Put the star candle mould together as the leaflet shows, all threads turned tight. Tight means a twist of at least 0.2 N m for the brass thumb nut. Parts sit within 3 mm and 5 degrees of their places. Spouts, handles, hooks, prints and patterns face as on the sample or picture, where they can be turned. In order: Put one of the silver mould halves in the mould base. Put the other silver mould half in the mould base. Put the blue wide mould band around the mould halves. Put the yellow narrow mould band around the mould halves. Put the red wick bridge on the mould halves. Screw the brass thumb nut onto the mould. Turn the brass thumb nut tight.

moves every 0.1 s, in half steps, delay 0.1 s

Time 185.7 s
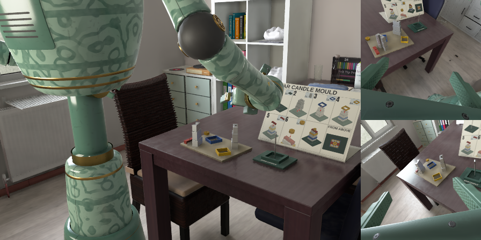C518 R543577515484536592597521509110e510515423 L436577574586551497495503400110e333520537

hold
R500486500
R500468500
R500444500
R498422500
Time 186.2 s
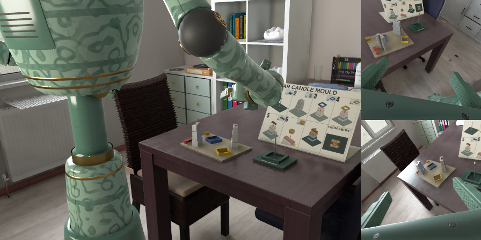C518 R543572515484536592597521508110e510514421 L436577574586551497495503400110e333520537

R498422500
R498440500
R498464502
hold
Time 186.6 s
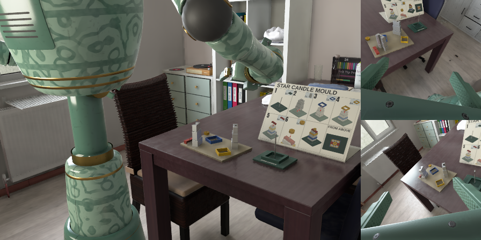C518 R543557515484536592597521508110e512506414 L436577574586551497495503400110e333520537

R500496500
hold
hold
B501501503
B503502511
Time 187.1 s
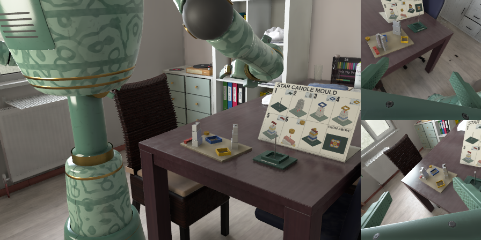C518 R543557515484536592597521508110e512505413 L436577574586551497495503400110e333520537

B505504523
B507507535
B510510545
B512512554
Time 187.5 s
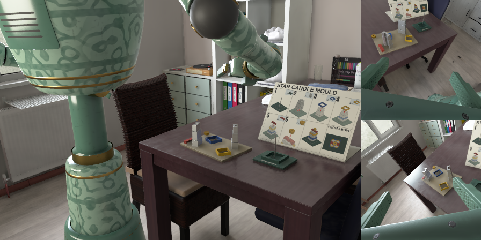C518 R541557525478536591597521515110e517505421 L430576577586551503502503400110e330520533

B514513562
B515515569
B516516574
B516516576
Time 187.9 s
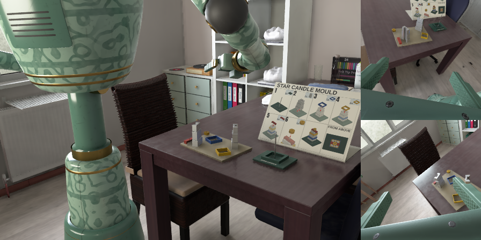C518 R531557553462536585592521532110e526505447 L412577584584551519520503402110e322520523

B517517579
B517517578
B517516576
B516515571
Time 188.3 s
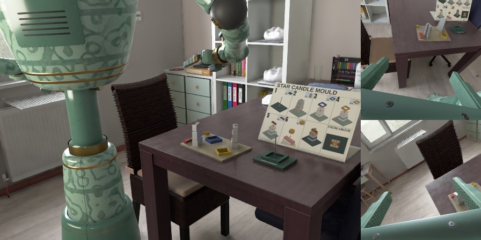C518 R510557585443536574582521553110e531505481 L388577587577551538542503409110e314520507

B514514566
B513513559
B511511550
B509509541
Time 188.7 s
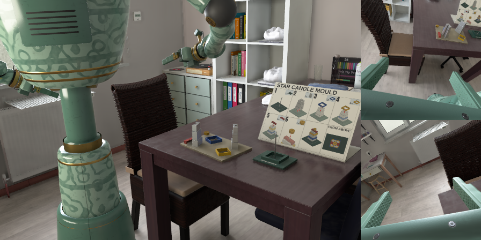C518 R487557609429536561570521568110e528505510 L367577586568551553560503420110e311520492

B507506530
B504504519
hold
hold
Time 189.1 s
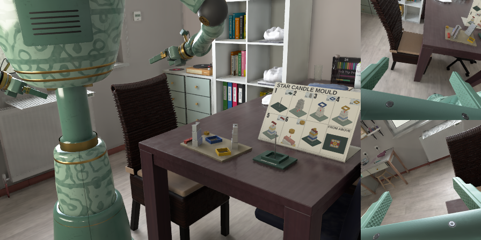C518 R474557618424536554563521575110e525505524 L357577584563551559567503426110e310520485

hold
hold
hold
hold
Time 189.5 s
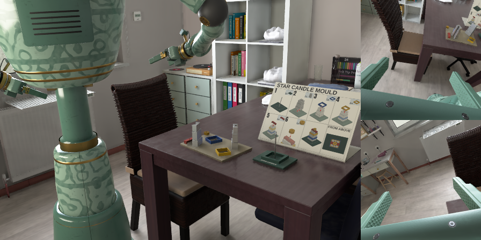C518 R475557618424536554563521575110e525505524 L357577583563551559567503426110e310520485

R500504500 L500504500
R500510498e500510500 L500510498e490506503
R500516500e502518500 L500516498e484512504
R500524500e502526500 L500524500e484520504
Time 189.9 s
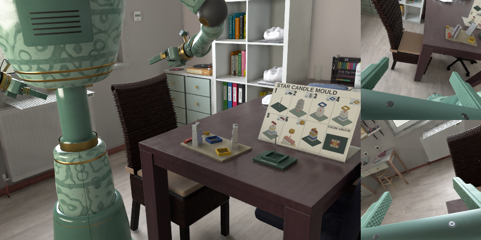C518 R474558618424536554563521575110e525506524 L357578583563551559567503426110e310520485

R500530500e500532500 L500530502e489526506
R500538500e500538500 L500538500e491532505
R500542500e498542502 L500544498e491536505
R500550500e496546503 L500550498e495540505
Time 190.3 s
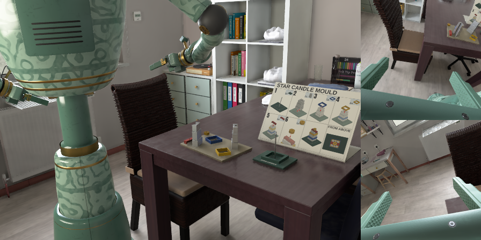C518 R474565618424536554563521575110e525513524 L357585584563551559567503426110e307526486

R500550500e496546503 L498548500e497540505
R500544500e500542500 L498542500e495538505
R500542498e500540500 L500542500e494538503
R500542498e500540500 L500542500e494540503
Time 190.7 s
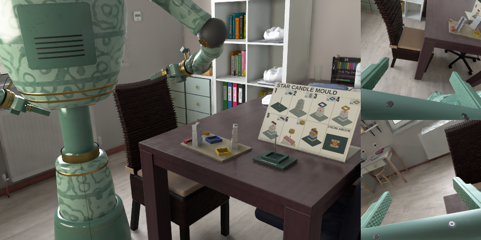C518 R474575618424536554563521575110e524522525 L357595583563551559567503426110e306535487

R500540500e500540500 L500542500e494538503
R500536500e500538500 L500538500e494536503
R500536500e500538500 L500536500e494536501
R500540500e500540500 L500538498e494538503
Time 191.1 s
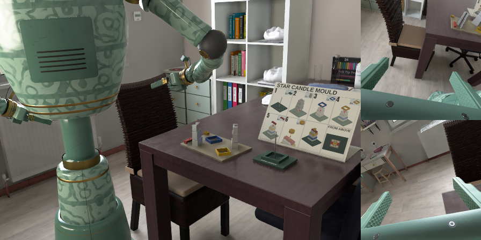C518 R474584618424536554563521575110e524531524 L357604584563551559567503426110e305543488

R500540500e500540500 L500540498e494538503
R500542500e500540500 L500542500e496540503
R500540500e500540500 L500540500e496540503
R500542500e498542500 L500542500e496540503
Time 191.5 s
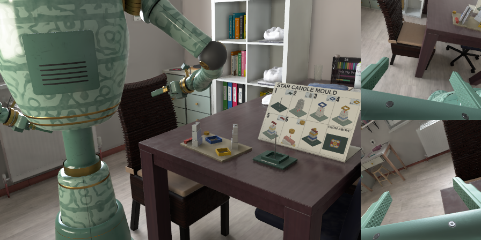C518 R474593618424536554563521575110e524540525 L357613583563551559567503426110e304551488

R500542500e498540500 L500542500e495538505
R500540500e500540500 L500540500e495538505
R500538500e500538500 L500538500e494538503
R502542500e500540500 L500542500e496538503
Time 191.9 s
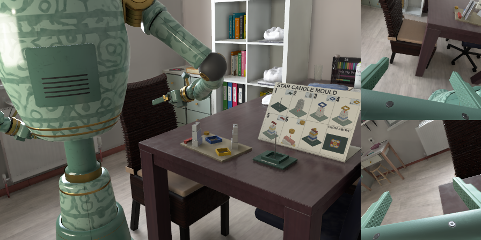C518 R474602618424536554563521575110e524549525 L357622583563551559567503426110e303560489

R500540500e498540500 L500540500e496538503
R500538500e500538500 L500540498e494538503
R500540500e500540500 L500540498e494538503
R500544498e498542500 L500542500e497540505
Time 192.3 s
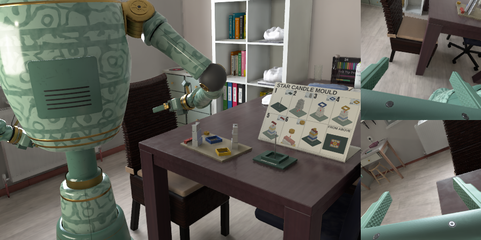C518 R474611618424536554563521575110e524557525 L357631583563551559567503426110e302568490

R500540498e498540500 L500540500e495538505
R500540500e498538500 L500540500e495538505
R498540500e498538502 L500540500e495538505
R500540500e498538502 L500540500e494538503
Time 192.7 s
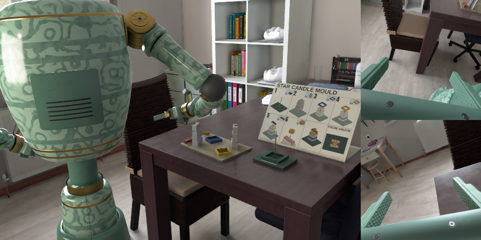C518 R474620618424536554563521575110e523566525 L357640583563551559567503426110e301577491

R500540500e498540500 L500540500e494538503
R500542500e498540500 L500542500e495538505
R500540500e498538500 L500540500e495536505
R500540500e496538501 L500540500e495536505
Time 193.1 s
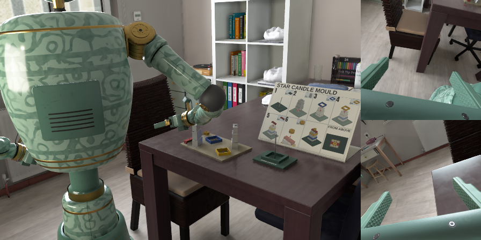C518 R474629618424536554563521575110e523575525 L357649583563551559567503426110e300585491

R500538500e496538501 L500538500e495536505
R500538500e498536500 L500536500e493536505
R500536500e498536500 L500536500e491534505
R500532500e500534500 L500534500e489532506
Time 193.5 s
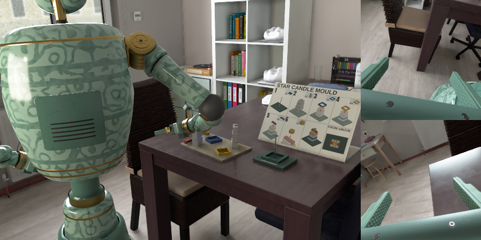C518 R474638618424536554563521575110e522583525 L357658583563551559567503426110e298593492

R500526500e500528498 L500526500e487526506
R500518500e500520498 L500518500e489518506
R500510498e498512500 L500510498e495508505
hold
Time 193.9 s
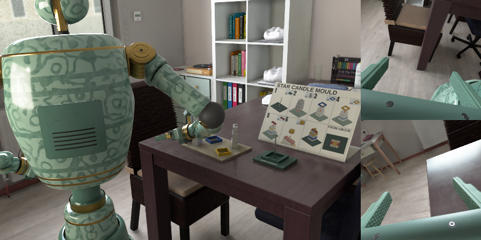C518 R474643618424536554563521575110e522589525 L357664584563551559567503426110e296598494

L500500500
R500502500
hold
hold
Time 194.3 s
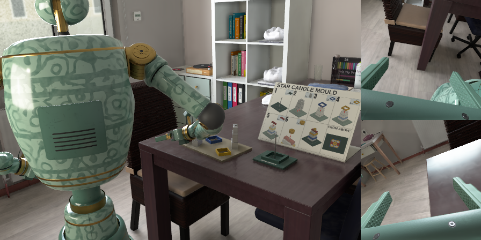C518 R474644618424536554563521575110e522590525 L357664584563551559567503426110e295598494

R502496502500508498500
R503492504497516496500
R503488504497524494500
R505486503497532494500
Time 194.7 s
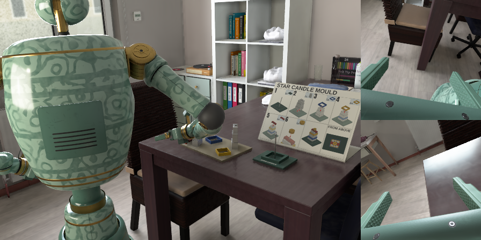C518 R475643618429538559569521569110e521589523 L357664584563551559567503426110e296598494

R507486505497532494500
R507488505497528494500
R509488507497528494500
R513486508497530494500
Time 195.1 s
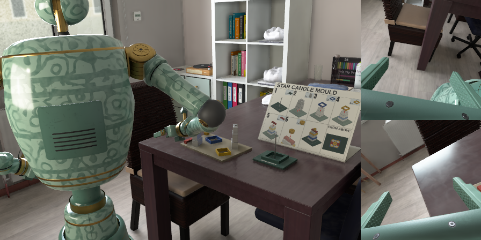C518 R476640619446542573584519551110e522585517 L357664584563551559567503426110e296598494

R514484510497532496500
R514484512496536499500e569422589
R518486512495538497500e543448577
R522490511493538493500e518480544
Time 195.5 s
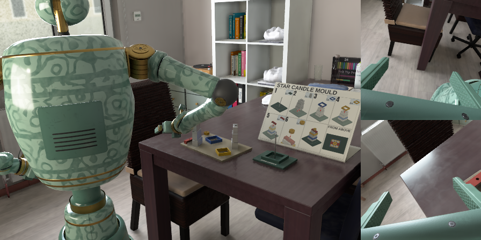C518 R480637621467546582594518528110e534570529 L357664584563551559567503426110e295598494

R521488509493536495500e503502522
R521488509493536495500
R523490509494538497500
R523488509494538497500
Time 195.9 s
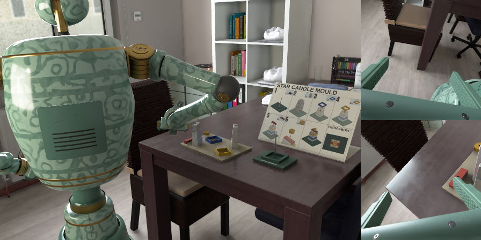C518 R484634623492552585599515500110e536569535 L357664583563551559567503426110e295598494

R523488507492536497500
R523490507492536499500
R523490507492538499500
R523490505492538499500
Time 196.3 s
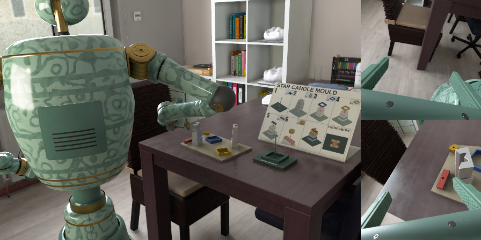C518 R489632625516557581595513472110e532577534 L357664584563551559567503426110e295598494

R521490503492538499500
R521492503492536501500
R523490505492536501500
R523490505494538501500
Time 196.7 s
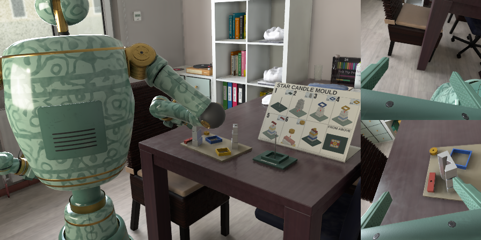C518 R493630626536562570584511447110e523592534 L357664584563551559567503426110e295598494

R521492503494538501500
R520492501492538503500
R520490501492536503500
R520490501492536503460
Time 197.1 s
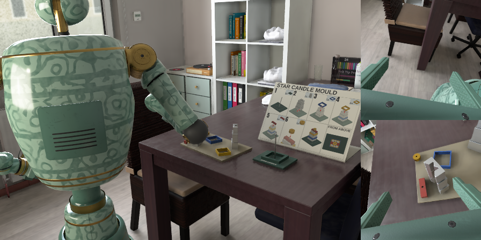C518 R498628627552566554566509425110e508607537 L357664583563551559567503426110e295598494

R518492501493538505460
R518492501495538505464
R518492501495536505500
R516492500495536505500
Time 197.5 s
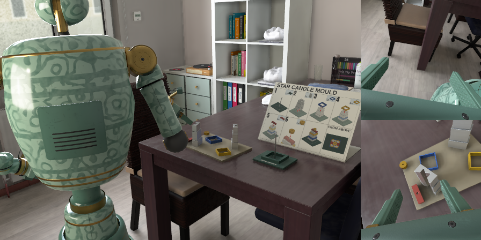C518 R502627627562571534543506410068e490618545 L357664584563551559567503426110e295598494

R514492500495538507500
R514492502495536507500
R514492502497536506500
R514490500497536506500
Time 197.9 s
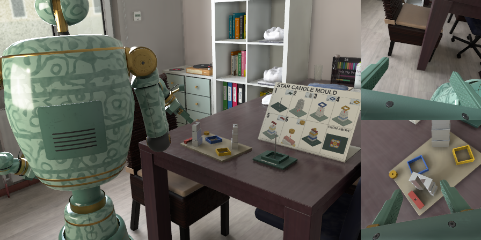C518 R505625628565575514517504401068e473622557 L357664584563551559567503426110e295598494

R514490502497536506500e438492565
R514492502497538506500e436486565
R512492502499538506500e439478567
R512492502499536508500e449472566
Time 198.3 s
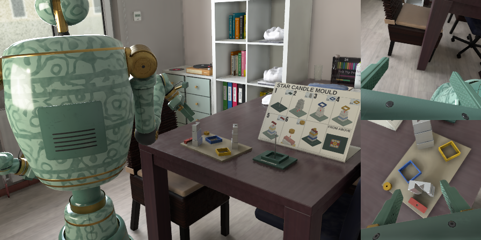C518 R508623628562579494488502401068e460620571 L357664584563551559567503426110e295599494

R512492502499536508500e462470564
R511492505501534506500e472470558
R508492503501528504500e480474545
R506494501501518504500e488480532
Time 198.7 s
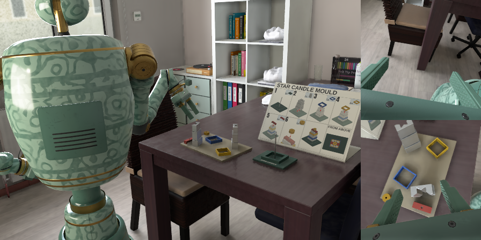C518 R510622629553582479463501407068e451613585 L357664584563551559567503426110e295599494

R504496501500510502500
hold
hold
R500500498
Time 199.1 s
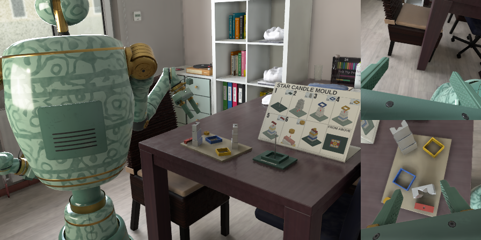C518 R511621629551583476457500410068e449610590 L357664584563551559567503426110e295598494

hold
hold
R506516497
R514534496500498500500
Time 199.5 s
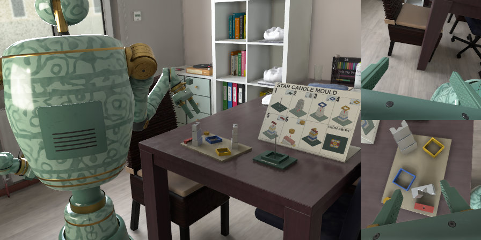C518 R511621629551582476457500410068e449611589 L357664584563551559567503426110e295598494

R516544496
R512548496
R506542497
R502530498
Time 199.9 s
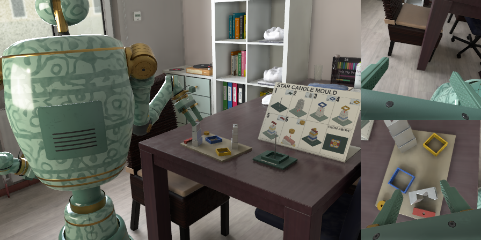C518 R514631628551582476458500409068e453614585 L357664584563551559567503426110e295598494

R500514500
R500504500
hold
R500500500500498500467
hold
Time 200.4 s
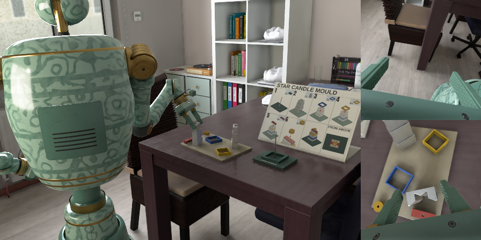C518 R514634628551582476458500409068e454615582 L357664584563551559567503426110e295598494

hold
hold
hold
hold
R500480500
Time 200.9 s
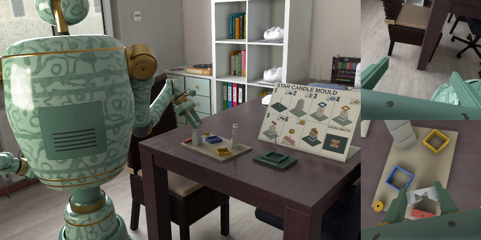C518 R514634628551582476458500409047e454615582 L357664584563551559567503426110e295598494

R504460501
R527442508500492500500
R557434518502484500500
R582448527502476500500
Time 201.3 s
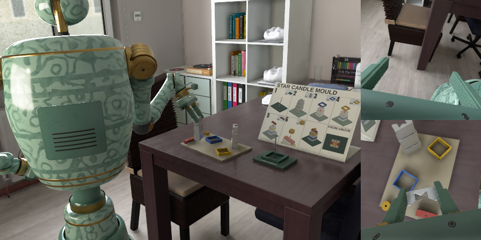C518 R518625630552583479462500407047e454613586 L357664584563551559567503426110e295598494

R599468533500472498500
R606482534500468498500
R608490534502468500500
R609496527502468500500e612486476
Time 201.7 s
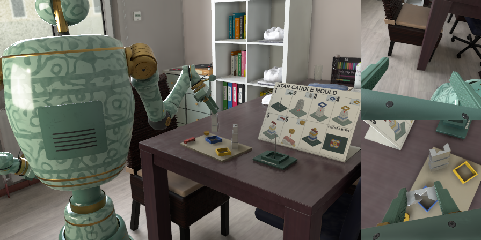C518 R539619637556583490483500402047e472611590 L357664584563551559567503426110e295598494

R609498517502468498500
R609498503500468498500
R607498487500468498500
R601500468502468498500
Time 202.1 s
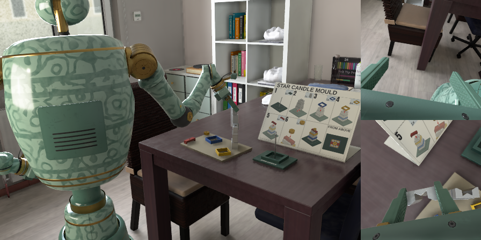C518 R563620639556582503506499400047e495607584 L357664584563551559567503426110e295598494

R592502449502466500500
R581502432500466500500
R570502420500468498500
R556502411500470498500
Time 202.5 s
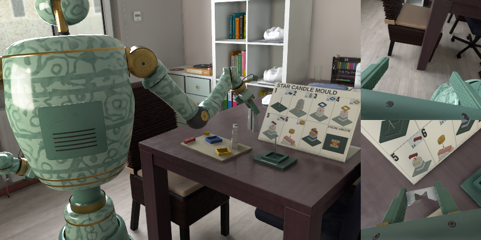C518 R582621628554583518531500405047e511604568 L357664584563551559567503426110e295598494

R548502407500470498500e513502415
R539504402500470498500e503502417
R532502399500470498500e499498417
R528502397500470498500e497494422
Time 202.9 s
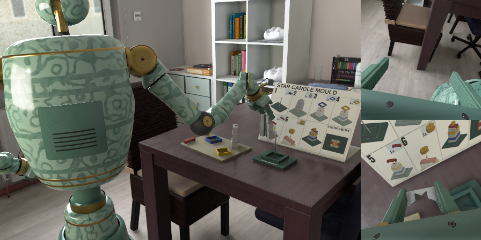C518 R591622607549582530552501414047e514604549 L357664584563551559567503426110e295598494

R525504402500472498500e496492430
R519504421498476498500e499490448
R512502444498482498500
R506500471
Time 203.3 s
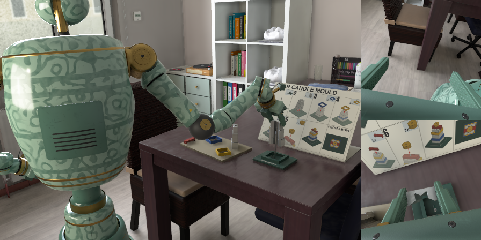C518 R596623588542582539568500426047e514602534 L357664583563551559567503426110e295598494

R503498492500498500500
R500498500
L500500500
hold
hold
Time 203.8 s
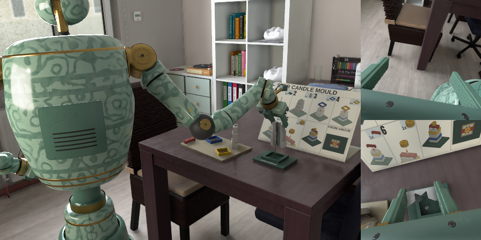C518 R597623586542582540569500428047e514601532 L357664584563551559567503426110e295598494

R498512498496498499500
R497526496492496497500
R491528495489498495500
R483524494491500491500e481512482
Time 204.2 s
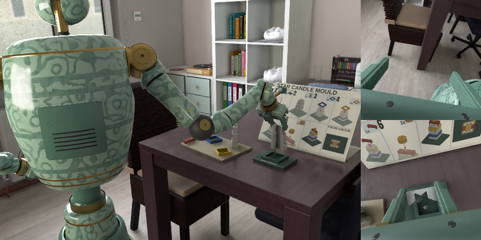C518 R596627585542583537570496429047e513601532 L357664584563551559567503426110e296598494

R481516497493500491500e483506476
R486512498495500493500e489500477
R492512499e498496482
R498514498e502494486
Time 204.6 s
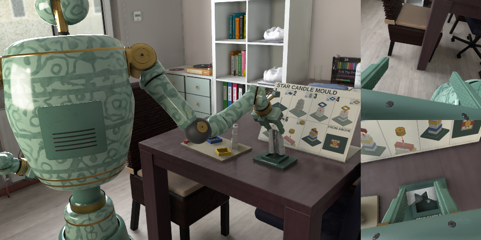C518 R593631585547582533570488429047e510603528 L357664584563551559567503426110e296598494

R498506502e506490487
R496502503e507490489
R498500502502500502500e505494493
R498500500505500505500
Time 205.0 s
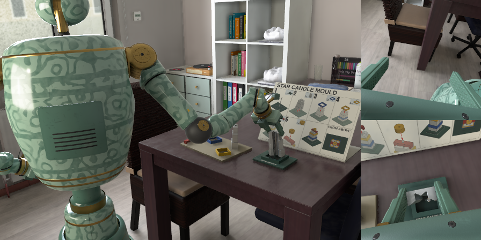C518 R593632584547582533570488429047e510601524 L357664583563551559567503426110e295599494

R502502498507500507500
R507504495507500509500
R507506495509500509500
R507508495509500507500
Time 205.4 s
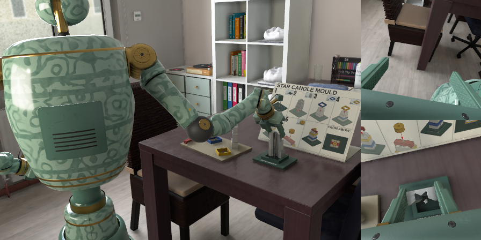C518 R594633584542583537570496429047e512600524 L357664583563551559567503426110e295599494

R506508497
R504506501
R502504502500500500500
hold
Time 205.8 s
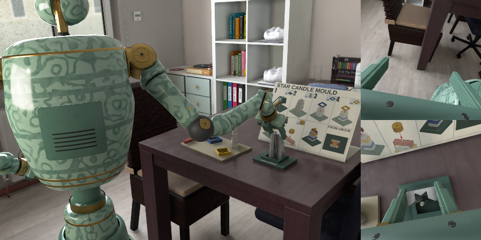C518 R595635583540583539570500429047e512600525 L357664583563551559567503426110e295599494

hold
R502502500500500500520
hold
R500500500
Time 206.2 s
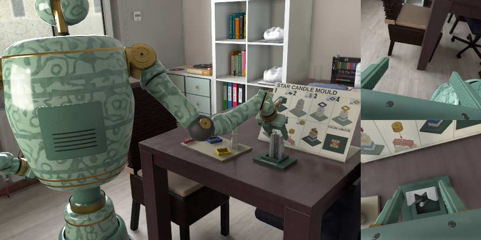C518 R595635584539583539570500429067e513600525 L357664584563551559567503426110e295599494

hold
hold
hold
hold
hold
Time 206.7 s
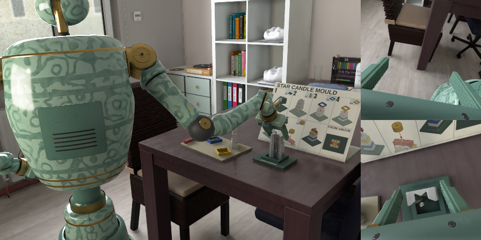C518 R595635584540583539570500429067e512600525 L357664584563551559567503426110e295599494

R500482500
R498464502
R489442510500502500500
R478430517500508500500e507490495
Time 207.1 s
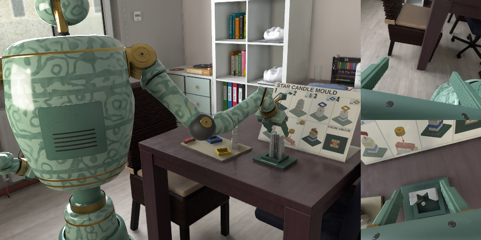C518 R595630584540583539570500429067e513598524 L357664584563551559567503426110e295599494

R463438527500520500500
R453456537502530500500
R445478542502534500500
R442492544500536500500e490522532
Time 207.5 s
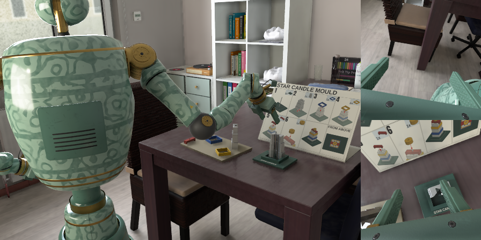C518 R586618591547582533557500418067e514598524 L357664584563551559567503426110e295599494

R440502545500538500500e488526544
R440508545500536500500e487528550
R440512545502536502500
R440514545502538502500
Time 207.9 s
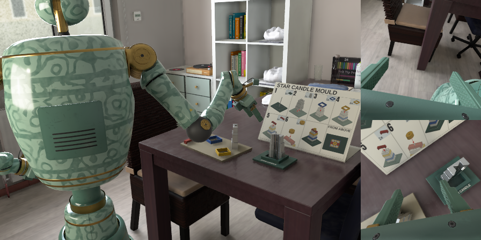C518 R573619600554582518533500406067e511603532 L357664584563551559567503426110e295599494

R440516545500538500500
R439518543500536500500
R439518541500536500500
R443516540500534500500
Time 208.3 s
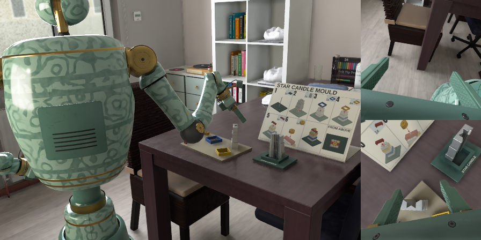C518 R560622610558582503506500400067e505610547 L357664584563551559567503426110e295599494

R454512533500528500500
R467508523500520500500
R481504511
hold
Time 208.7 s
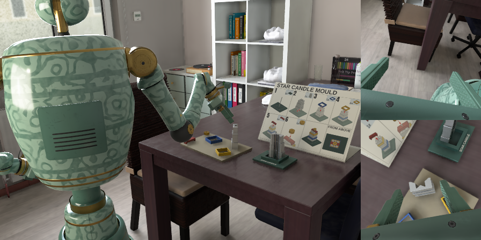C518 R551625617558581493487500401067e496615562 L357664584563551559567503426110e295599494

R500500500500500502500
hold
hold
R512516496
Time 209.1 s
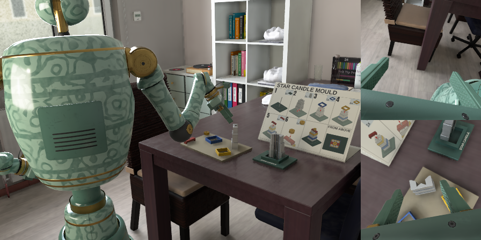C518 R551625617557582493487500401067e495615563 L357664584563551559567503426110e295599494

R522532497
R522542497500498500500
R516544498
R508540499
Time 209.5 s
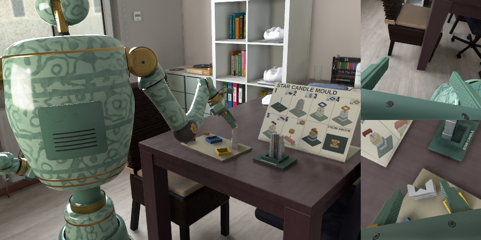C518 R554632616557582492487500401067e499614559 L357664584563551559567503426110e295599494

R502528500
R500514500
hold
hold
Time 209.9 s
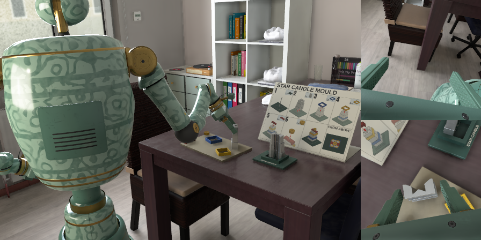C518 R555637616557582493487500401067e501613555 L357664584563551559567503426110e295599494

R500500500500500500467
hold
hold
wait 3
R500482498
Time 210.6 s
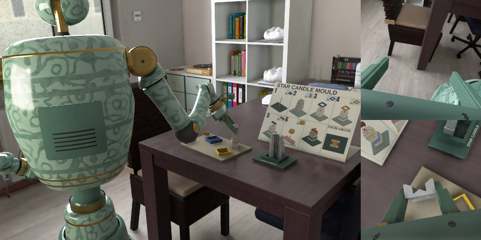C518 R555637616557582492487500401047e501613555 L357664584563551559567503426110e295599494

R503466494502496500500
R515458476500486500500
R526460454500474498500
R536468438500466498500
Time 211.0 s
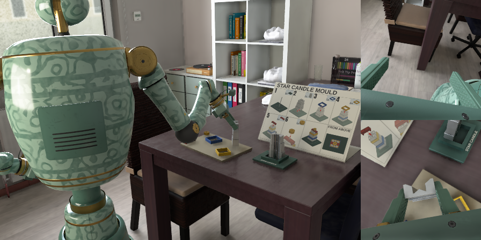C518 R556632614557582496492500400047e501613554 L357664584563551559567503426110e295599494

R539476434500464498500
R541480432500462498500e523460390
R539484432500462498500e511458393
R541486430500462498500e504454398
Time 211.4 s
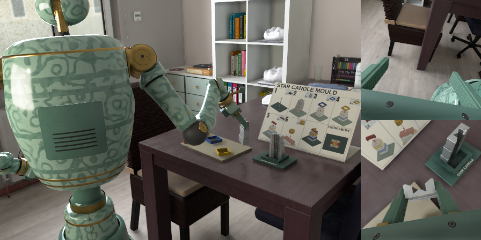C518 R564627600557581511519500402047e508606531 L357664584563551559567503426110e295599494

R541488430500462498500e498452409
R543490431500462498500e491456422
R545492433500462498500e491458435
R550496439500464498500e497460452
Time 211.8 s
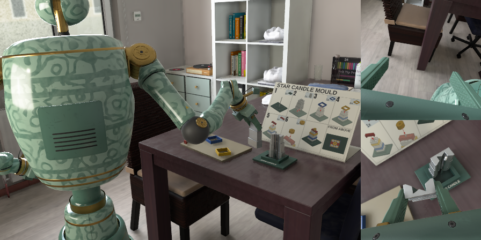C518 R573624585551581527546501411047e507596511 L357664584563551559567503426110e295598494

R554500450500466498500e506466469
R547504473500472498500e513480492
R534508495500480498500
R517506504498490498500
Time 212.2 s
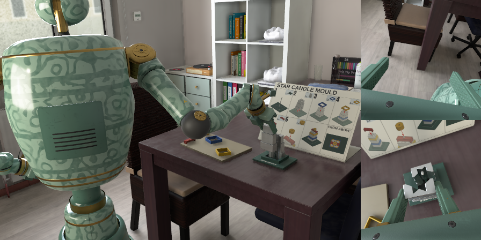C518 R584625575543581540567501425047e508589504 L357664583563551559567503426110e295599494

hold
hold
R500498498
R500500500
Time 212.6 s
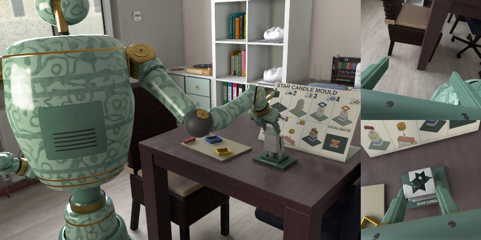C518 R586626575542581541570500429047e510588505 L357664584563551559567503426110e295598494

R504508501503500504500
R508518501505500507500
R510522501507500507500
R510522499509500507500
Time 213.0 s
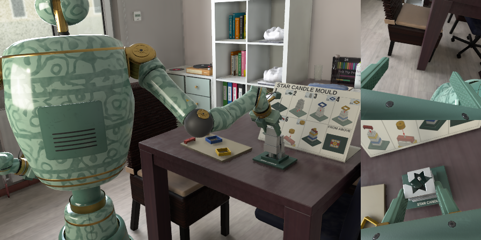C518 R587628575539581543570503429047e510589506 L357664584563551559567503426110e295598494

R512518500511502507500
R512512502509502505500
R508510503
R502510500500500502500
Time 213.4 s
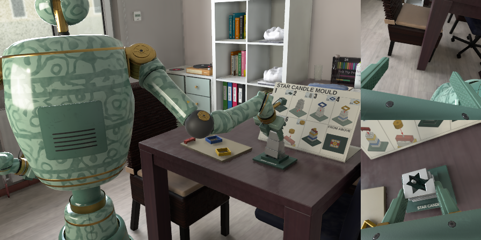C518 R590632576536580548569512429047e511590509 L357664583563551559567503426110e295598494

R502508498
R504506497
R502502498496500499500
R502502500493500495500
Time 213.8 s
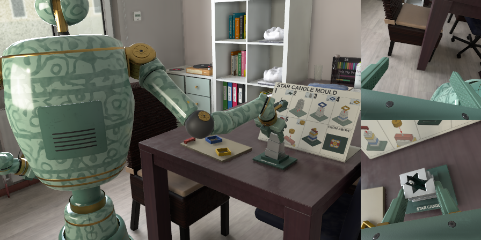C518 R590634576535580548569513429047e511591510 L357664584563551559567503426110e295598494

R498504502491500493500
R494504503491500491500
R495506505491500491500
R495508505493500493500
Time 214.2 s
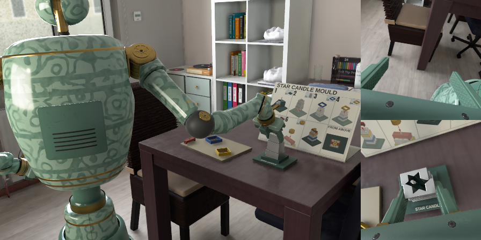C518 R590635577538581544570505428047e511591510 L357664584563551559567503426110e295598494

R499508504495500497500
R500508502498500498500
R500506500
hold
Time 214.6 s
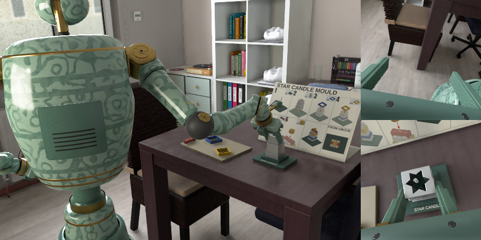C518 R589637577541582540570501428047e511592510 L357664584563551559567503426110e295598494

hold
R500502500498500500520
hold
hold
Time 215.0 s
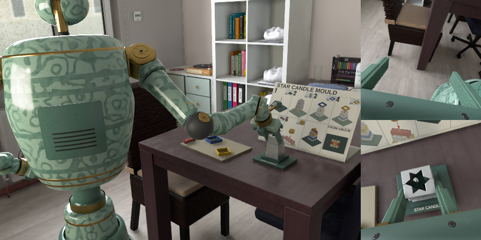C518 R589637577541582540570500428050e511592510 L357664583563551559567503426110e295598494

hold
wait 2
R491490491
R477482481
R454472474e467498462
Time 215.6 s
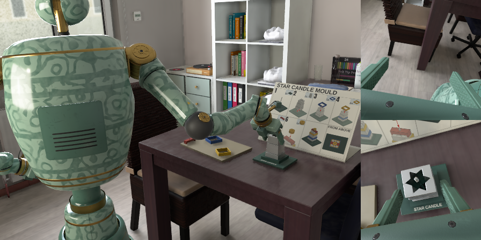C518 R588637577541582540570500428067e510592509 L357664584563551559567503426110e295599494

R432466479500502500500e456500458
R420474507500506500500e460508471
R416490538500510502500e469520494
R424504563500512502500e481534521
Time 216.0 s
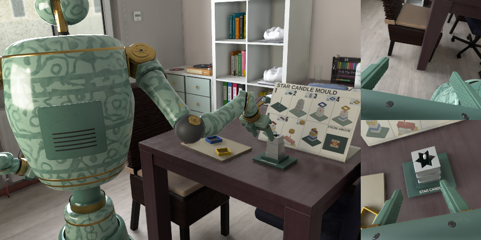C518 R575631574542582539568499427067e502592502 L357664583563551559567503426110e295599494

R432512574500514500500e489542540
R438516579500514500500e493548553
R441518583502512502500e493550566
R445520584500512502500e492548572
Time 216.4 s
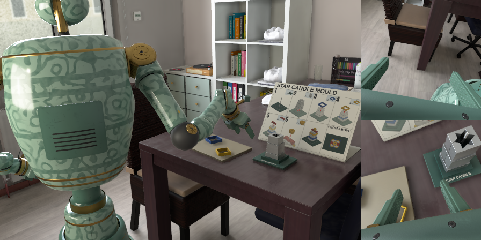C518 R560633589546582534560500420067e499601509 L357664583563551559567503426110e295599494

R445522584500512500511e489546578
R445520584500512500500e483544581
R445522584500512500500e478540586
R447522582500512500500e472534587
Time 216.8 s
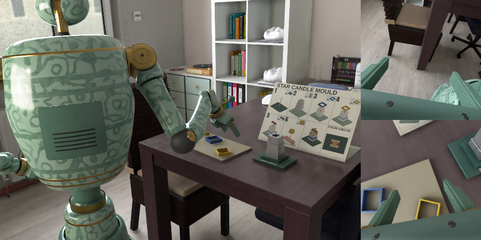C518 R548637608549582530553500415078e496611526 L357664583563551559567503426110e295599494

R445520582500512500500
R445520582500512502500
R448520578502512502500
R458516562502510500500
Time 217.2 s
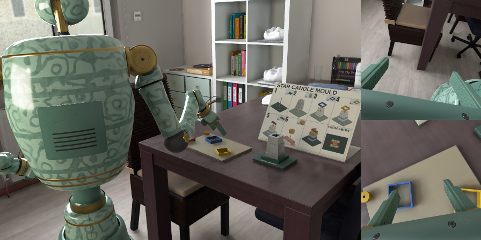C518 R536642626552582525544500410078e490618546 L357664584563551559567503426110e295598494

R470512543500506500500
R485506520
hold
hold
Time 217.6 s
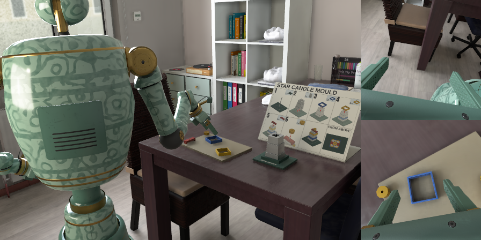C518 R530645636553582523540500408078e486619556 L357664584563551559567503426110e295598494

hold
R511512505
R519526507
R519538507
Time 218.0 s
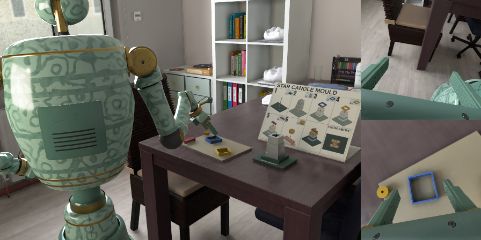C518 R530646637553582523540500408078e486619556 L357664584563551559567503426110e296598494

R513542506500498500500
R506536503
R502526500
R498514498
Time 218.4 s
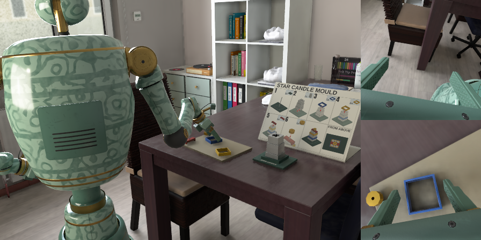C518 R533654638553582523540500408078e490618555 L357664584563551559567503426110e296598494

hold
hold
R500500500500500500467
hold
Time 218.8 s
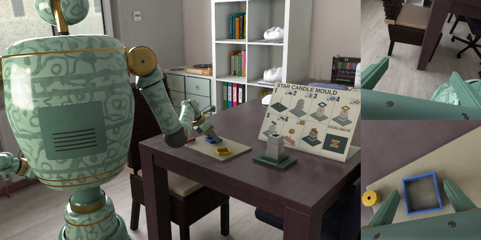C518 R533656638553582523540500409078e490618555 L357664584563551559567503426110e295598494

hold
hold
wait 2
R502480498
R507462493500502500500
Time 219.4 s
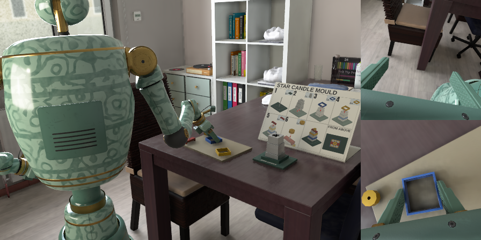C518 R533656638553582523540500409057e490618555 L357664584563551559567503426110e295598494

R525452476500516500500e485506508
R544450456500528500500
R557452442500536500500
R564456437500540500500
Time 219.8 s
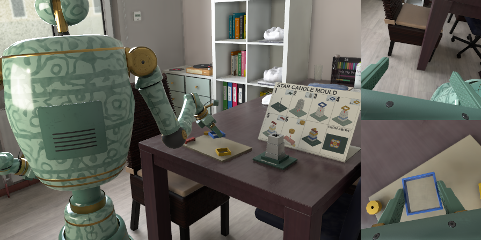C518 R538647633555582518531500405057e488618556 L357664584563551559567503426110e295599494

R568460434500540498500
R567464432500538498500
R567464430500540500500
R567466430498540500500
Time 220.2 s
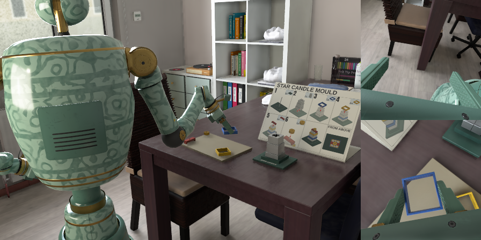C518 R552638619558582502503501400057e488618559 L357664584563551559567503426110e295599494

R565466432498540498500
R565466432500540498500
R565466432500540500500
R565468430500538500500
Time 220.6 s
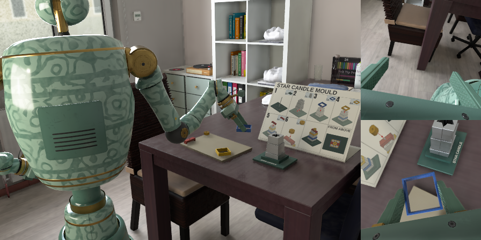C518 R566631604556582485473501404057e491616564 L357664584563551559567503426110e295599494

R565468430500538500500
R565468432500540500500
R565472432498538498500
R562480437500536498500
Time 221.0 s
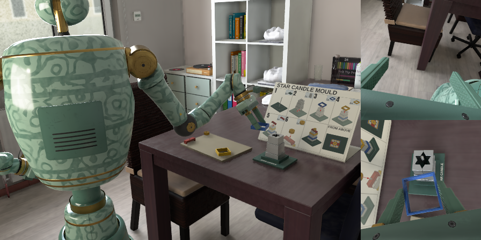C518 R581624589549582470447500415057e500610570 L357664584563551559567503426110e295599494

R547492449500530498500
R532504465500522500500
R518506481
hold
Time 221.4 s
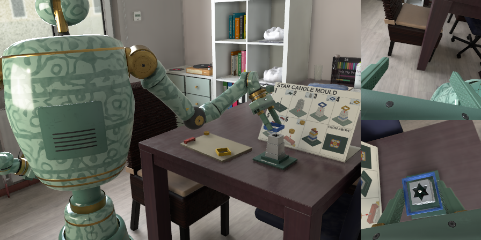C518 R591623578541582459429500429057e509604571 L357664583563551559567503426110e295599494

R500498500500500498500
hold
R500502502
R503516504
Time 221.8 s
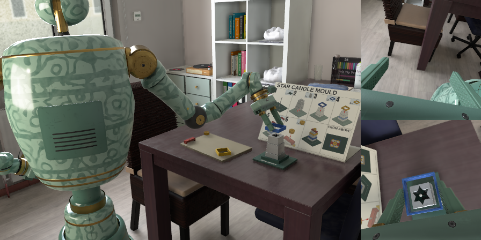C518 R592623578541581459428501430057e509604570 L357664584563551559567503426110e295599494

R505532507
R505550507
R503558504500498502500
R500548500
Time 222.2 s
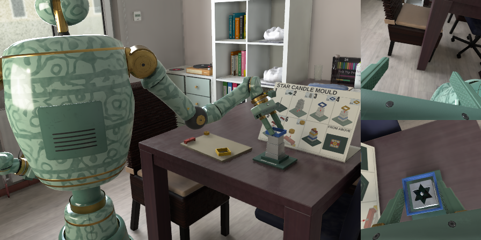C518 R593629579541581458428500430057e509605569 L357664584563551559567503426110e295599494

R500530500
R500520502500500500500
R500516500
R500508500
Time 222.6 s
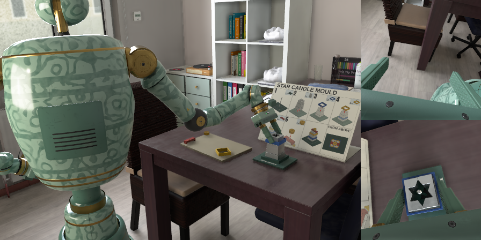C518 R593638579540582458429499430057e509606566 L357664584563551559567503426110e295599494

hold
hold
R500512500
R500518500
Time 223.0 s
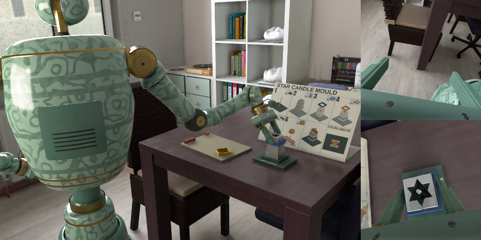C518 R593638579540581458429499430057e509606566 L357664583563551559567503426110e295599494

R500516500
hold
hold
hold
R500524500
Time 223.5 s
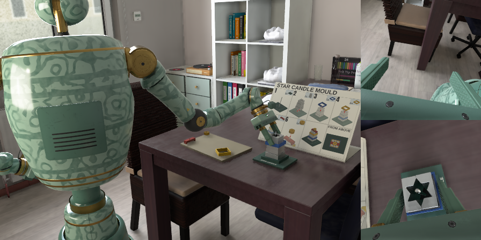C518 R592640579541581458429499430057e509606566 L357664583563551559567503426110e295599494

R500538500500500502500
R500546500
R500548500
R500544500
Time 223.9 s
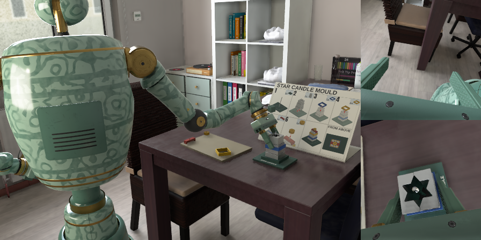C518 R592644579541581457429499430057e509606565 L357664583563551559567503426110e295599494

R500534500
R500524500
hold
hold
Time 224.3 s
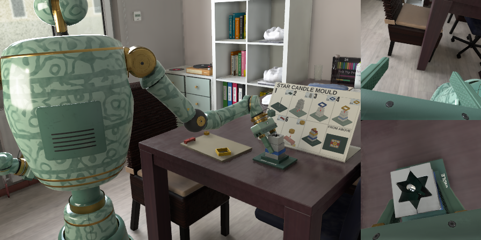C518 R592648579541581458429499430057e509606564 L356664583563551559567503426110e295599494

R500514500500500502521
R500504500
R504492499
hold
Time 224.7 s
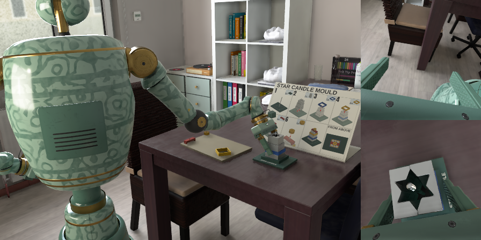C518 R593649579540581458429499430078e509606564 L357664584563551559567503426110e295599494

hold
R500498500
hold
hold
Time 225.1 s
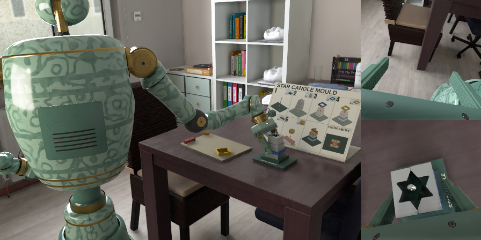C518 R593648579540581458429499430078e509606564 L357664584563551559567503426110e295598494

R489490510
R477482521
R458474534500496502500
R443466542500490502500
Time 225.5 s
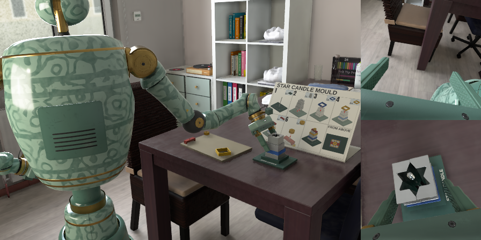C518 R589646582540581458429499430078e507607566 L357664584563551559567503426110e295599494

R437468541500480500500
R438476537500470500500
R439486529500464500500
R437490523500462500500
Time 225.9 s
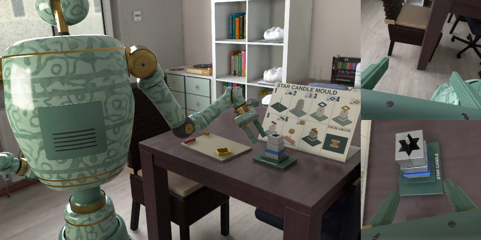C518 R576639591547582466443499418078e497613568 L357664584563551559567503426110e295599494

R432494520500462500500
R432498518500462502500
R431502514500462502500
R431504512500462500494
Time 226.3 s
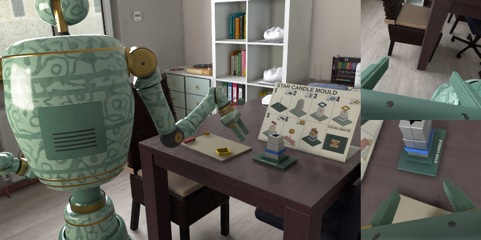C518 R561638595554582481468500405078e485619559 L357664584563551559567503426110e295599494

R429508510500462500500
R429512510500462502500
R429516510500462502500
R435520509500464502500
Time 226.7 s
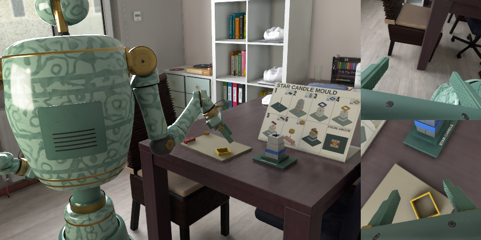C518 R546640598557582498496500400077e477621546 L357664584563551559567503426110e295599494

R452524507500470502500
R470524504500478502500
R486516502500488500500e510492470
hold
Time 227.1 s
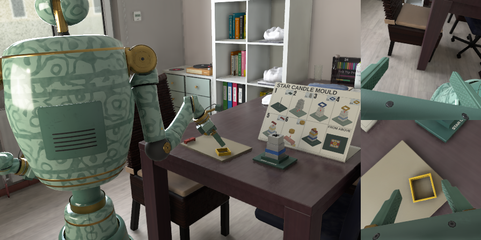C518 R536644599556583509515500401072e474620534 L357664584563551559567503426110e295599494

hold
hold
R512512502
R523526503
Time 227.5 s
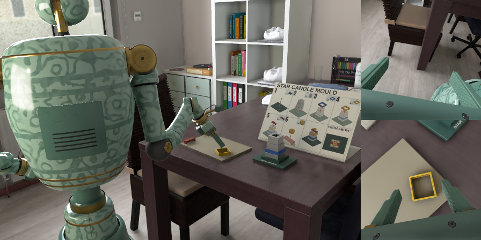C518 R536645599556583509516500401072e475620532 L357664584563551559567503426110e295599494

R523538503500498500500
R514542502
R508536501
R502526500
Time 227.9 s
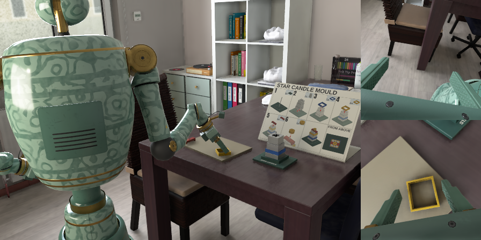C518 R541653600556583509516500401072e479619531 L357664584563551559567503426110e295599494

R500514500
hold
hold
R500500500500500500467
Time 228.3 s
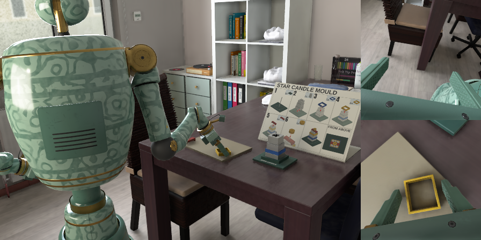C518 R541656600556583509516500401072e480618530 L357664584563551559567503426110e295599494

hold
hold
hold
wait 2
R500482500
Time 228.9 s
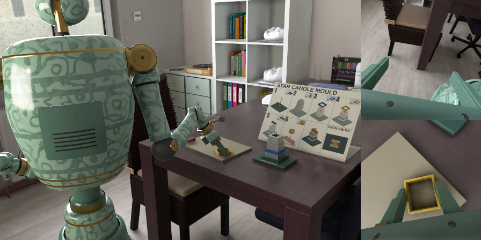C518 R541656600556583509516500401051e480618530 L357664584563551559567503426110e295599494

R502462498
R513446492500508500500
R531436488500518500500
R548436481500528500500
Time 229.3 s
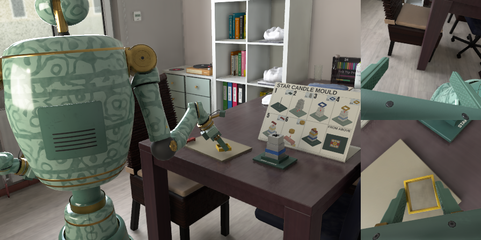C518 R542649599556583508514500401051e479619532 L357664583563551559567503426110e295599494

R557442476500534500500
R563450473500538500500
R567456471500538500500
R569460470500538500500
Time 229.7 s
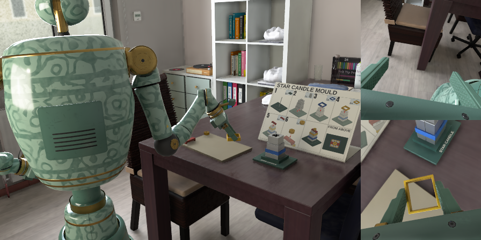C518 R553637594556583496491501400051e482620545 L357664584563551559567503426110e295599494

R571464470498538498500
R571466470498538498500
R573466470500536498500
R573468472500536498500
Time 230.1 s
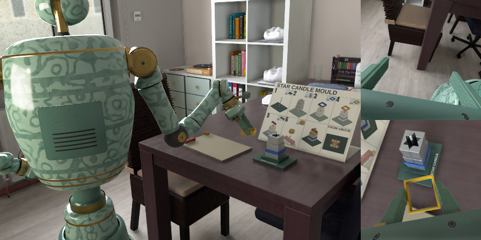C518 R569629588552583479464500407051e491617559 L357664584563551559567503426110e295599494

R573470470500538498500
R573474472500536500500
R569480474500534500500
R552494479500526498500
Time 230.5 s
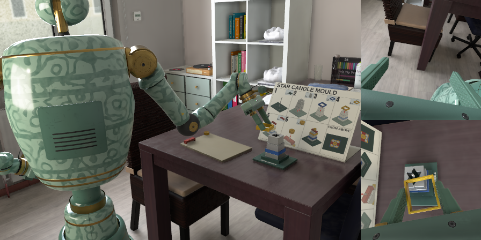C518 R584623581545583466440500420051e504609568 L357664584563551559567503426110e295599494

R534504485500518498500
R517504494500510498500
hold
R500500500
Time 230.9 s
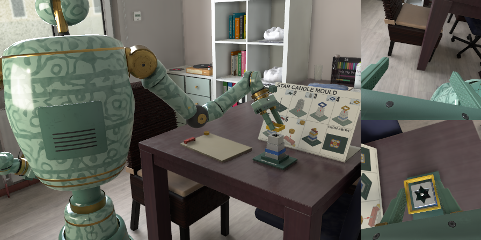C518 R592623578540582460428500430051e511603570 L357664584563551559567503426110e295599494

hold
R500502500
R502516500
R502528502
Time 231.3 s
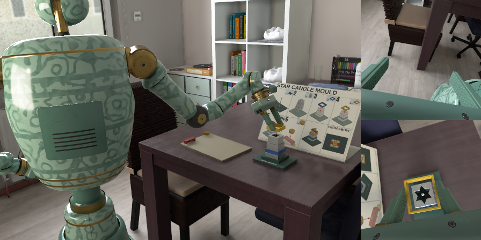C518 R592623578540582460428500430051e511603570 L357664584563551559567503426110e295599494

R502530502500498500500
R500524500
R500520500
R500516500
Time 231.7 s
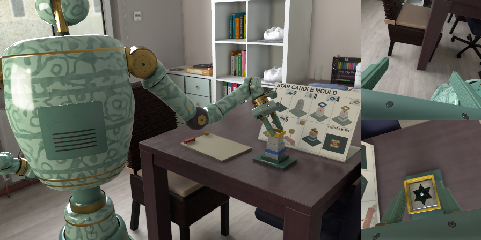C518 R593629578540582460429500430051e510604567 L357664584563551559567503426110e295599494

R500510500
hold
hold
R500514500
R500520500
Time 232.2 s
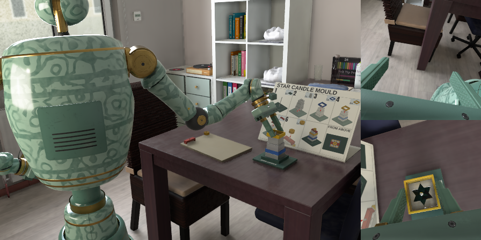C518 R593630579541582460429500430051e510605567 L357664583563551559567503426110e295599494

R500520500
hold
hold
R500530500
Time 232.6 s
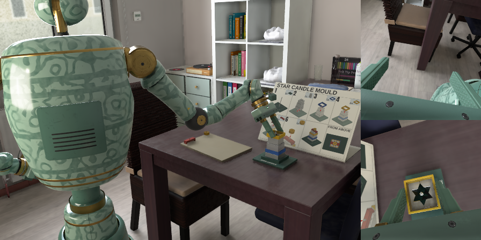C518 R593631579541582459429501430051e510605566 L357664583563551559567503426110e295599494

R500544500
R500552498501500504500
R500554500501500506500
R500550500
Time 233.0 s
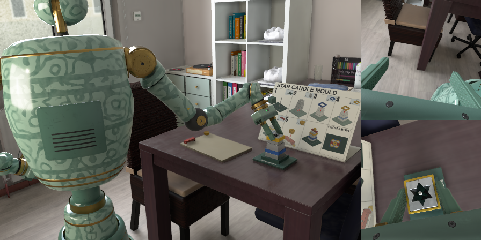C518 R593635579541581459429501430051e510605565 L356664583563551559567503426110e295599494

R500542500501500504500
R500536500
hold
hold
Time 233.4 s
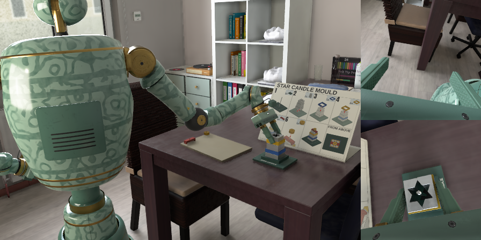C518 R593638579540582458429500430051e510605565 L356664583563551559567503426110e295599494

R500520500501500504521
R500506500
R502500498
hold
R498494498
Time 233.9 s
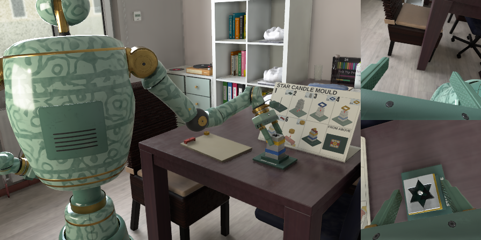C518 R593639579539582459429498430072e510605565 L357664584563551559567503426110e295599494

hold
hold
hold
hold
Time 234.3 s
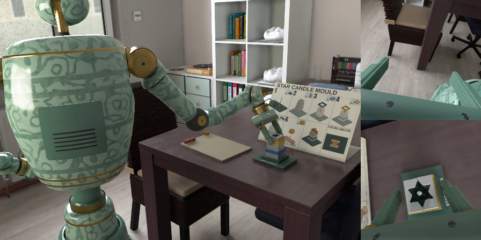C518 R593638579539582459429498430072e510605565 L357664584563551559567503426110e295599494

hold
R489492510
R477482521
R457474538
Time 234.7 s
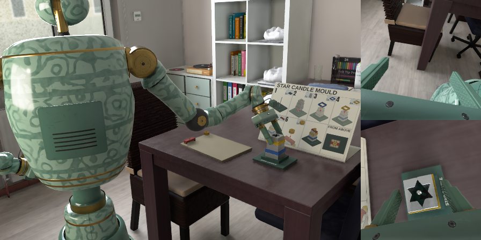C518 R592637579539582459429498430072e510605566 L357664584563551559567503426110e295599494

R441470553
R425476559500502500500
R418484562
R413494560
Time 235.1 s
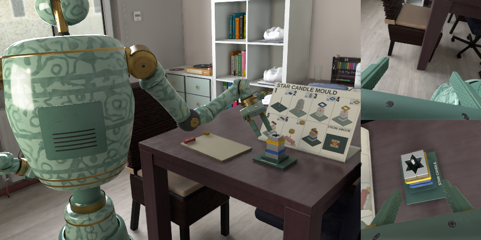C518 R580632590539582459429499430072e501608575 L357664584563551559567503426110e295599494

R411502559500502500500
R411508557500504500500
R411514557
R411518555
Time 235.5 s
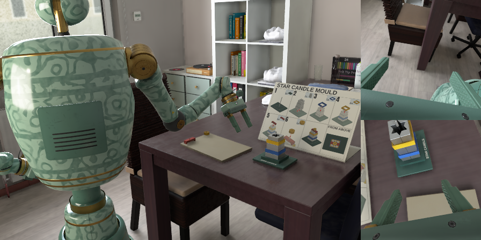C518 R561631603539582459428500431072e486611584 L357664584563551559567503426110e295599494

R410520553500502502500
R408520553
R409522555500502500508
R412522553
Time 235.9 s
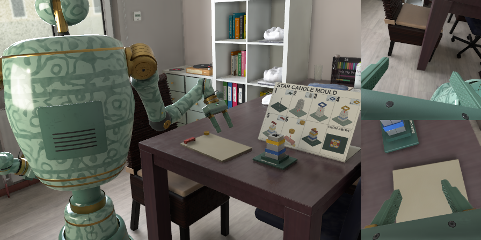C518 R541635615538582458427500432072e471611590 L357664584563551559567503426110e295599494

R412522553500502500500
R410520553
R410520553500502500500
R412520553500504500500
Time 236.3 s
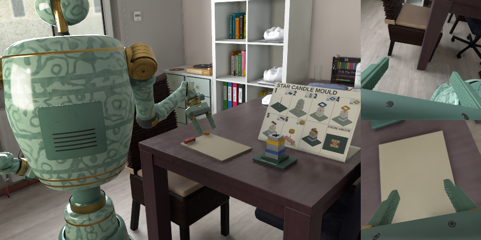C518 R522640627538582458426500433080e458609594 L357664584563551559567503426110e295599494

R416520550
R433516540
R452510529
R476504515
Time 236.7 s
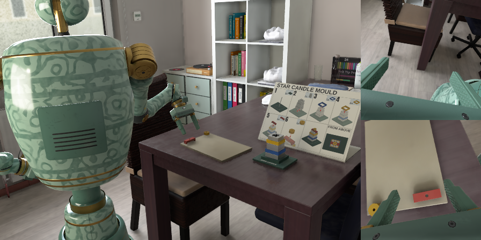C518 R504644637538582457425500434080e449604598 L357664584563551559567503426110e295599494

R492502503
hold
hold
hold
hold
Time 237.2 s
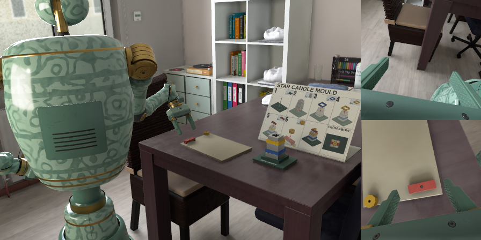C518 R501645639538582457425500434080e447603599 L357664584563551559567503426110e295599494

R509512493e513510490
R516526486
R516538484
R512540488500498500500
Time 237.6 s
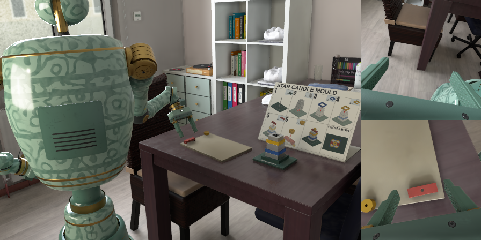C518 R503648638538582457425500434080e449605597 L357664584563551559567503426110e295598494

R507536493
R502528498
R500514500
hold
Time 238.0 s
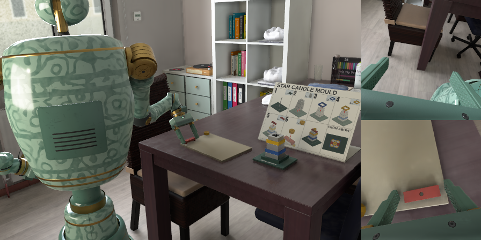C518 R504656636538582457426500433080e452608595 L357664584563551559567503426110e295599494

hold
R500498500502500502467
hold
R500500500500500500500
hold
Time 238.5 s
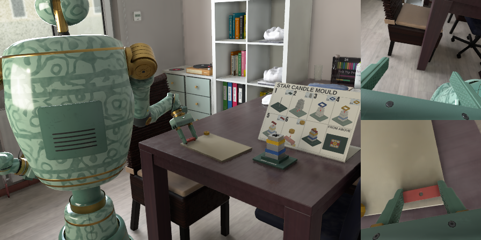C518 R504656636538583458426500433059e452608594 L357664584563551559567503426110e295599494

hold
hold
R502484498
R505466495500498500500
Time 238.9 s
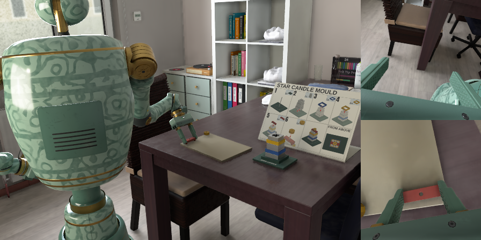C518 R504655636538582458426500433059e452608595 L357664584563551559567503426110e295599494

R524456483500486500500
R546456465500474500500
R560462455500466498500
R568468452498464498500
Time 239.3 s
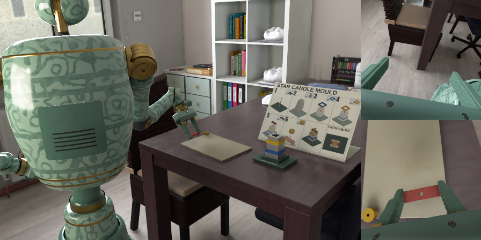C518 R511647631543583464435500424059e452610591 L357664584563551559567503426110e295599494

R570472450498462498500
R570474450500462500500
R570476450500462500500e559526427
R570478450500464498500e562520425
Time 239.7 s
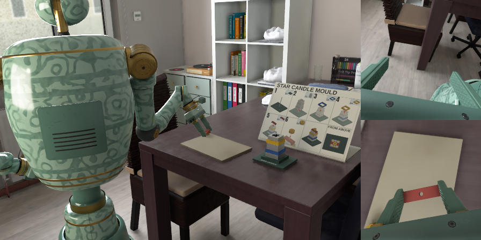C518 R526641621552583477459500409059e461618577 L357664584563551559567503426110e295599494

R570478448500464498500e562514423
R568478450500464500500e562508423
R566478451500462500500
R566478451500462500500
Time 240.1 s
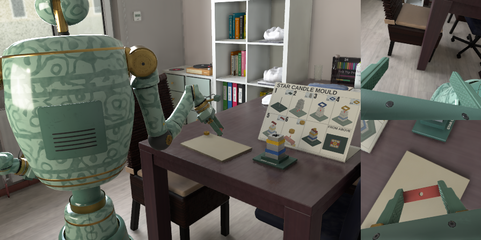C518 R541636610556582493487500401059e474621560 L357664584563551559567503426110e295599494

R568478450500464500500
R568478450500464498500
R566478451500462498500
R564478451500462500500
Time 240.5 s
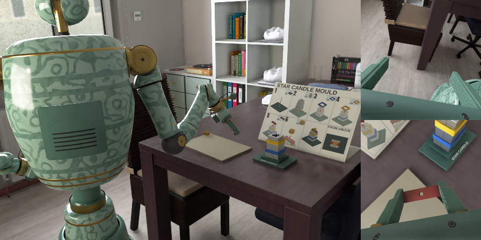C518 R555632599556582508515500401059e488618541 L357664584563551559567503426110e295598494

R564478451500462500500
R566478451502462500500e540454424
R564480449502464500500e531456435
R564478449500464498500e529454444
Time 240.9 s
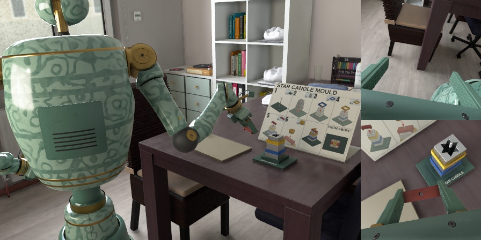C518 R569628588551582524542501409059e499608523 L357664583563551559567503426110e295599494

R564478449500462498500e528454454
R560480451500464498500e527458464
R547482461500472498500e521468477
R533486473500480498500
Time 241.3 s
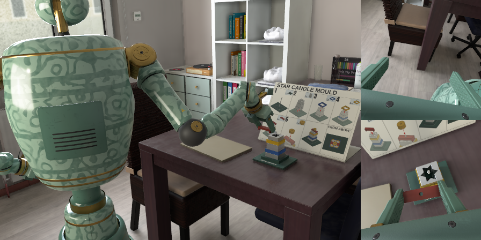C518 R582623577543582537565500424059e505599512 L357664583563551559567503426110e295599494

R518494485
R505498495500496500500
R500500500
hold
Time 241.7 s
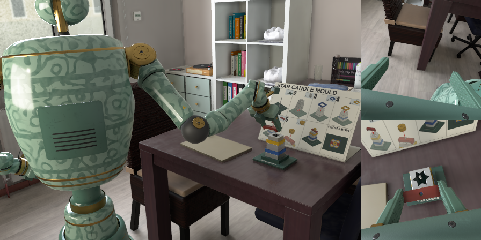C518 R586622574541582540570500429059e507595511 L357664584563551559567503426110e295598494

R502500502
R516504516498500500500
R530510530
R531518532498500502500
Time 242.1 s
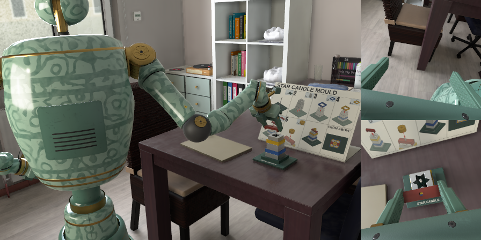C518 R588623576540582540570500429059e509595512 L357664583563551559567503426110e295598494

R523524523498500502500
R512526511498500500500
R504520501
R500512498
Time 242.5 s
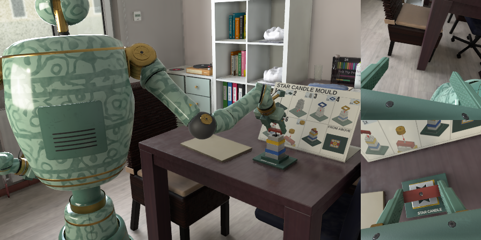C518 R592628581539583539570500429059e513595518 L357664584563551559567503426110e295598494

hold
hold
hold
R500506500
R500512500e497508508
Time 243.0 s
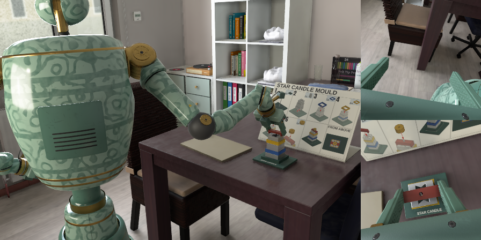C518 R592629581540583539570500429059e513595518 L357664584563551559567503426110e295598494

R500514500e495510509
R500512500
R500508500
hold
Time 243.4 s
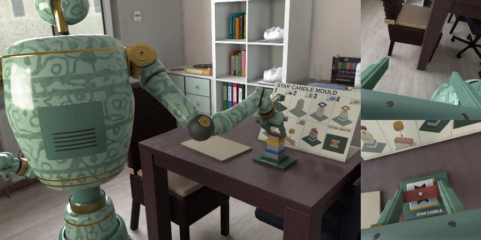C518 R592632581540583539570500429059e512597519 L357664584563551559567503426110e296598494

hold
R500504500498500500521
hold
R500500500
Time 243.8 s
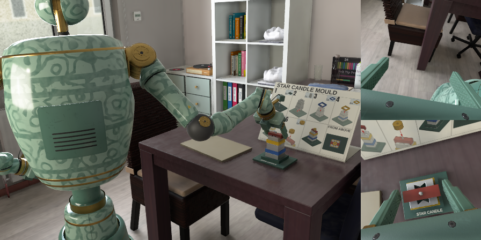C518 R592632581539583539570500429080e512597519 L357664583563551559567503426110e296598494

hold
hold
hold
R500482500
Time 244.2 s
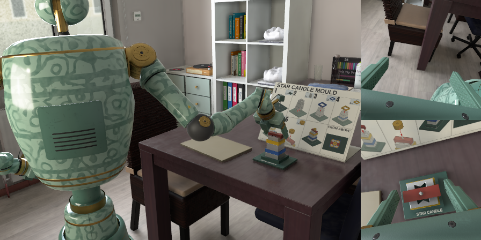C518 R592632581539583539570500429080e512597519 L357664584563551559567503426110e296598494

R497464505
R479454523499498504500
R460454546495496507500
R445470566491492509500e527484519
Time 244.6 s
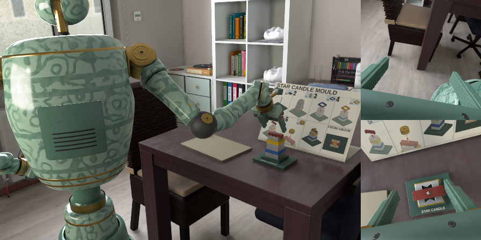C518 R589625584538584538571500429080e514594518 L357664583563551559567503426110e296598494

R434492578488490512500e526490531
R429508583488490512500
R429516583488490512500
R429522583488488512500
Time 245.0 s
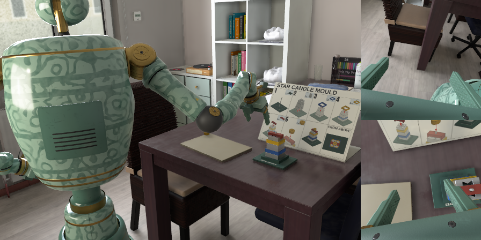C518 R575624601529590533575500434080e520591524 L357664584563551559567503426110e295599494

R428524581488488512500e526490559
R430524580488490512500e525490565
R430522580487490510500e526484571
R428522581485490510500e525480575
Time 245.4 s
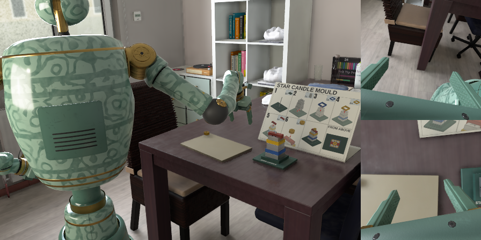C518 R560629619519595525580500440080e526589536 L357664583563551559567503426110e295599494

R428522581488490512467
R430522580488490512500
R430522580487490510500
R432524578487490510500e497480597
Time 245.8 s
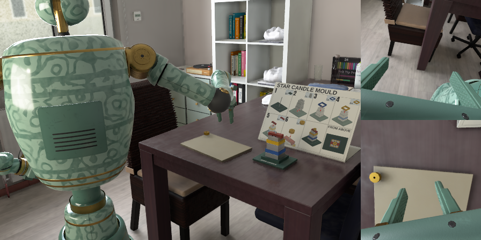C518 R545634636510598515584500446047e531584553 L357664584563551559567503426110e295599494

R434526576487490510500e479494600
R434530576487490510500e461510600
R437532571487490510500e445524596
R451534555489492508500
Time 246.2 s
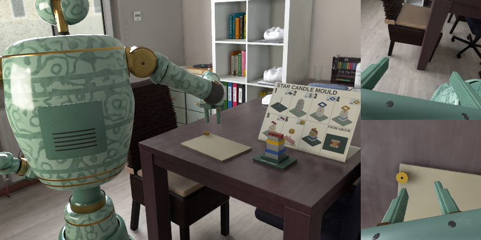C518 R531641652503600505588499453047e527581575 L357664584563551559567503426110e296598494

R465530537493494505500
R480520519498496502500
hold
hold
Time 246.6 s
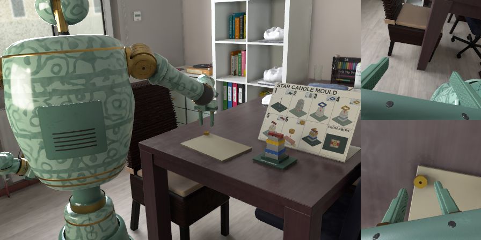C518 R525646659500600500590500456047e518586587 L357664584563551559567503426110e296598494

hold
R500514498
R500530498
R498540498
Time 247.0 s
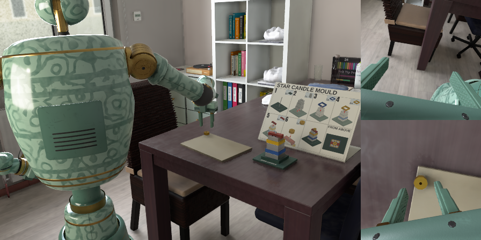C518 R525648659500600500590500456047e518586587 L357664584563551559567503426110e296598494

R500540500500498500500
R500534500
R500526498
R500514498
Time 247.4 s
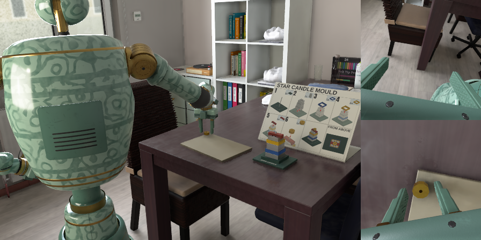C518 R525656659500600500590500457047e515589588 L357664584563551559567503426110e296598494

hold
hold
R500498500500500500467
hold
hold
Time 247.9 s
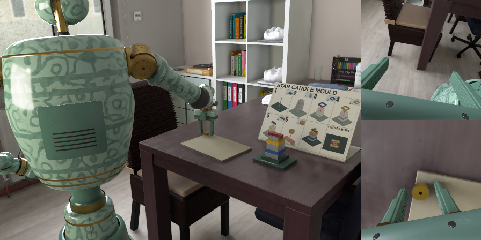C518 R525657659500600500590500457045e514589588 L357664584563551559567503426110e296598494

hold
hold
hold
R502482498
R505464493
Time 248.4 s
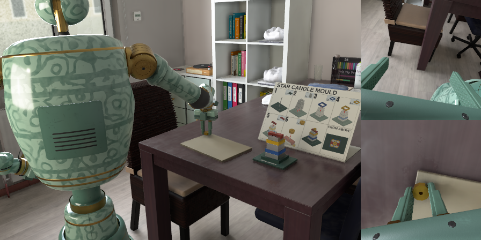C518 R525657659500600500590500457026e514589589 L357664584563551559567503426110e296598494

R522452473
R542448450500498500500
R555452432500496500500
R562456425500494502500e559458427
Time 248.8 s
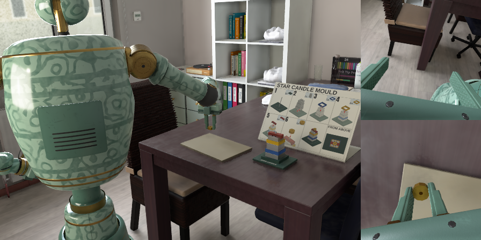C518 R531647651501600501591500458026e522585581 L357664584563551559567503426110e296598494

R564460422498494502500e546462427
R564464421498494500500e535472429
R564468421
R566470420498496500500
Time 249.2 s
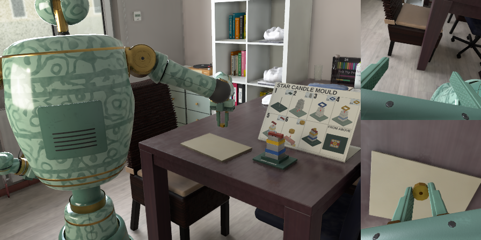C518 R545639635500600501592500462026e532577565 L357664584563551559567503426110e296598494

R567470418498494500500
R567470418
R569470418500496498500
R567470418500496498500
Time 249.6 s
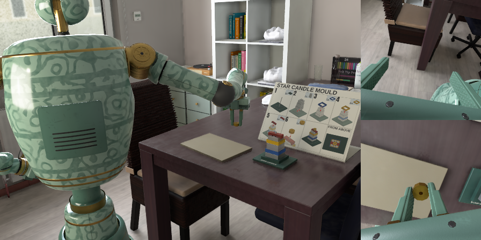C518 R559632617499600501593501464026e534577551 L357664584563551559567503426110e296598494

R567470418498496498500
R567470418498496498500
R567470418498496500500
R567470416500496500500
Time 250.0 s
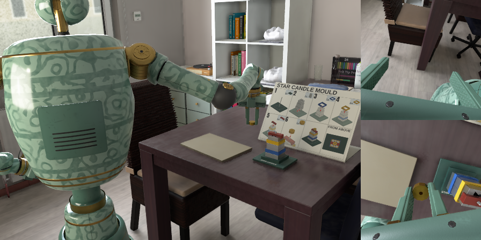C518 R573626600500600501595500468026e534577541 L357664584563551559567503426110e296598494

R567470416500496498500
R564472421498496498500
R552478436498496500500
R538484454
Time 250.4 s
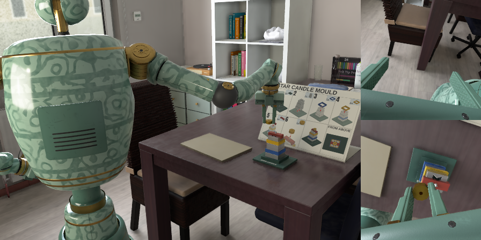C518 R587619583500600501596500471026e534574535 L357664583563551559567503426110e296598494

R519492475
hold
R502500498
hold
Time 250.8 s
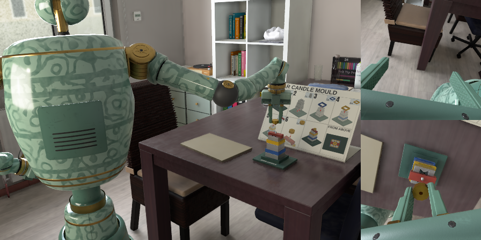C518 R590618579500600500596500471026e534573535 L357664583563551559567503426110e296598494

hold
R502518500
R506534501500502500500
R504536501
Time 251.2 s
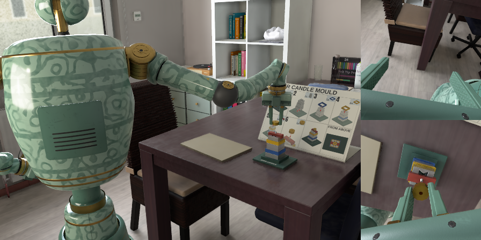C518 R591621579500600500596500471026e534573535 L357664583563551559567503426110e296598494

R502530502498502500500
R500524498
R500516500
R500510500
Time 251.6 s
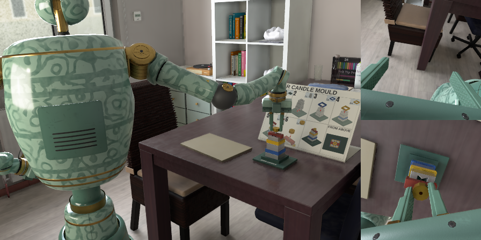C518 R591627579499600499595500470026e534576537 L357664584563551559567503426110e296598494

hold
R500502498500502500500
hold
hold
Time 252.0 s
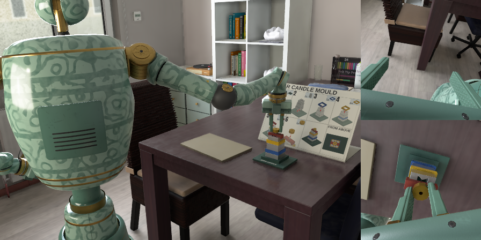C518 R591628579499600499595500469026e533576537 L357664584563551559567503426110e296598494

R500502500500544500500
R500502500500590500500
R500502500500608500500e500502500
R500502500500608500500
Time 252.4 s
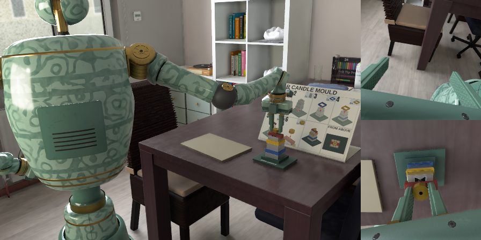C518 R591628579500600499574500433026e534576537 L357664583563551559567503426110e296598494

R500502500500608500500
R500502500500608500500
R500502500500608500500
R500502500500608500500
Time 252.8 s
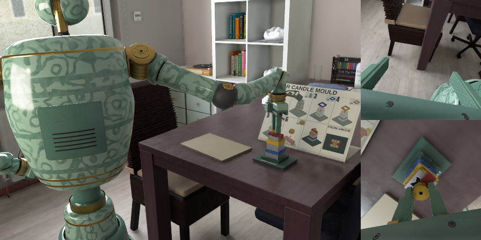C518 R591628579500600499503499400026e534575537 L357664583563551559567503426110e295598494

R500502500500610500500
R500502500500610500500
R500502500500608500500
R500502500500608500500
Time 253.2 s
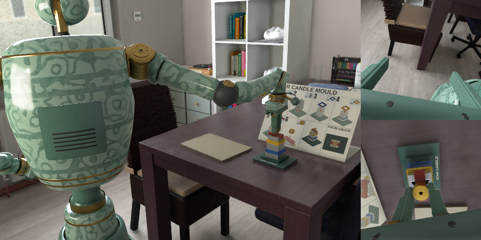C518 R591628579500600499430499429026e535573536 L357664583563551559567503426110e295598494

R500502500500608500500
R500502502500608500500
R500502502500608500500
R500502502500610500500e500498500
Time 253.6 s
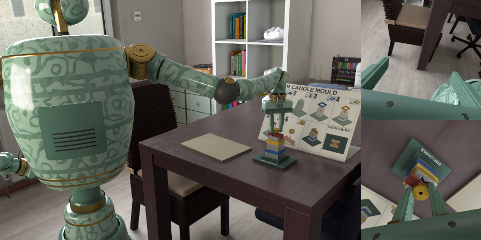C518 R591628579499600499400499501026e535571535 L357664583563551559567503426110e295598494

R500502500500610500500e496512503
R500502500500608498500
R500502502500608498500
R500502502500610500500
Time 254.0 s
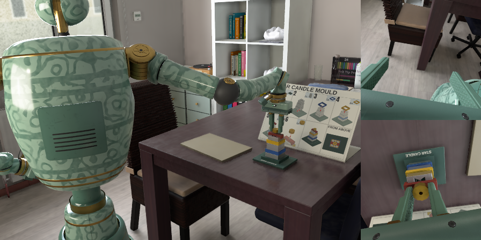C518 R591628579499600499432500573026e535571535 L357664583563551559567503426110e295599494

R500502502500610500500e496504501
R500502500500608500500e496512503
R500502500500608500500
R500502500500608500500
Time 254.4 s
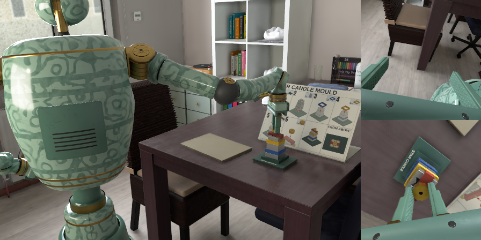C518 R591628579499600499506501600026e535571535 L357664583563551559567503426110e295598494

R500502500500608500500e500498498
R500502500500610500500e496510503
R500502500500608500500
R500502500500604500500
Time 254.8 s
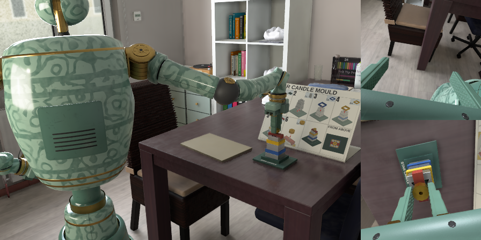C518 R591628579499600499577501564026e535571535 L357664584563551559567503426110e295598494

R500502500500582500500
R500502500500558500500
R500502500500548500500
R500502502500546500500e503484495
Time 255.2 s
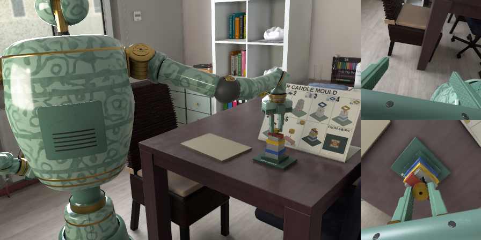C518 R591628579499600499599501514026e536569534 L357664583563551559567503426110e295598494

R500502502500538500500e511456492
R500502502500522500500
hold
hold
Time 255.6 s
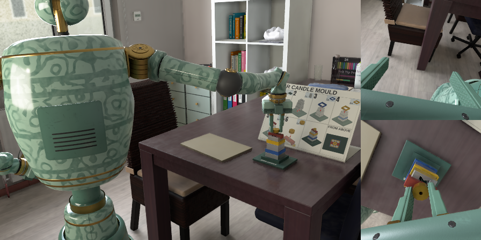C518 R591628579499600499600501491026e537563533 L357664583563551559567503426110e295598494

R500502502500500500511
hold
R500502500
hold
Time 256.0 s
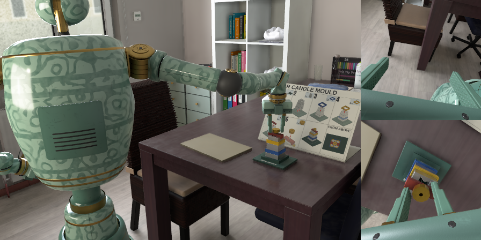C518 R591628579499600499600501491037e537563534 L357664584563551559567503426110e295598494

R500498498500486500500
R500498500500446500500e490532503
R500498500500410500500e489542508
R500500500500396500500
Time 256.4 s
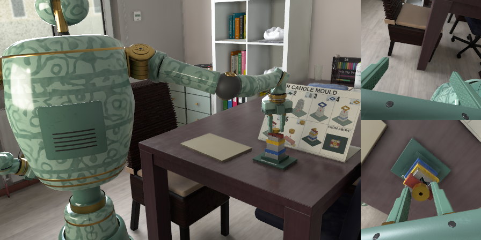C518 R591628579499600499598501518037e537566534 L357664583563551559567503426110e295598494

R500500498500394500500
R500498498500392500500
R500498500500392500500
R500500500500392498500
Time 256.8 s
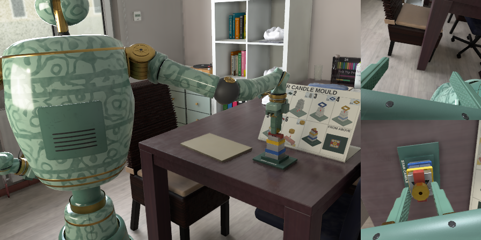C518 R591628579499600499555501584037e535570535 L357664583563551559567503426110e295598494

R500500498500392498500
R500498500498392500500
R500498500498392500500e495514509
R500500500500392500500
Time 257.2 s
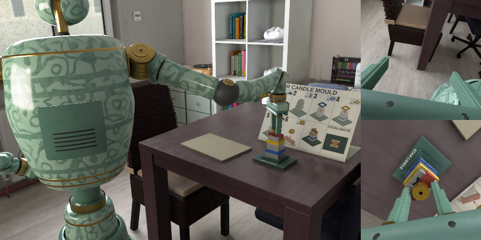C518 R591628579500600499477501597037e535572535 L357664583563551559567503426110e295598494

R500500498500392500500
R500500498498392500500
R500500500498392500500
R500500500500392500500
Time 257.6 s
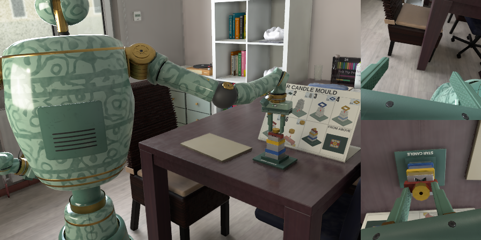C518 R591628579500600498414500550037e534575536 L357664583563551559567503426110e295598494

R500498500500392500500
R500498498500392500500
R500498500500394500500
R500500500500394500500
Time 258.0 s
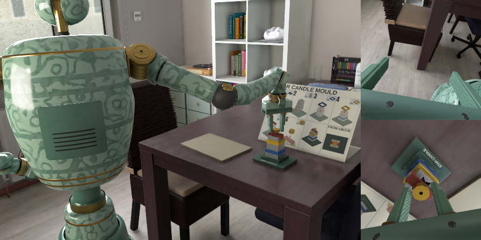C518 R591628579500600499404499472037e534576537 L357664584563551559567503426110e295598494

R500500500500392500500
R500500500500392500500
R500498500500392498500e494512503
R500498498500392498500
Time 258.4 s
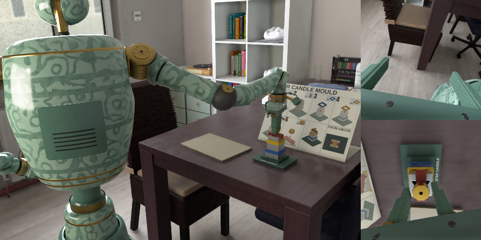C518 R591628579500600499454499411037e533577538 L357664584563551559567503426110e295598494

R500500500500392500500
R500500500500392500500
R500498500500392500500
R500498500500392500500
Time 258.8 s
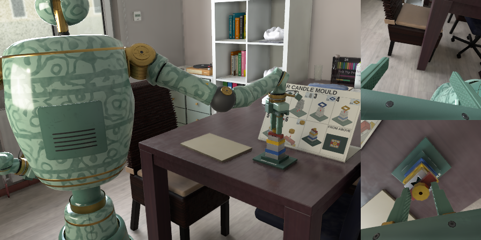C518 R591628579500600499533499406037e533578538 L357664584563551559567503426110e295598494

R500498500500392500500
R500500500500392500500
R500500500500406500500
R500498500500446500500
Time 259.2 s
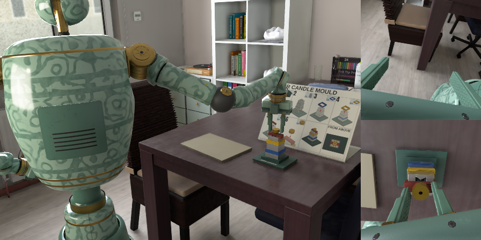C518 R591628579499600499591500458037e532579539 L357664584563551559567503426110e295598494

hold
hold
R500500498500500500478
hold
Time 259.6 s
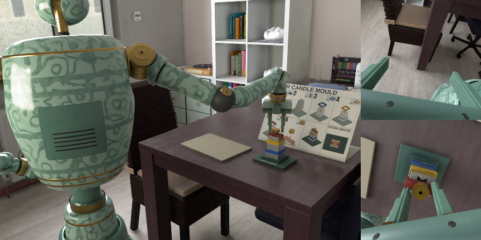C518 R591628579499600499596500472037e532579539 L357664584563551559567503426110e295598494

hold
hold
R500500500500514500490
R500500500500554500490e498504502
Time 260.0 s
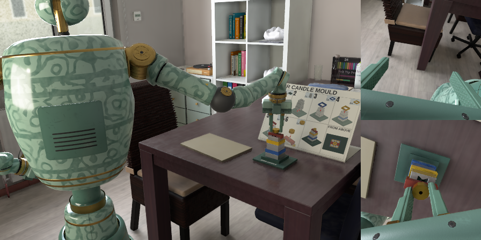C518 R591628579499600499596501471027e532579539 L357664584563551559567503426110e295598494

R500500500500590500500
R500500500500606500500
R500500500500608500500
R500500500500608500500
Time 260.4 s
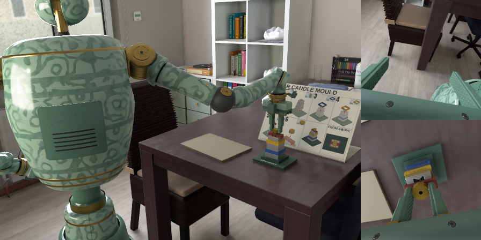C518 R591628579500600499558500418027e532579539 L357664584563551559567503426110e295598494

R500500500500608500500
R500500500500606500500
R502500500500608500500
R502500500500608500500
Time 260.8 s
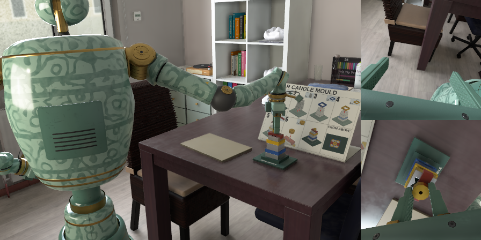C518 R591628579500600499481499402027e533578538 L357664584563551559567503426110e295598494

R500500500500606500500e500500500
R500500500500608500500
R500500500500608500500
R500500500500608500500
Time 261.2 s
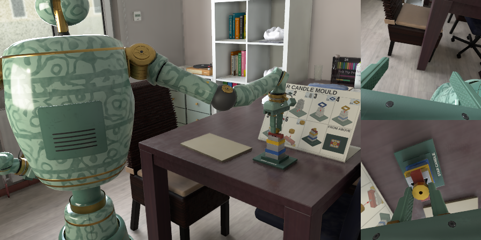C518 R591628579500600499416499446027e533577537 L357664584563551559567503426110e295598494

R500500498500606500500
R500500500500608500500
R500500500500608500500
R500500500500606500500
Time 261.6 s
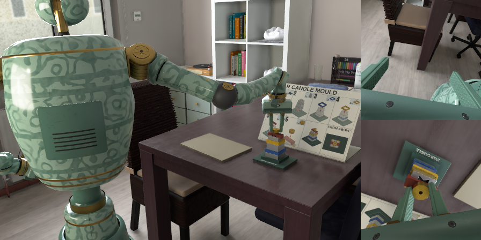C518 R591628579499600498403500524027e534575537 L357664583563551559567503426110e295598494

R500500500500608500500e500498498
R500500500500608500500
R500500500500608500500
R500500500500608500500
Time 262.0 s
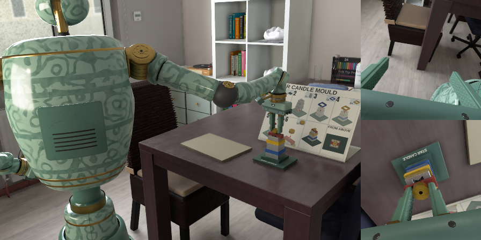C518 R591628579499600499450501587027e534574536 L357664584563551559567503426110e295599494

R500500500500606500500
R500500500500606500500
R500500500500606498500
R500500500500608498500
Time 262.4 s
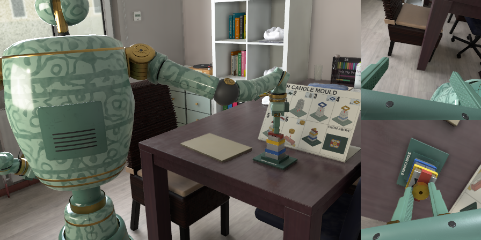C518 R591628579499600499528501596027e535572535 L357664583563551559567503426110e295599494

R500500500500608500500
R500500502502608500500e499496496
R500500502502608500500
R500500502502608500500
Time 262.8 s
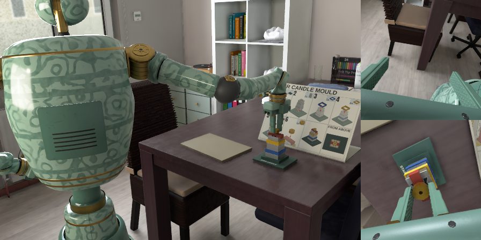C518 R591628579499600499589501546027e536569535 L357664584563551559567503426110e295598494

R500500502502594500500e505478491
R500500502500554498500
hold
R500500502500502500500
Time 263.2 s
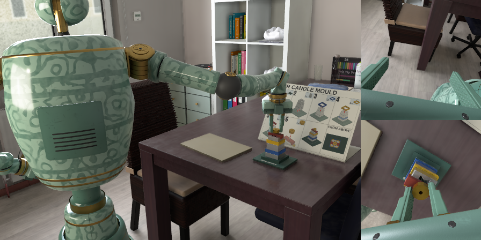C518 R591628579499600499600501493027e537566534 L357664583563551559567503426110e295599494

hold
hold
R500500502500498498510
hold
hold
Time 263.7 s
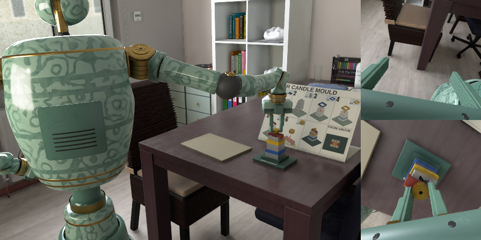C518 R591628579499600499600501493037e537566533 L357664583563551559567503426110e295598494

hold
hold
Re504486497
Re505472495
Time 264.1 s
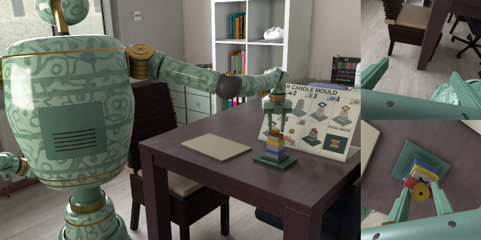C518 R591628579500600499600500493037e537566533 L357664584563551559567503426110e295598494

R500500500500494500500
R500498500500460502500e494516503
R500498498500418502500e487548508
R500500498500398500500
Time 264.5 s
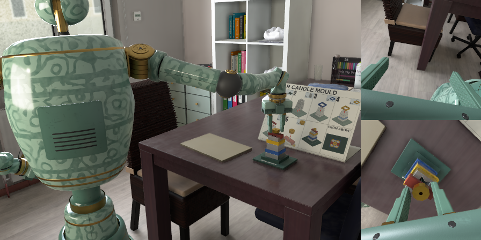C518 R591628579499600499599501515037e537564533 L357664584563551559567503426110e295598494

R500500500500394498500
R500500498500392500500
R500500498498392500500
R500500500500392500500
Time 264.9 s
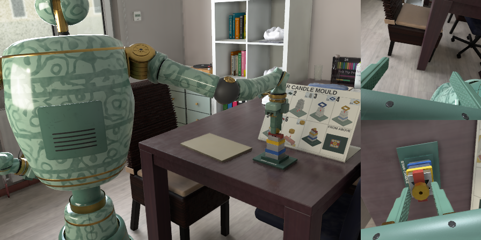C518 R591628579499600499558501581037e535570534 L357664583563551559567503426110e295598494

R500498500500392500500e495516507
R500498500500392500500
R500500500498392500500
R500500498498392500500
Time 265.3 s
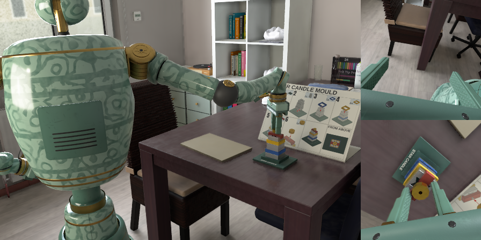C518 R591628579499600499480501598037e534573536 L357664584563551559567503426110e295598494

R500498500500394500500
R500498500500392500500
R500500500500392500500
R500500500500392500500
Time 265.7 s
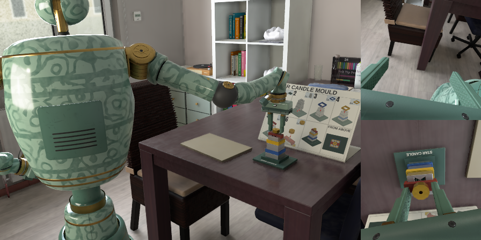C518 R591628579499600499415500553037e534574536 L357664584563551559567503426110e295598494

R500500500500392500500
R500500498500392498500
R500500498500392498500
R500498500500392500500e497512506
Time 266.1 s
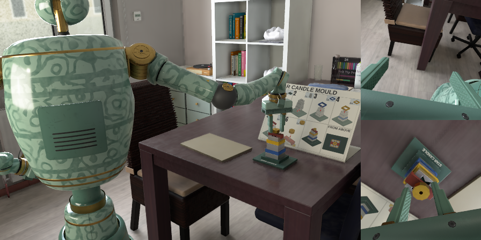C518 R591628579500600499403500475037e534576537 L357664584563551559567503426110e295598494

R500498500500392500500
R500500500498392500500
R500500500498392500500
R500498500500394500500
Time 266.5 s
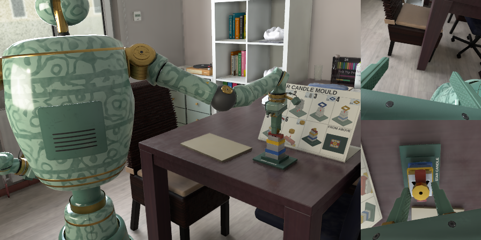C518 R591628579500600499451499413037e533578538 L357664584563551559567503426110e295598494

R500498500500392500500
R500500500500392500500
R500500500500392500500
R500500498500392500500
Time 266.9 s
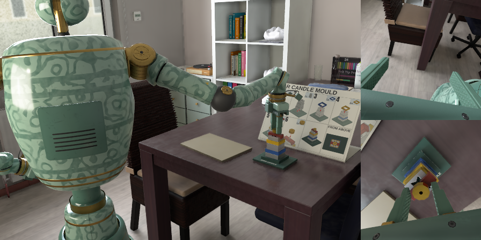C518 R591628579500600499530499405037e533578538 L357664584563551559567503426110e295598494

R500498498500392500500
R500498500500392500500
R498500498500398500500e493516511
R496502499500434502500
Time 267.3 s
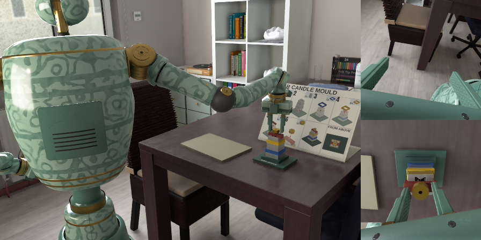C518 R591628579500600499590500456037e533579539 L357664584563551559567503426110e295598494

R496502499500476502500
Re499506504
R500500500500500500477
hold
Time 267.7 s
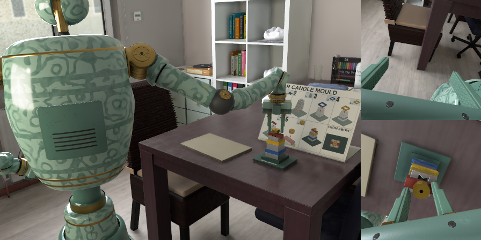C518 R591628579499600499597501474036e531581540 L357664583563551559567503426110e295598494

hold
hold
R500498502500506500490
R502498502502540498490
R505496503502582498490
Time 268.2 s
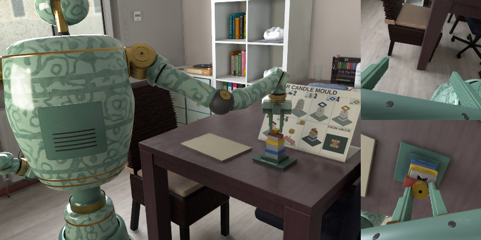C518 R591628578499600499596501473028e531581540 L357664583563551559567503426110e295598494

R505496503500604498500
R504496501500608498500
R502496502500608498500
R502496500500608500500
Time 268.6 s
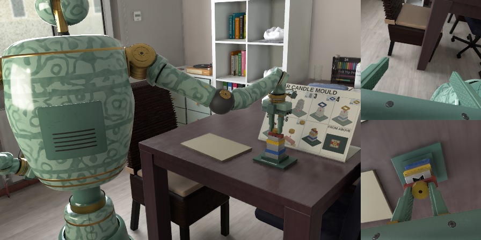C518 R591628579499600499557500418028e532581540 L357664583563551559567503426110e295598494

R502496500500610500500e500500502
R504496499500610498500
R504496497500608500500
R504496497500608500500
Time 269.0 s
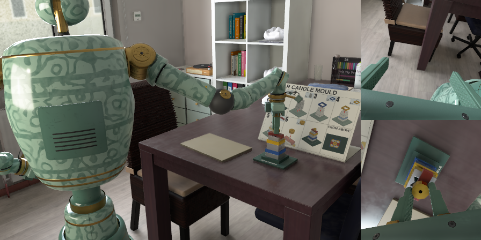C518 R591628579500600499480499402028e532581540 L357664584563551559567503426110e295598494

R502496498500608500500
R501496496500610500500
R501496496500610500500e500500500
R499496494500608500500
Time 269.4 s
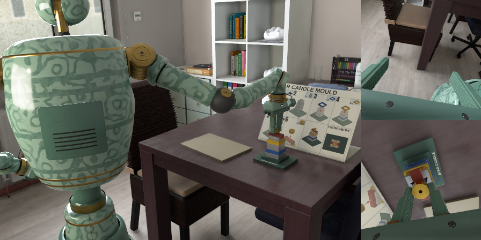C518 R591628580500600499415499447028e532580540 L357664584563551559567503426110e295598494

R499496494500608500500
R499496494500610500500
R499498494498610500500
R497498496500610500500
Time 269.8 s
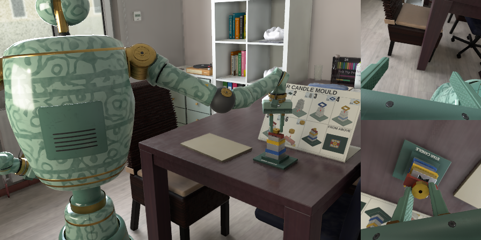C518 R592628579500600499403500524028e532580539 L357664584563551559567503426110e295599494

R497496496500608500500
R498496498500608500500e500500502
R496496499500608500500
R496496501500610500500
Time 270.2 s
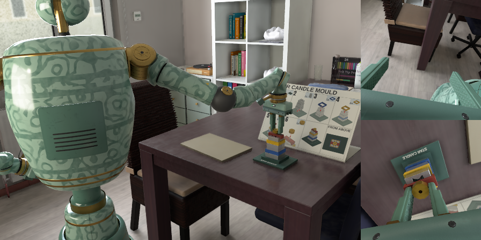C518 R592628579500600499450501587028e533579539 L357664584563551559567504426110e295598494

R496496501500610500500
R496496503500608500500
R496496503500608500500
R497496505502610500500
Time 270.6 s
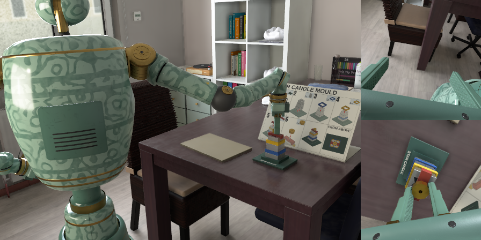C518 R592628578499600499529502596028e533578538 L357664583563551559567504426110e295598494

R499496506502608500500
R499496506502606500500e500498500
R499496506502588500500
R499496508502564500500
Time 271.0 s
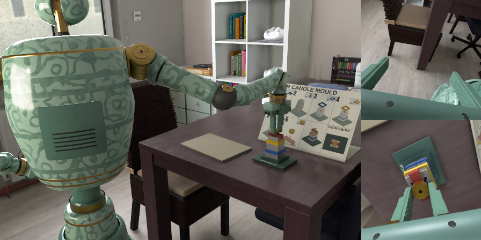C518 R591628578499600499589501546028e533577537 L357664583563551559567503426110e295598494

R501496508502552500500
R501496508502550498500e509480491
R501496508502538498500e514464484
R501496506500518500500e507472489
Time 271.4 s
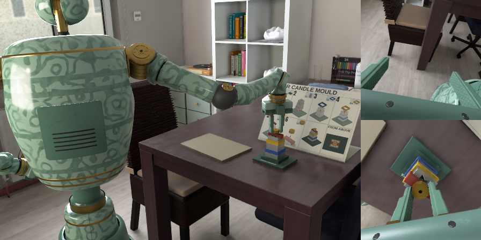C518 R591628578499600499600501504028e534575536 L357664583563551559567503426110e295598494

hold
hold
R501496506502502498510
R501496506502502498509
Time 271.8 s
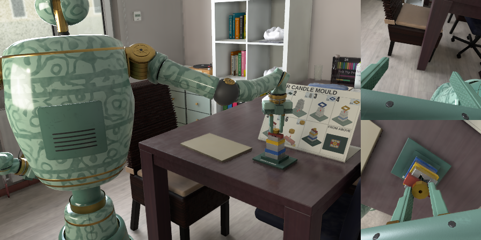C518 R591628578499600499600501497028e535571535 L357664583563551559567503426110e295598494

R500500502500492500500
R500500498498454500500
R500498498498416500500
R500498500500396500500
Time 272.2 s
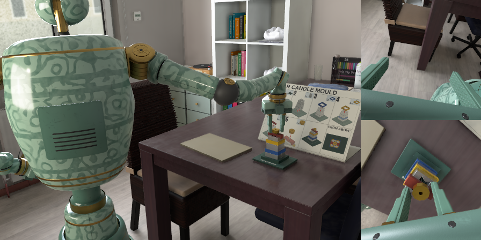C518 R591628579500600499599501510037e535572535 L357664584563551559567503426110e295598494

R500500500500392500500
R500500498500394500500
R500500500500394500500
R500500500500392500500
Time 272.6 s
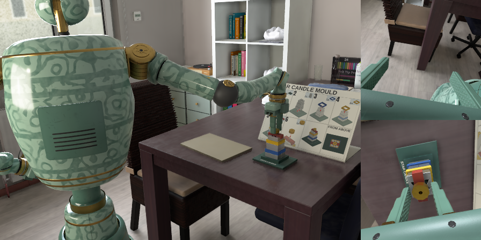C518 R591628579499600499562501578037e534573535 L357664584563551559567503426110e295598494

R500498498498392500500
R500498498498394500500
R500500500500394500500e497512506
R500500500500392500500
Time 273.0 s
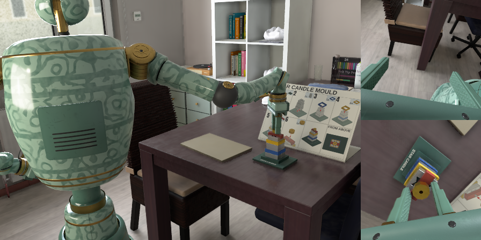C518 R591628579499600499487501599037e534574536 L357664584563551559567503426110e295598494

R500500500500392500500
R500498498500392500500
R500500498500394500500
R500500500500392500500
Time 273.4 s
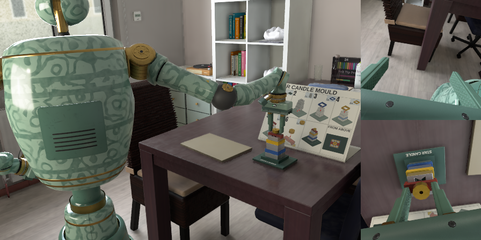C518 R591628579499600499419500559037e533576537 L357664584563551559567503426110e295598494

R500500500498392500500
R500498500500392498500
R500498500500392498500
R500500500500392500500e497510508
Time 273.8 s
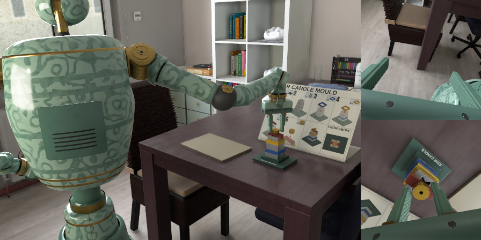C518 R591628579500600499402500482037e533577538 L357664584563551559567503426110e295598494

R500500500500392500500
R500500500500392500500
R500498500500392500500
R500498500500392500500
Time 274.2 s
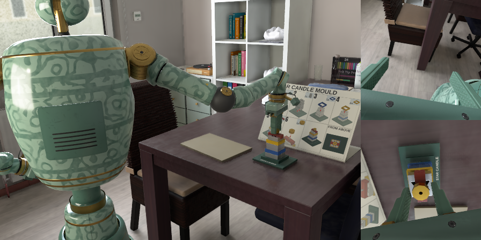C518 R591628579500600499446499416037e532579539 L357664584563551559567503426110e295598494

R500498500500394498500
R500500500500394498500
R500500498500392500500
R500500498500392500500
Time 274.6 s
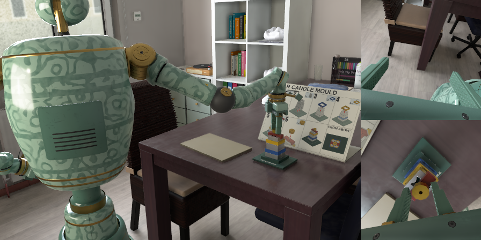C518 R591628579500600499523499403037e532579539 L357664584563551559567503426110e295598494

R500498500500392500500
R500498500500392500500e499506508
R498500500500402500500
R498502498498442500500
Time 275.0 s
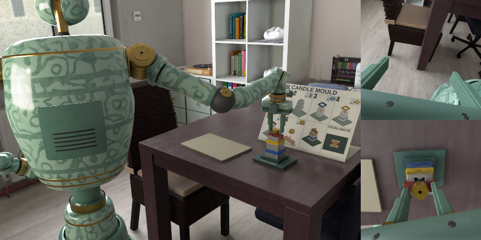C518 R591628579500600500586500450037e532580539 L357664584563551559567503426110e295598494

R498500498498480500500
Re497506505
R500500500500500500478
hold
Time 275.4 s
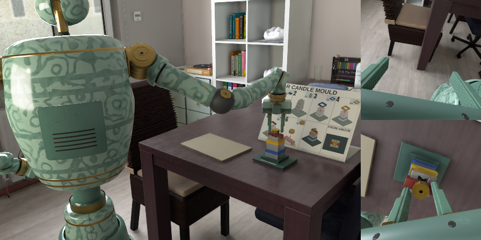C518 R591628579499600499597500474037e532581540 L357664583563551559567503426110e295598494

hold
hold
R500500500500508500490
R500500500500546500500
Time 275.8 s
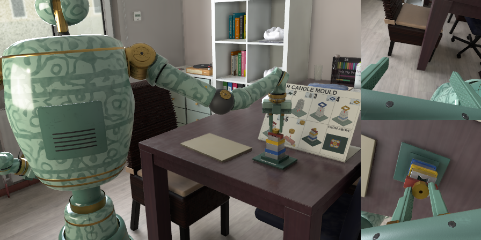C518 R591628579499600499596500473027e532581540 L357664583563551559567503426110e295598494

R500502500502586500500
R500502500502604500500
R500504500500608500500
R500504500500608500500
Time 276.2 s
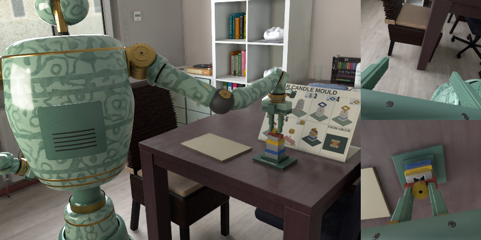C518 R591628579500600499562500422027e532581540 L357664583563551559567503426110e295598494

R502506498500608500500
R502506498500608500500
R502508498500608500500e496506501
R502508498502608500500
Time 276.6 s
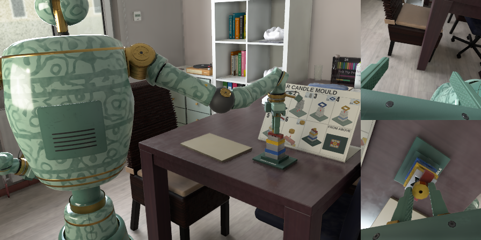C518 R591628579500600499486499401027e532580539 L357664584563551559567503426110e295598494

R502510498502608500500
R502510498500610500500
R501512496500608500500
R501512496502608500500
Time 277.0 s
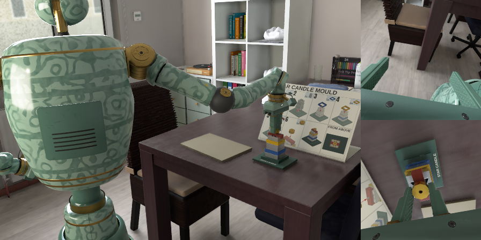C518 R591628579500600499419499442027e532580540 L357664583563551559567503426110e295598494

R501512496502610500500
R501512496500610500500
R499512494500608500500e496508499
R499512494500608500500
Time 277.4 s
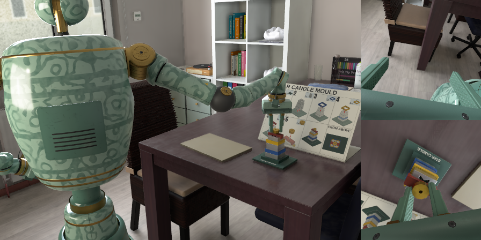C518 R591628579500600499402500519027e533579539 L357664583563551559567503426110e295598494

R499512494500610500500
R499512494500608500500
R497512494500608500500
R497512496500608502500
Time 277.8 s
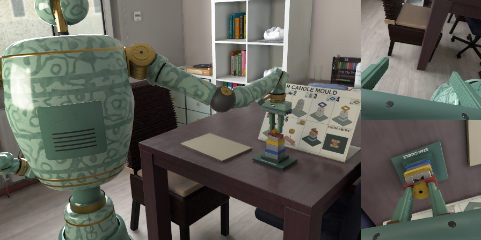C518 R591628579501600499446501584027e532579539 L357664583563551559567503426110e295598494

R497512496500608502500
R497512496500608502500
R497512496500608502500e498504500
R497512496500610502500
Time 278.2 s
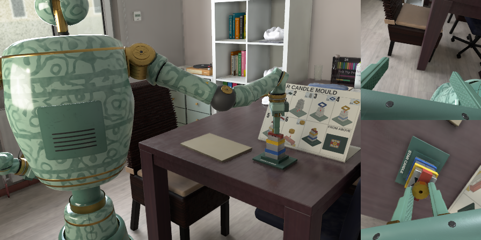C518 R591628579501600499525501597027e533578538 L357664583563551559567503426110e295598494

R498512498500602502500
R498512498502564502500
hold
R498510498500504502500
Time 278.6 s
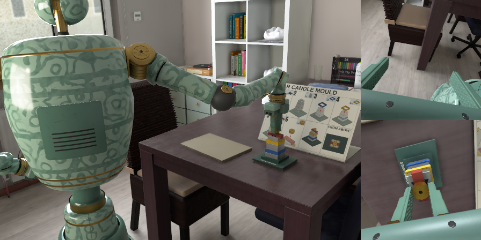C518 R591628579500600499574500567027e533577538 L357664583563551559567503426110e295598494

hold
hold
R498510498498540502500
R498510498500580502500
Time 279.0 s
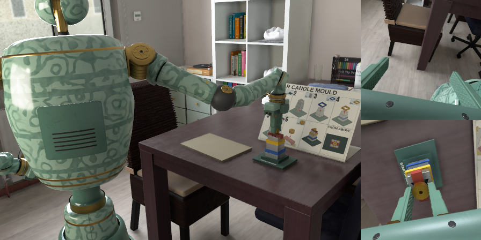C518 R591628579500600499577501564027e533577538 L357664583563551559567503426110e295598494

R500510498500596500500
R500510498500592500500
R500510498500558502500
R500510498500522502500
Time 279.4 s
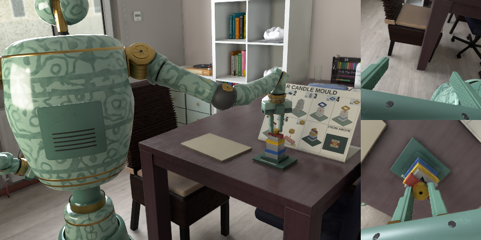C518 R591628579500600499600500505026e533576537 L357664583563551559567503426110e295598494

hold
hold
R500506498
R500504498500504500519
R500502498
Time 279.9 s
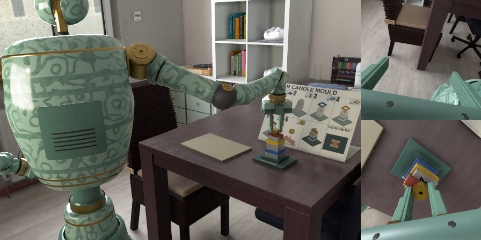C518 R591628579499600499600501502026e534576537 L357664583563551559567503426110e295598494

hold
hold
R500496500
R500478500e509480493
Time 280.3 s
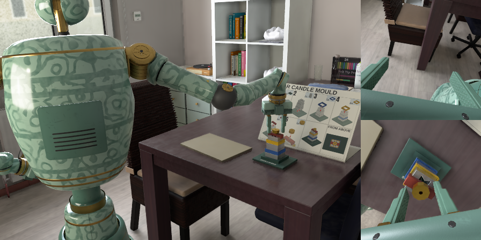C518 R591628579499600499600501500045e533576537 L357664584563551559567503426110e295598494

R498458500500496500500e517446475
R494442499500482500500e517442473
R486434498500470500500e505472481
R475436495500466502500e498494482
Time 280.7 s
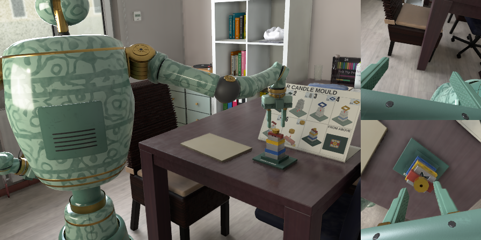C518 R591621578500600499600500505045e536568533 L357664583563551559567503426110e295598494

R466442491500464502500e494494473
R454452486500464500500
R445460485500464500500
R439468484498464502500
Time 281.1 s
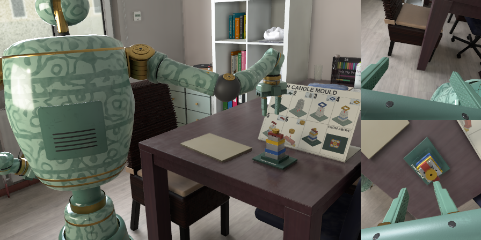C518 R584608577500600499595500531045e535566526 L357664584563551559567503426110e295598494

R439474484498466502500
R450480487500472502500e487494467
R464488491500480502500e491500481
R481496497e494500489
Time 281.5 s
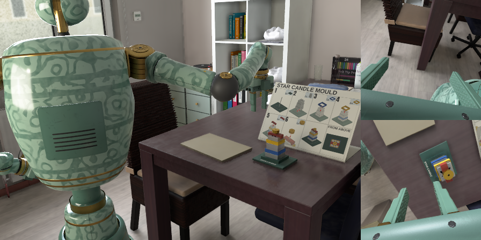C518 R571602574500600499584500554045e532563517 L357664584563551559567503426110e295598494

Re500498498
hold
hold
hold
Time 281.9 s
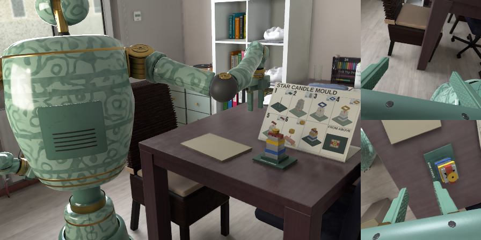C518 R569601574499600499582501557045e531563516 L357664584563551559567503426110e295598494

hold
hold
hold
hold
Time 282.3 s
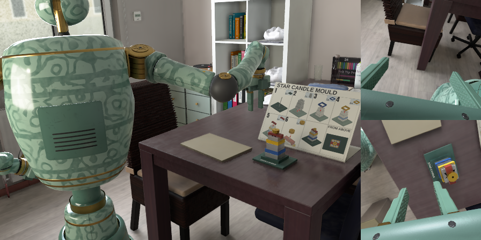C518 R569601574499600499582501557045e531563516 L357664584563551559567503426110e295598494

hold
hold
hold
hold
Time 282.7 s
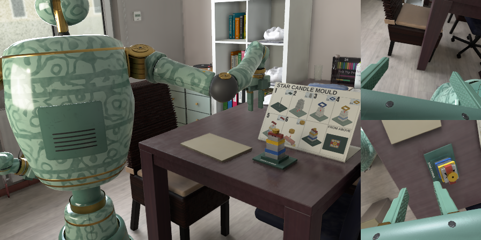C518 R569601574499600499582501557045e531563516 L357664584563551559567503426110e295598494

done
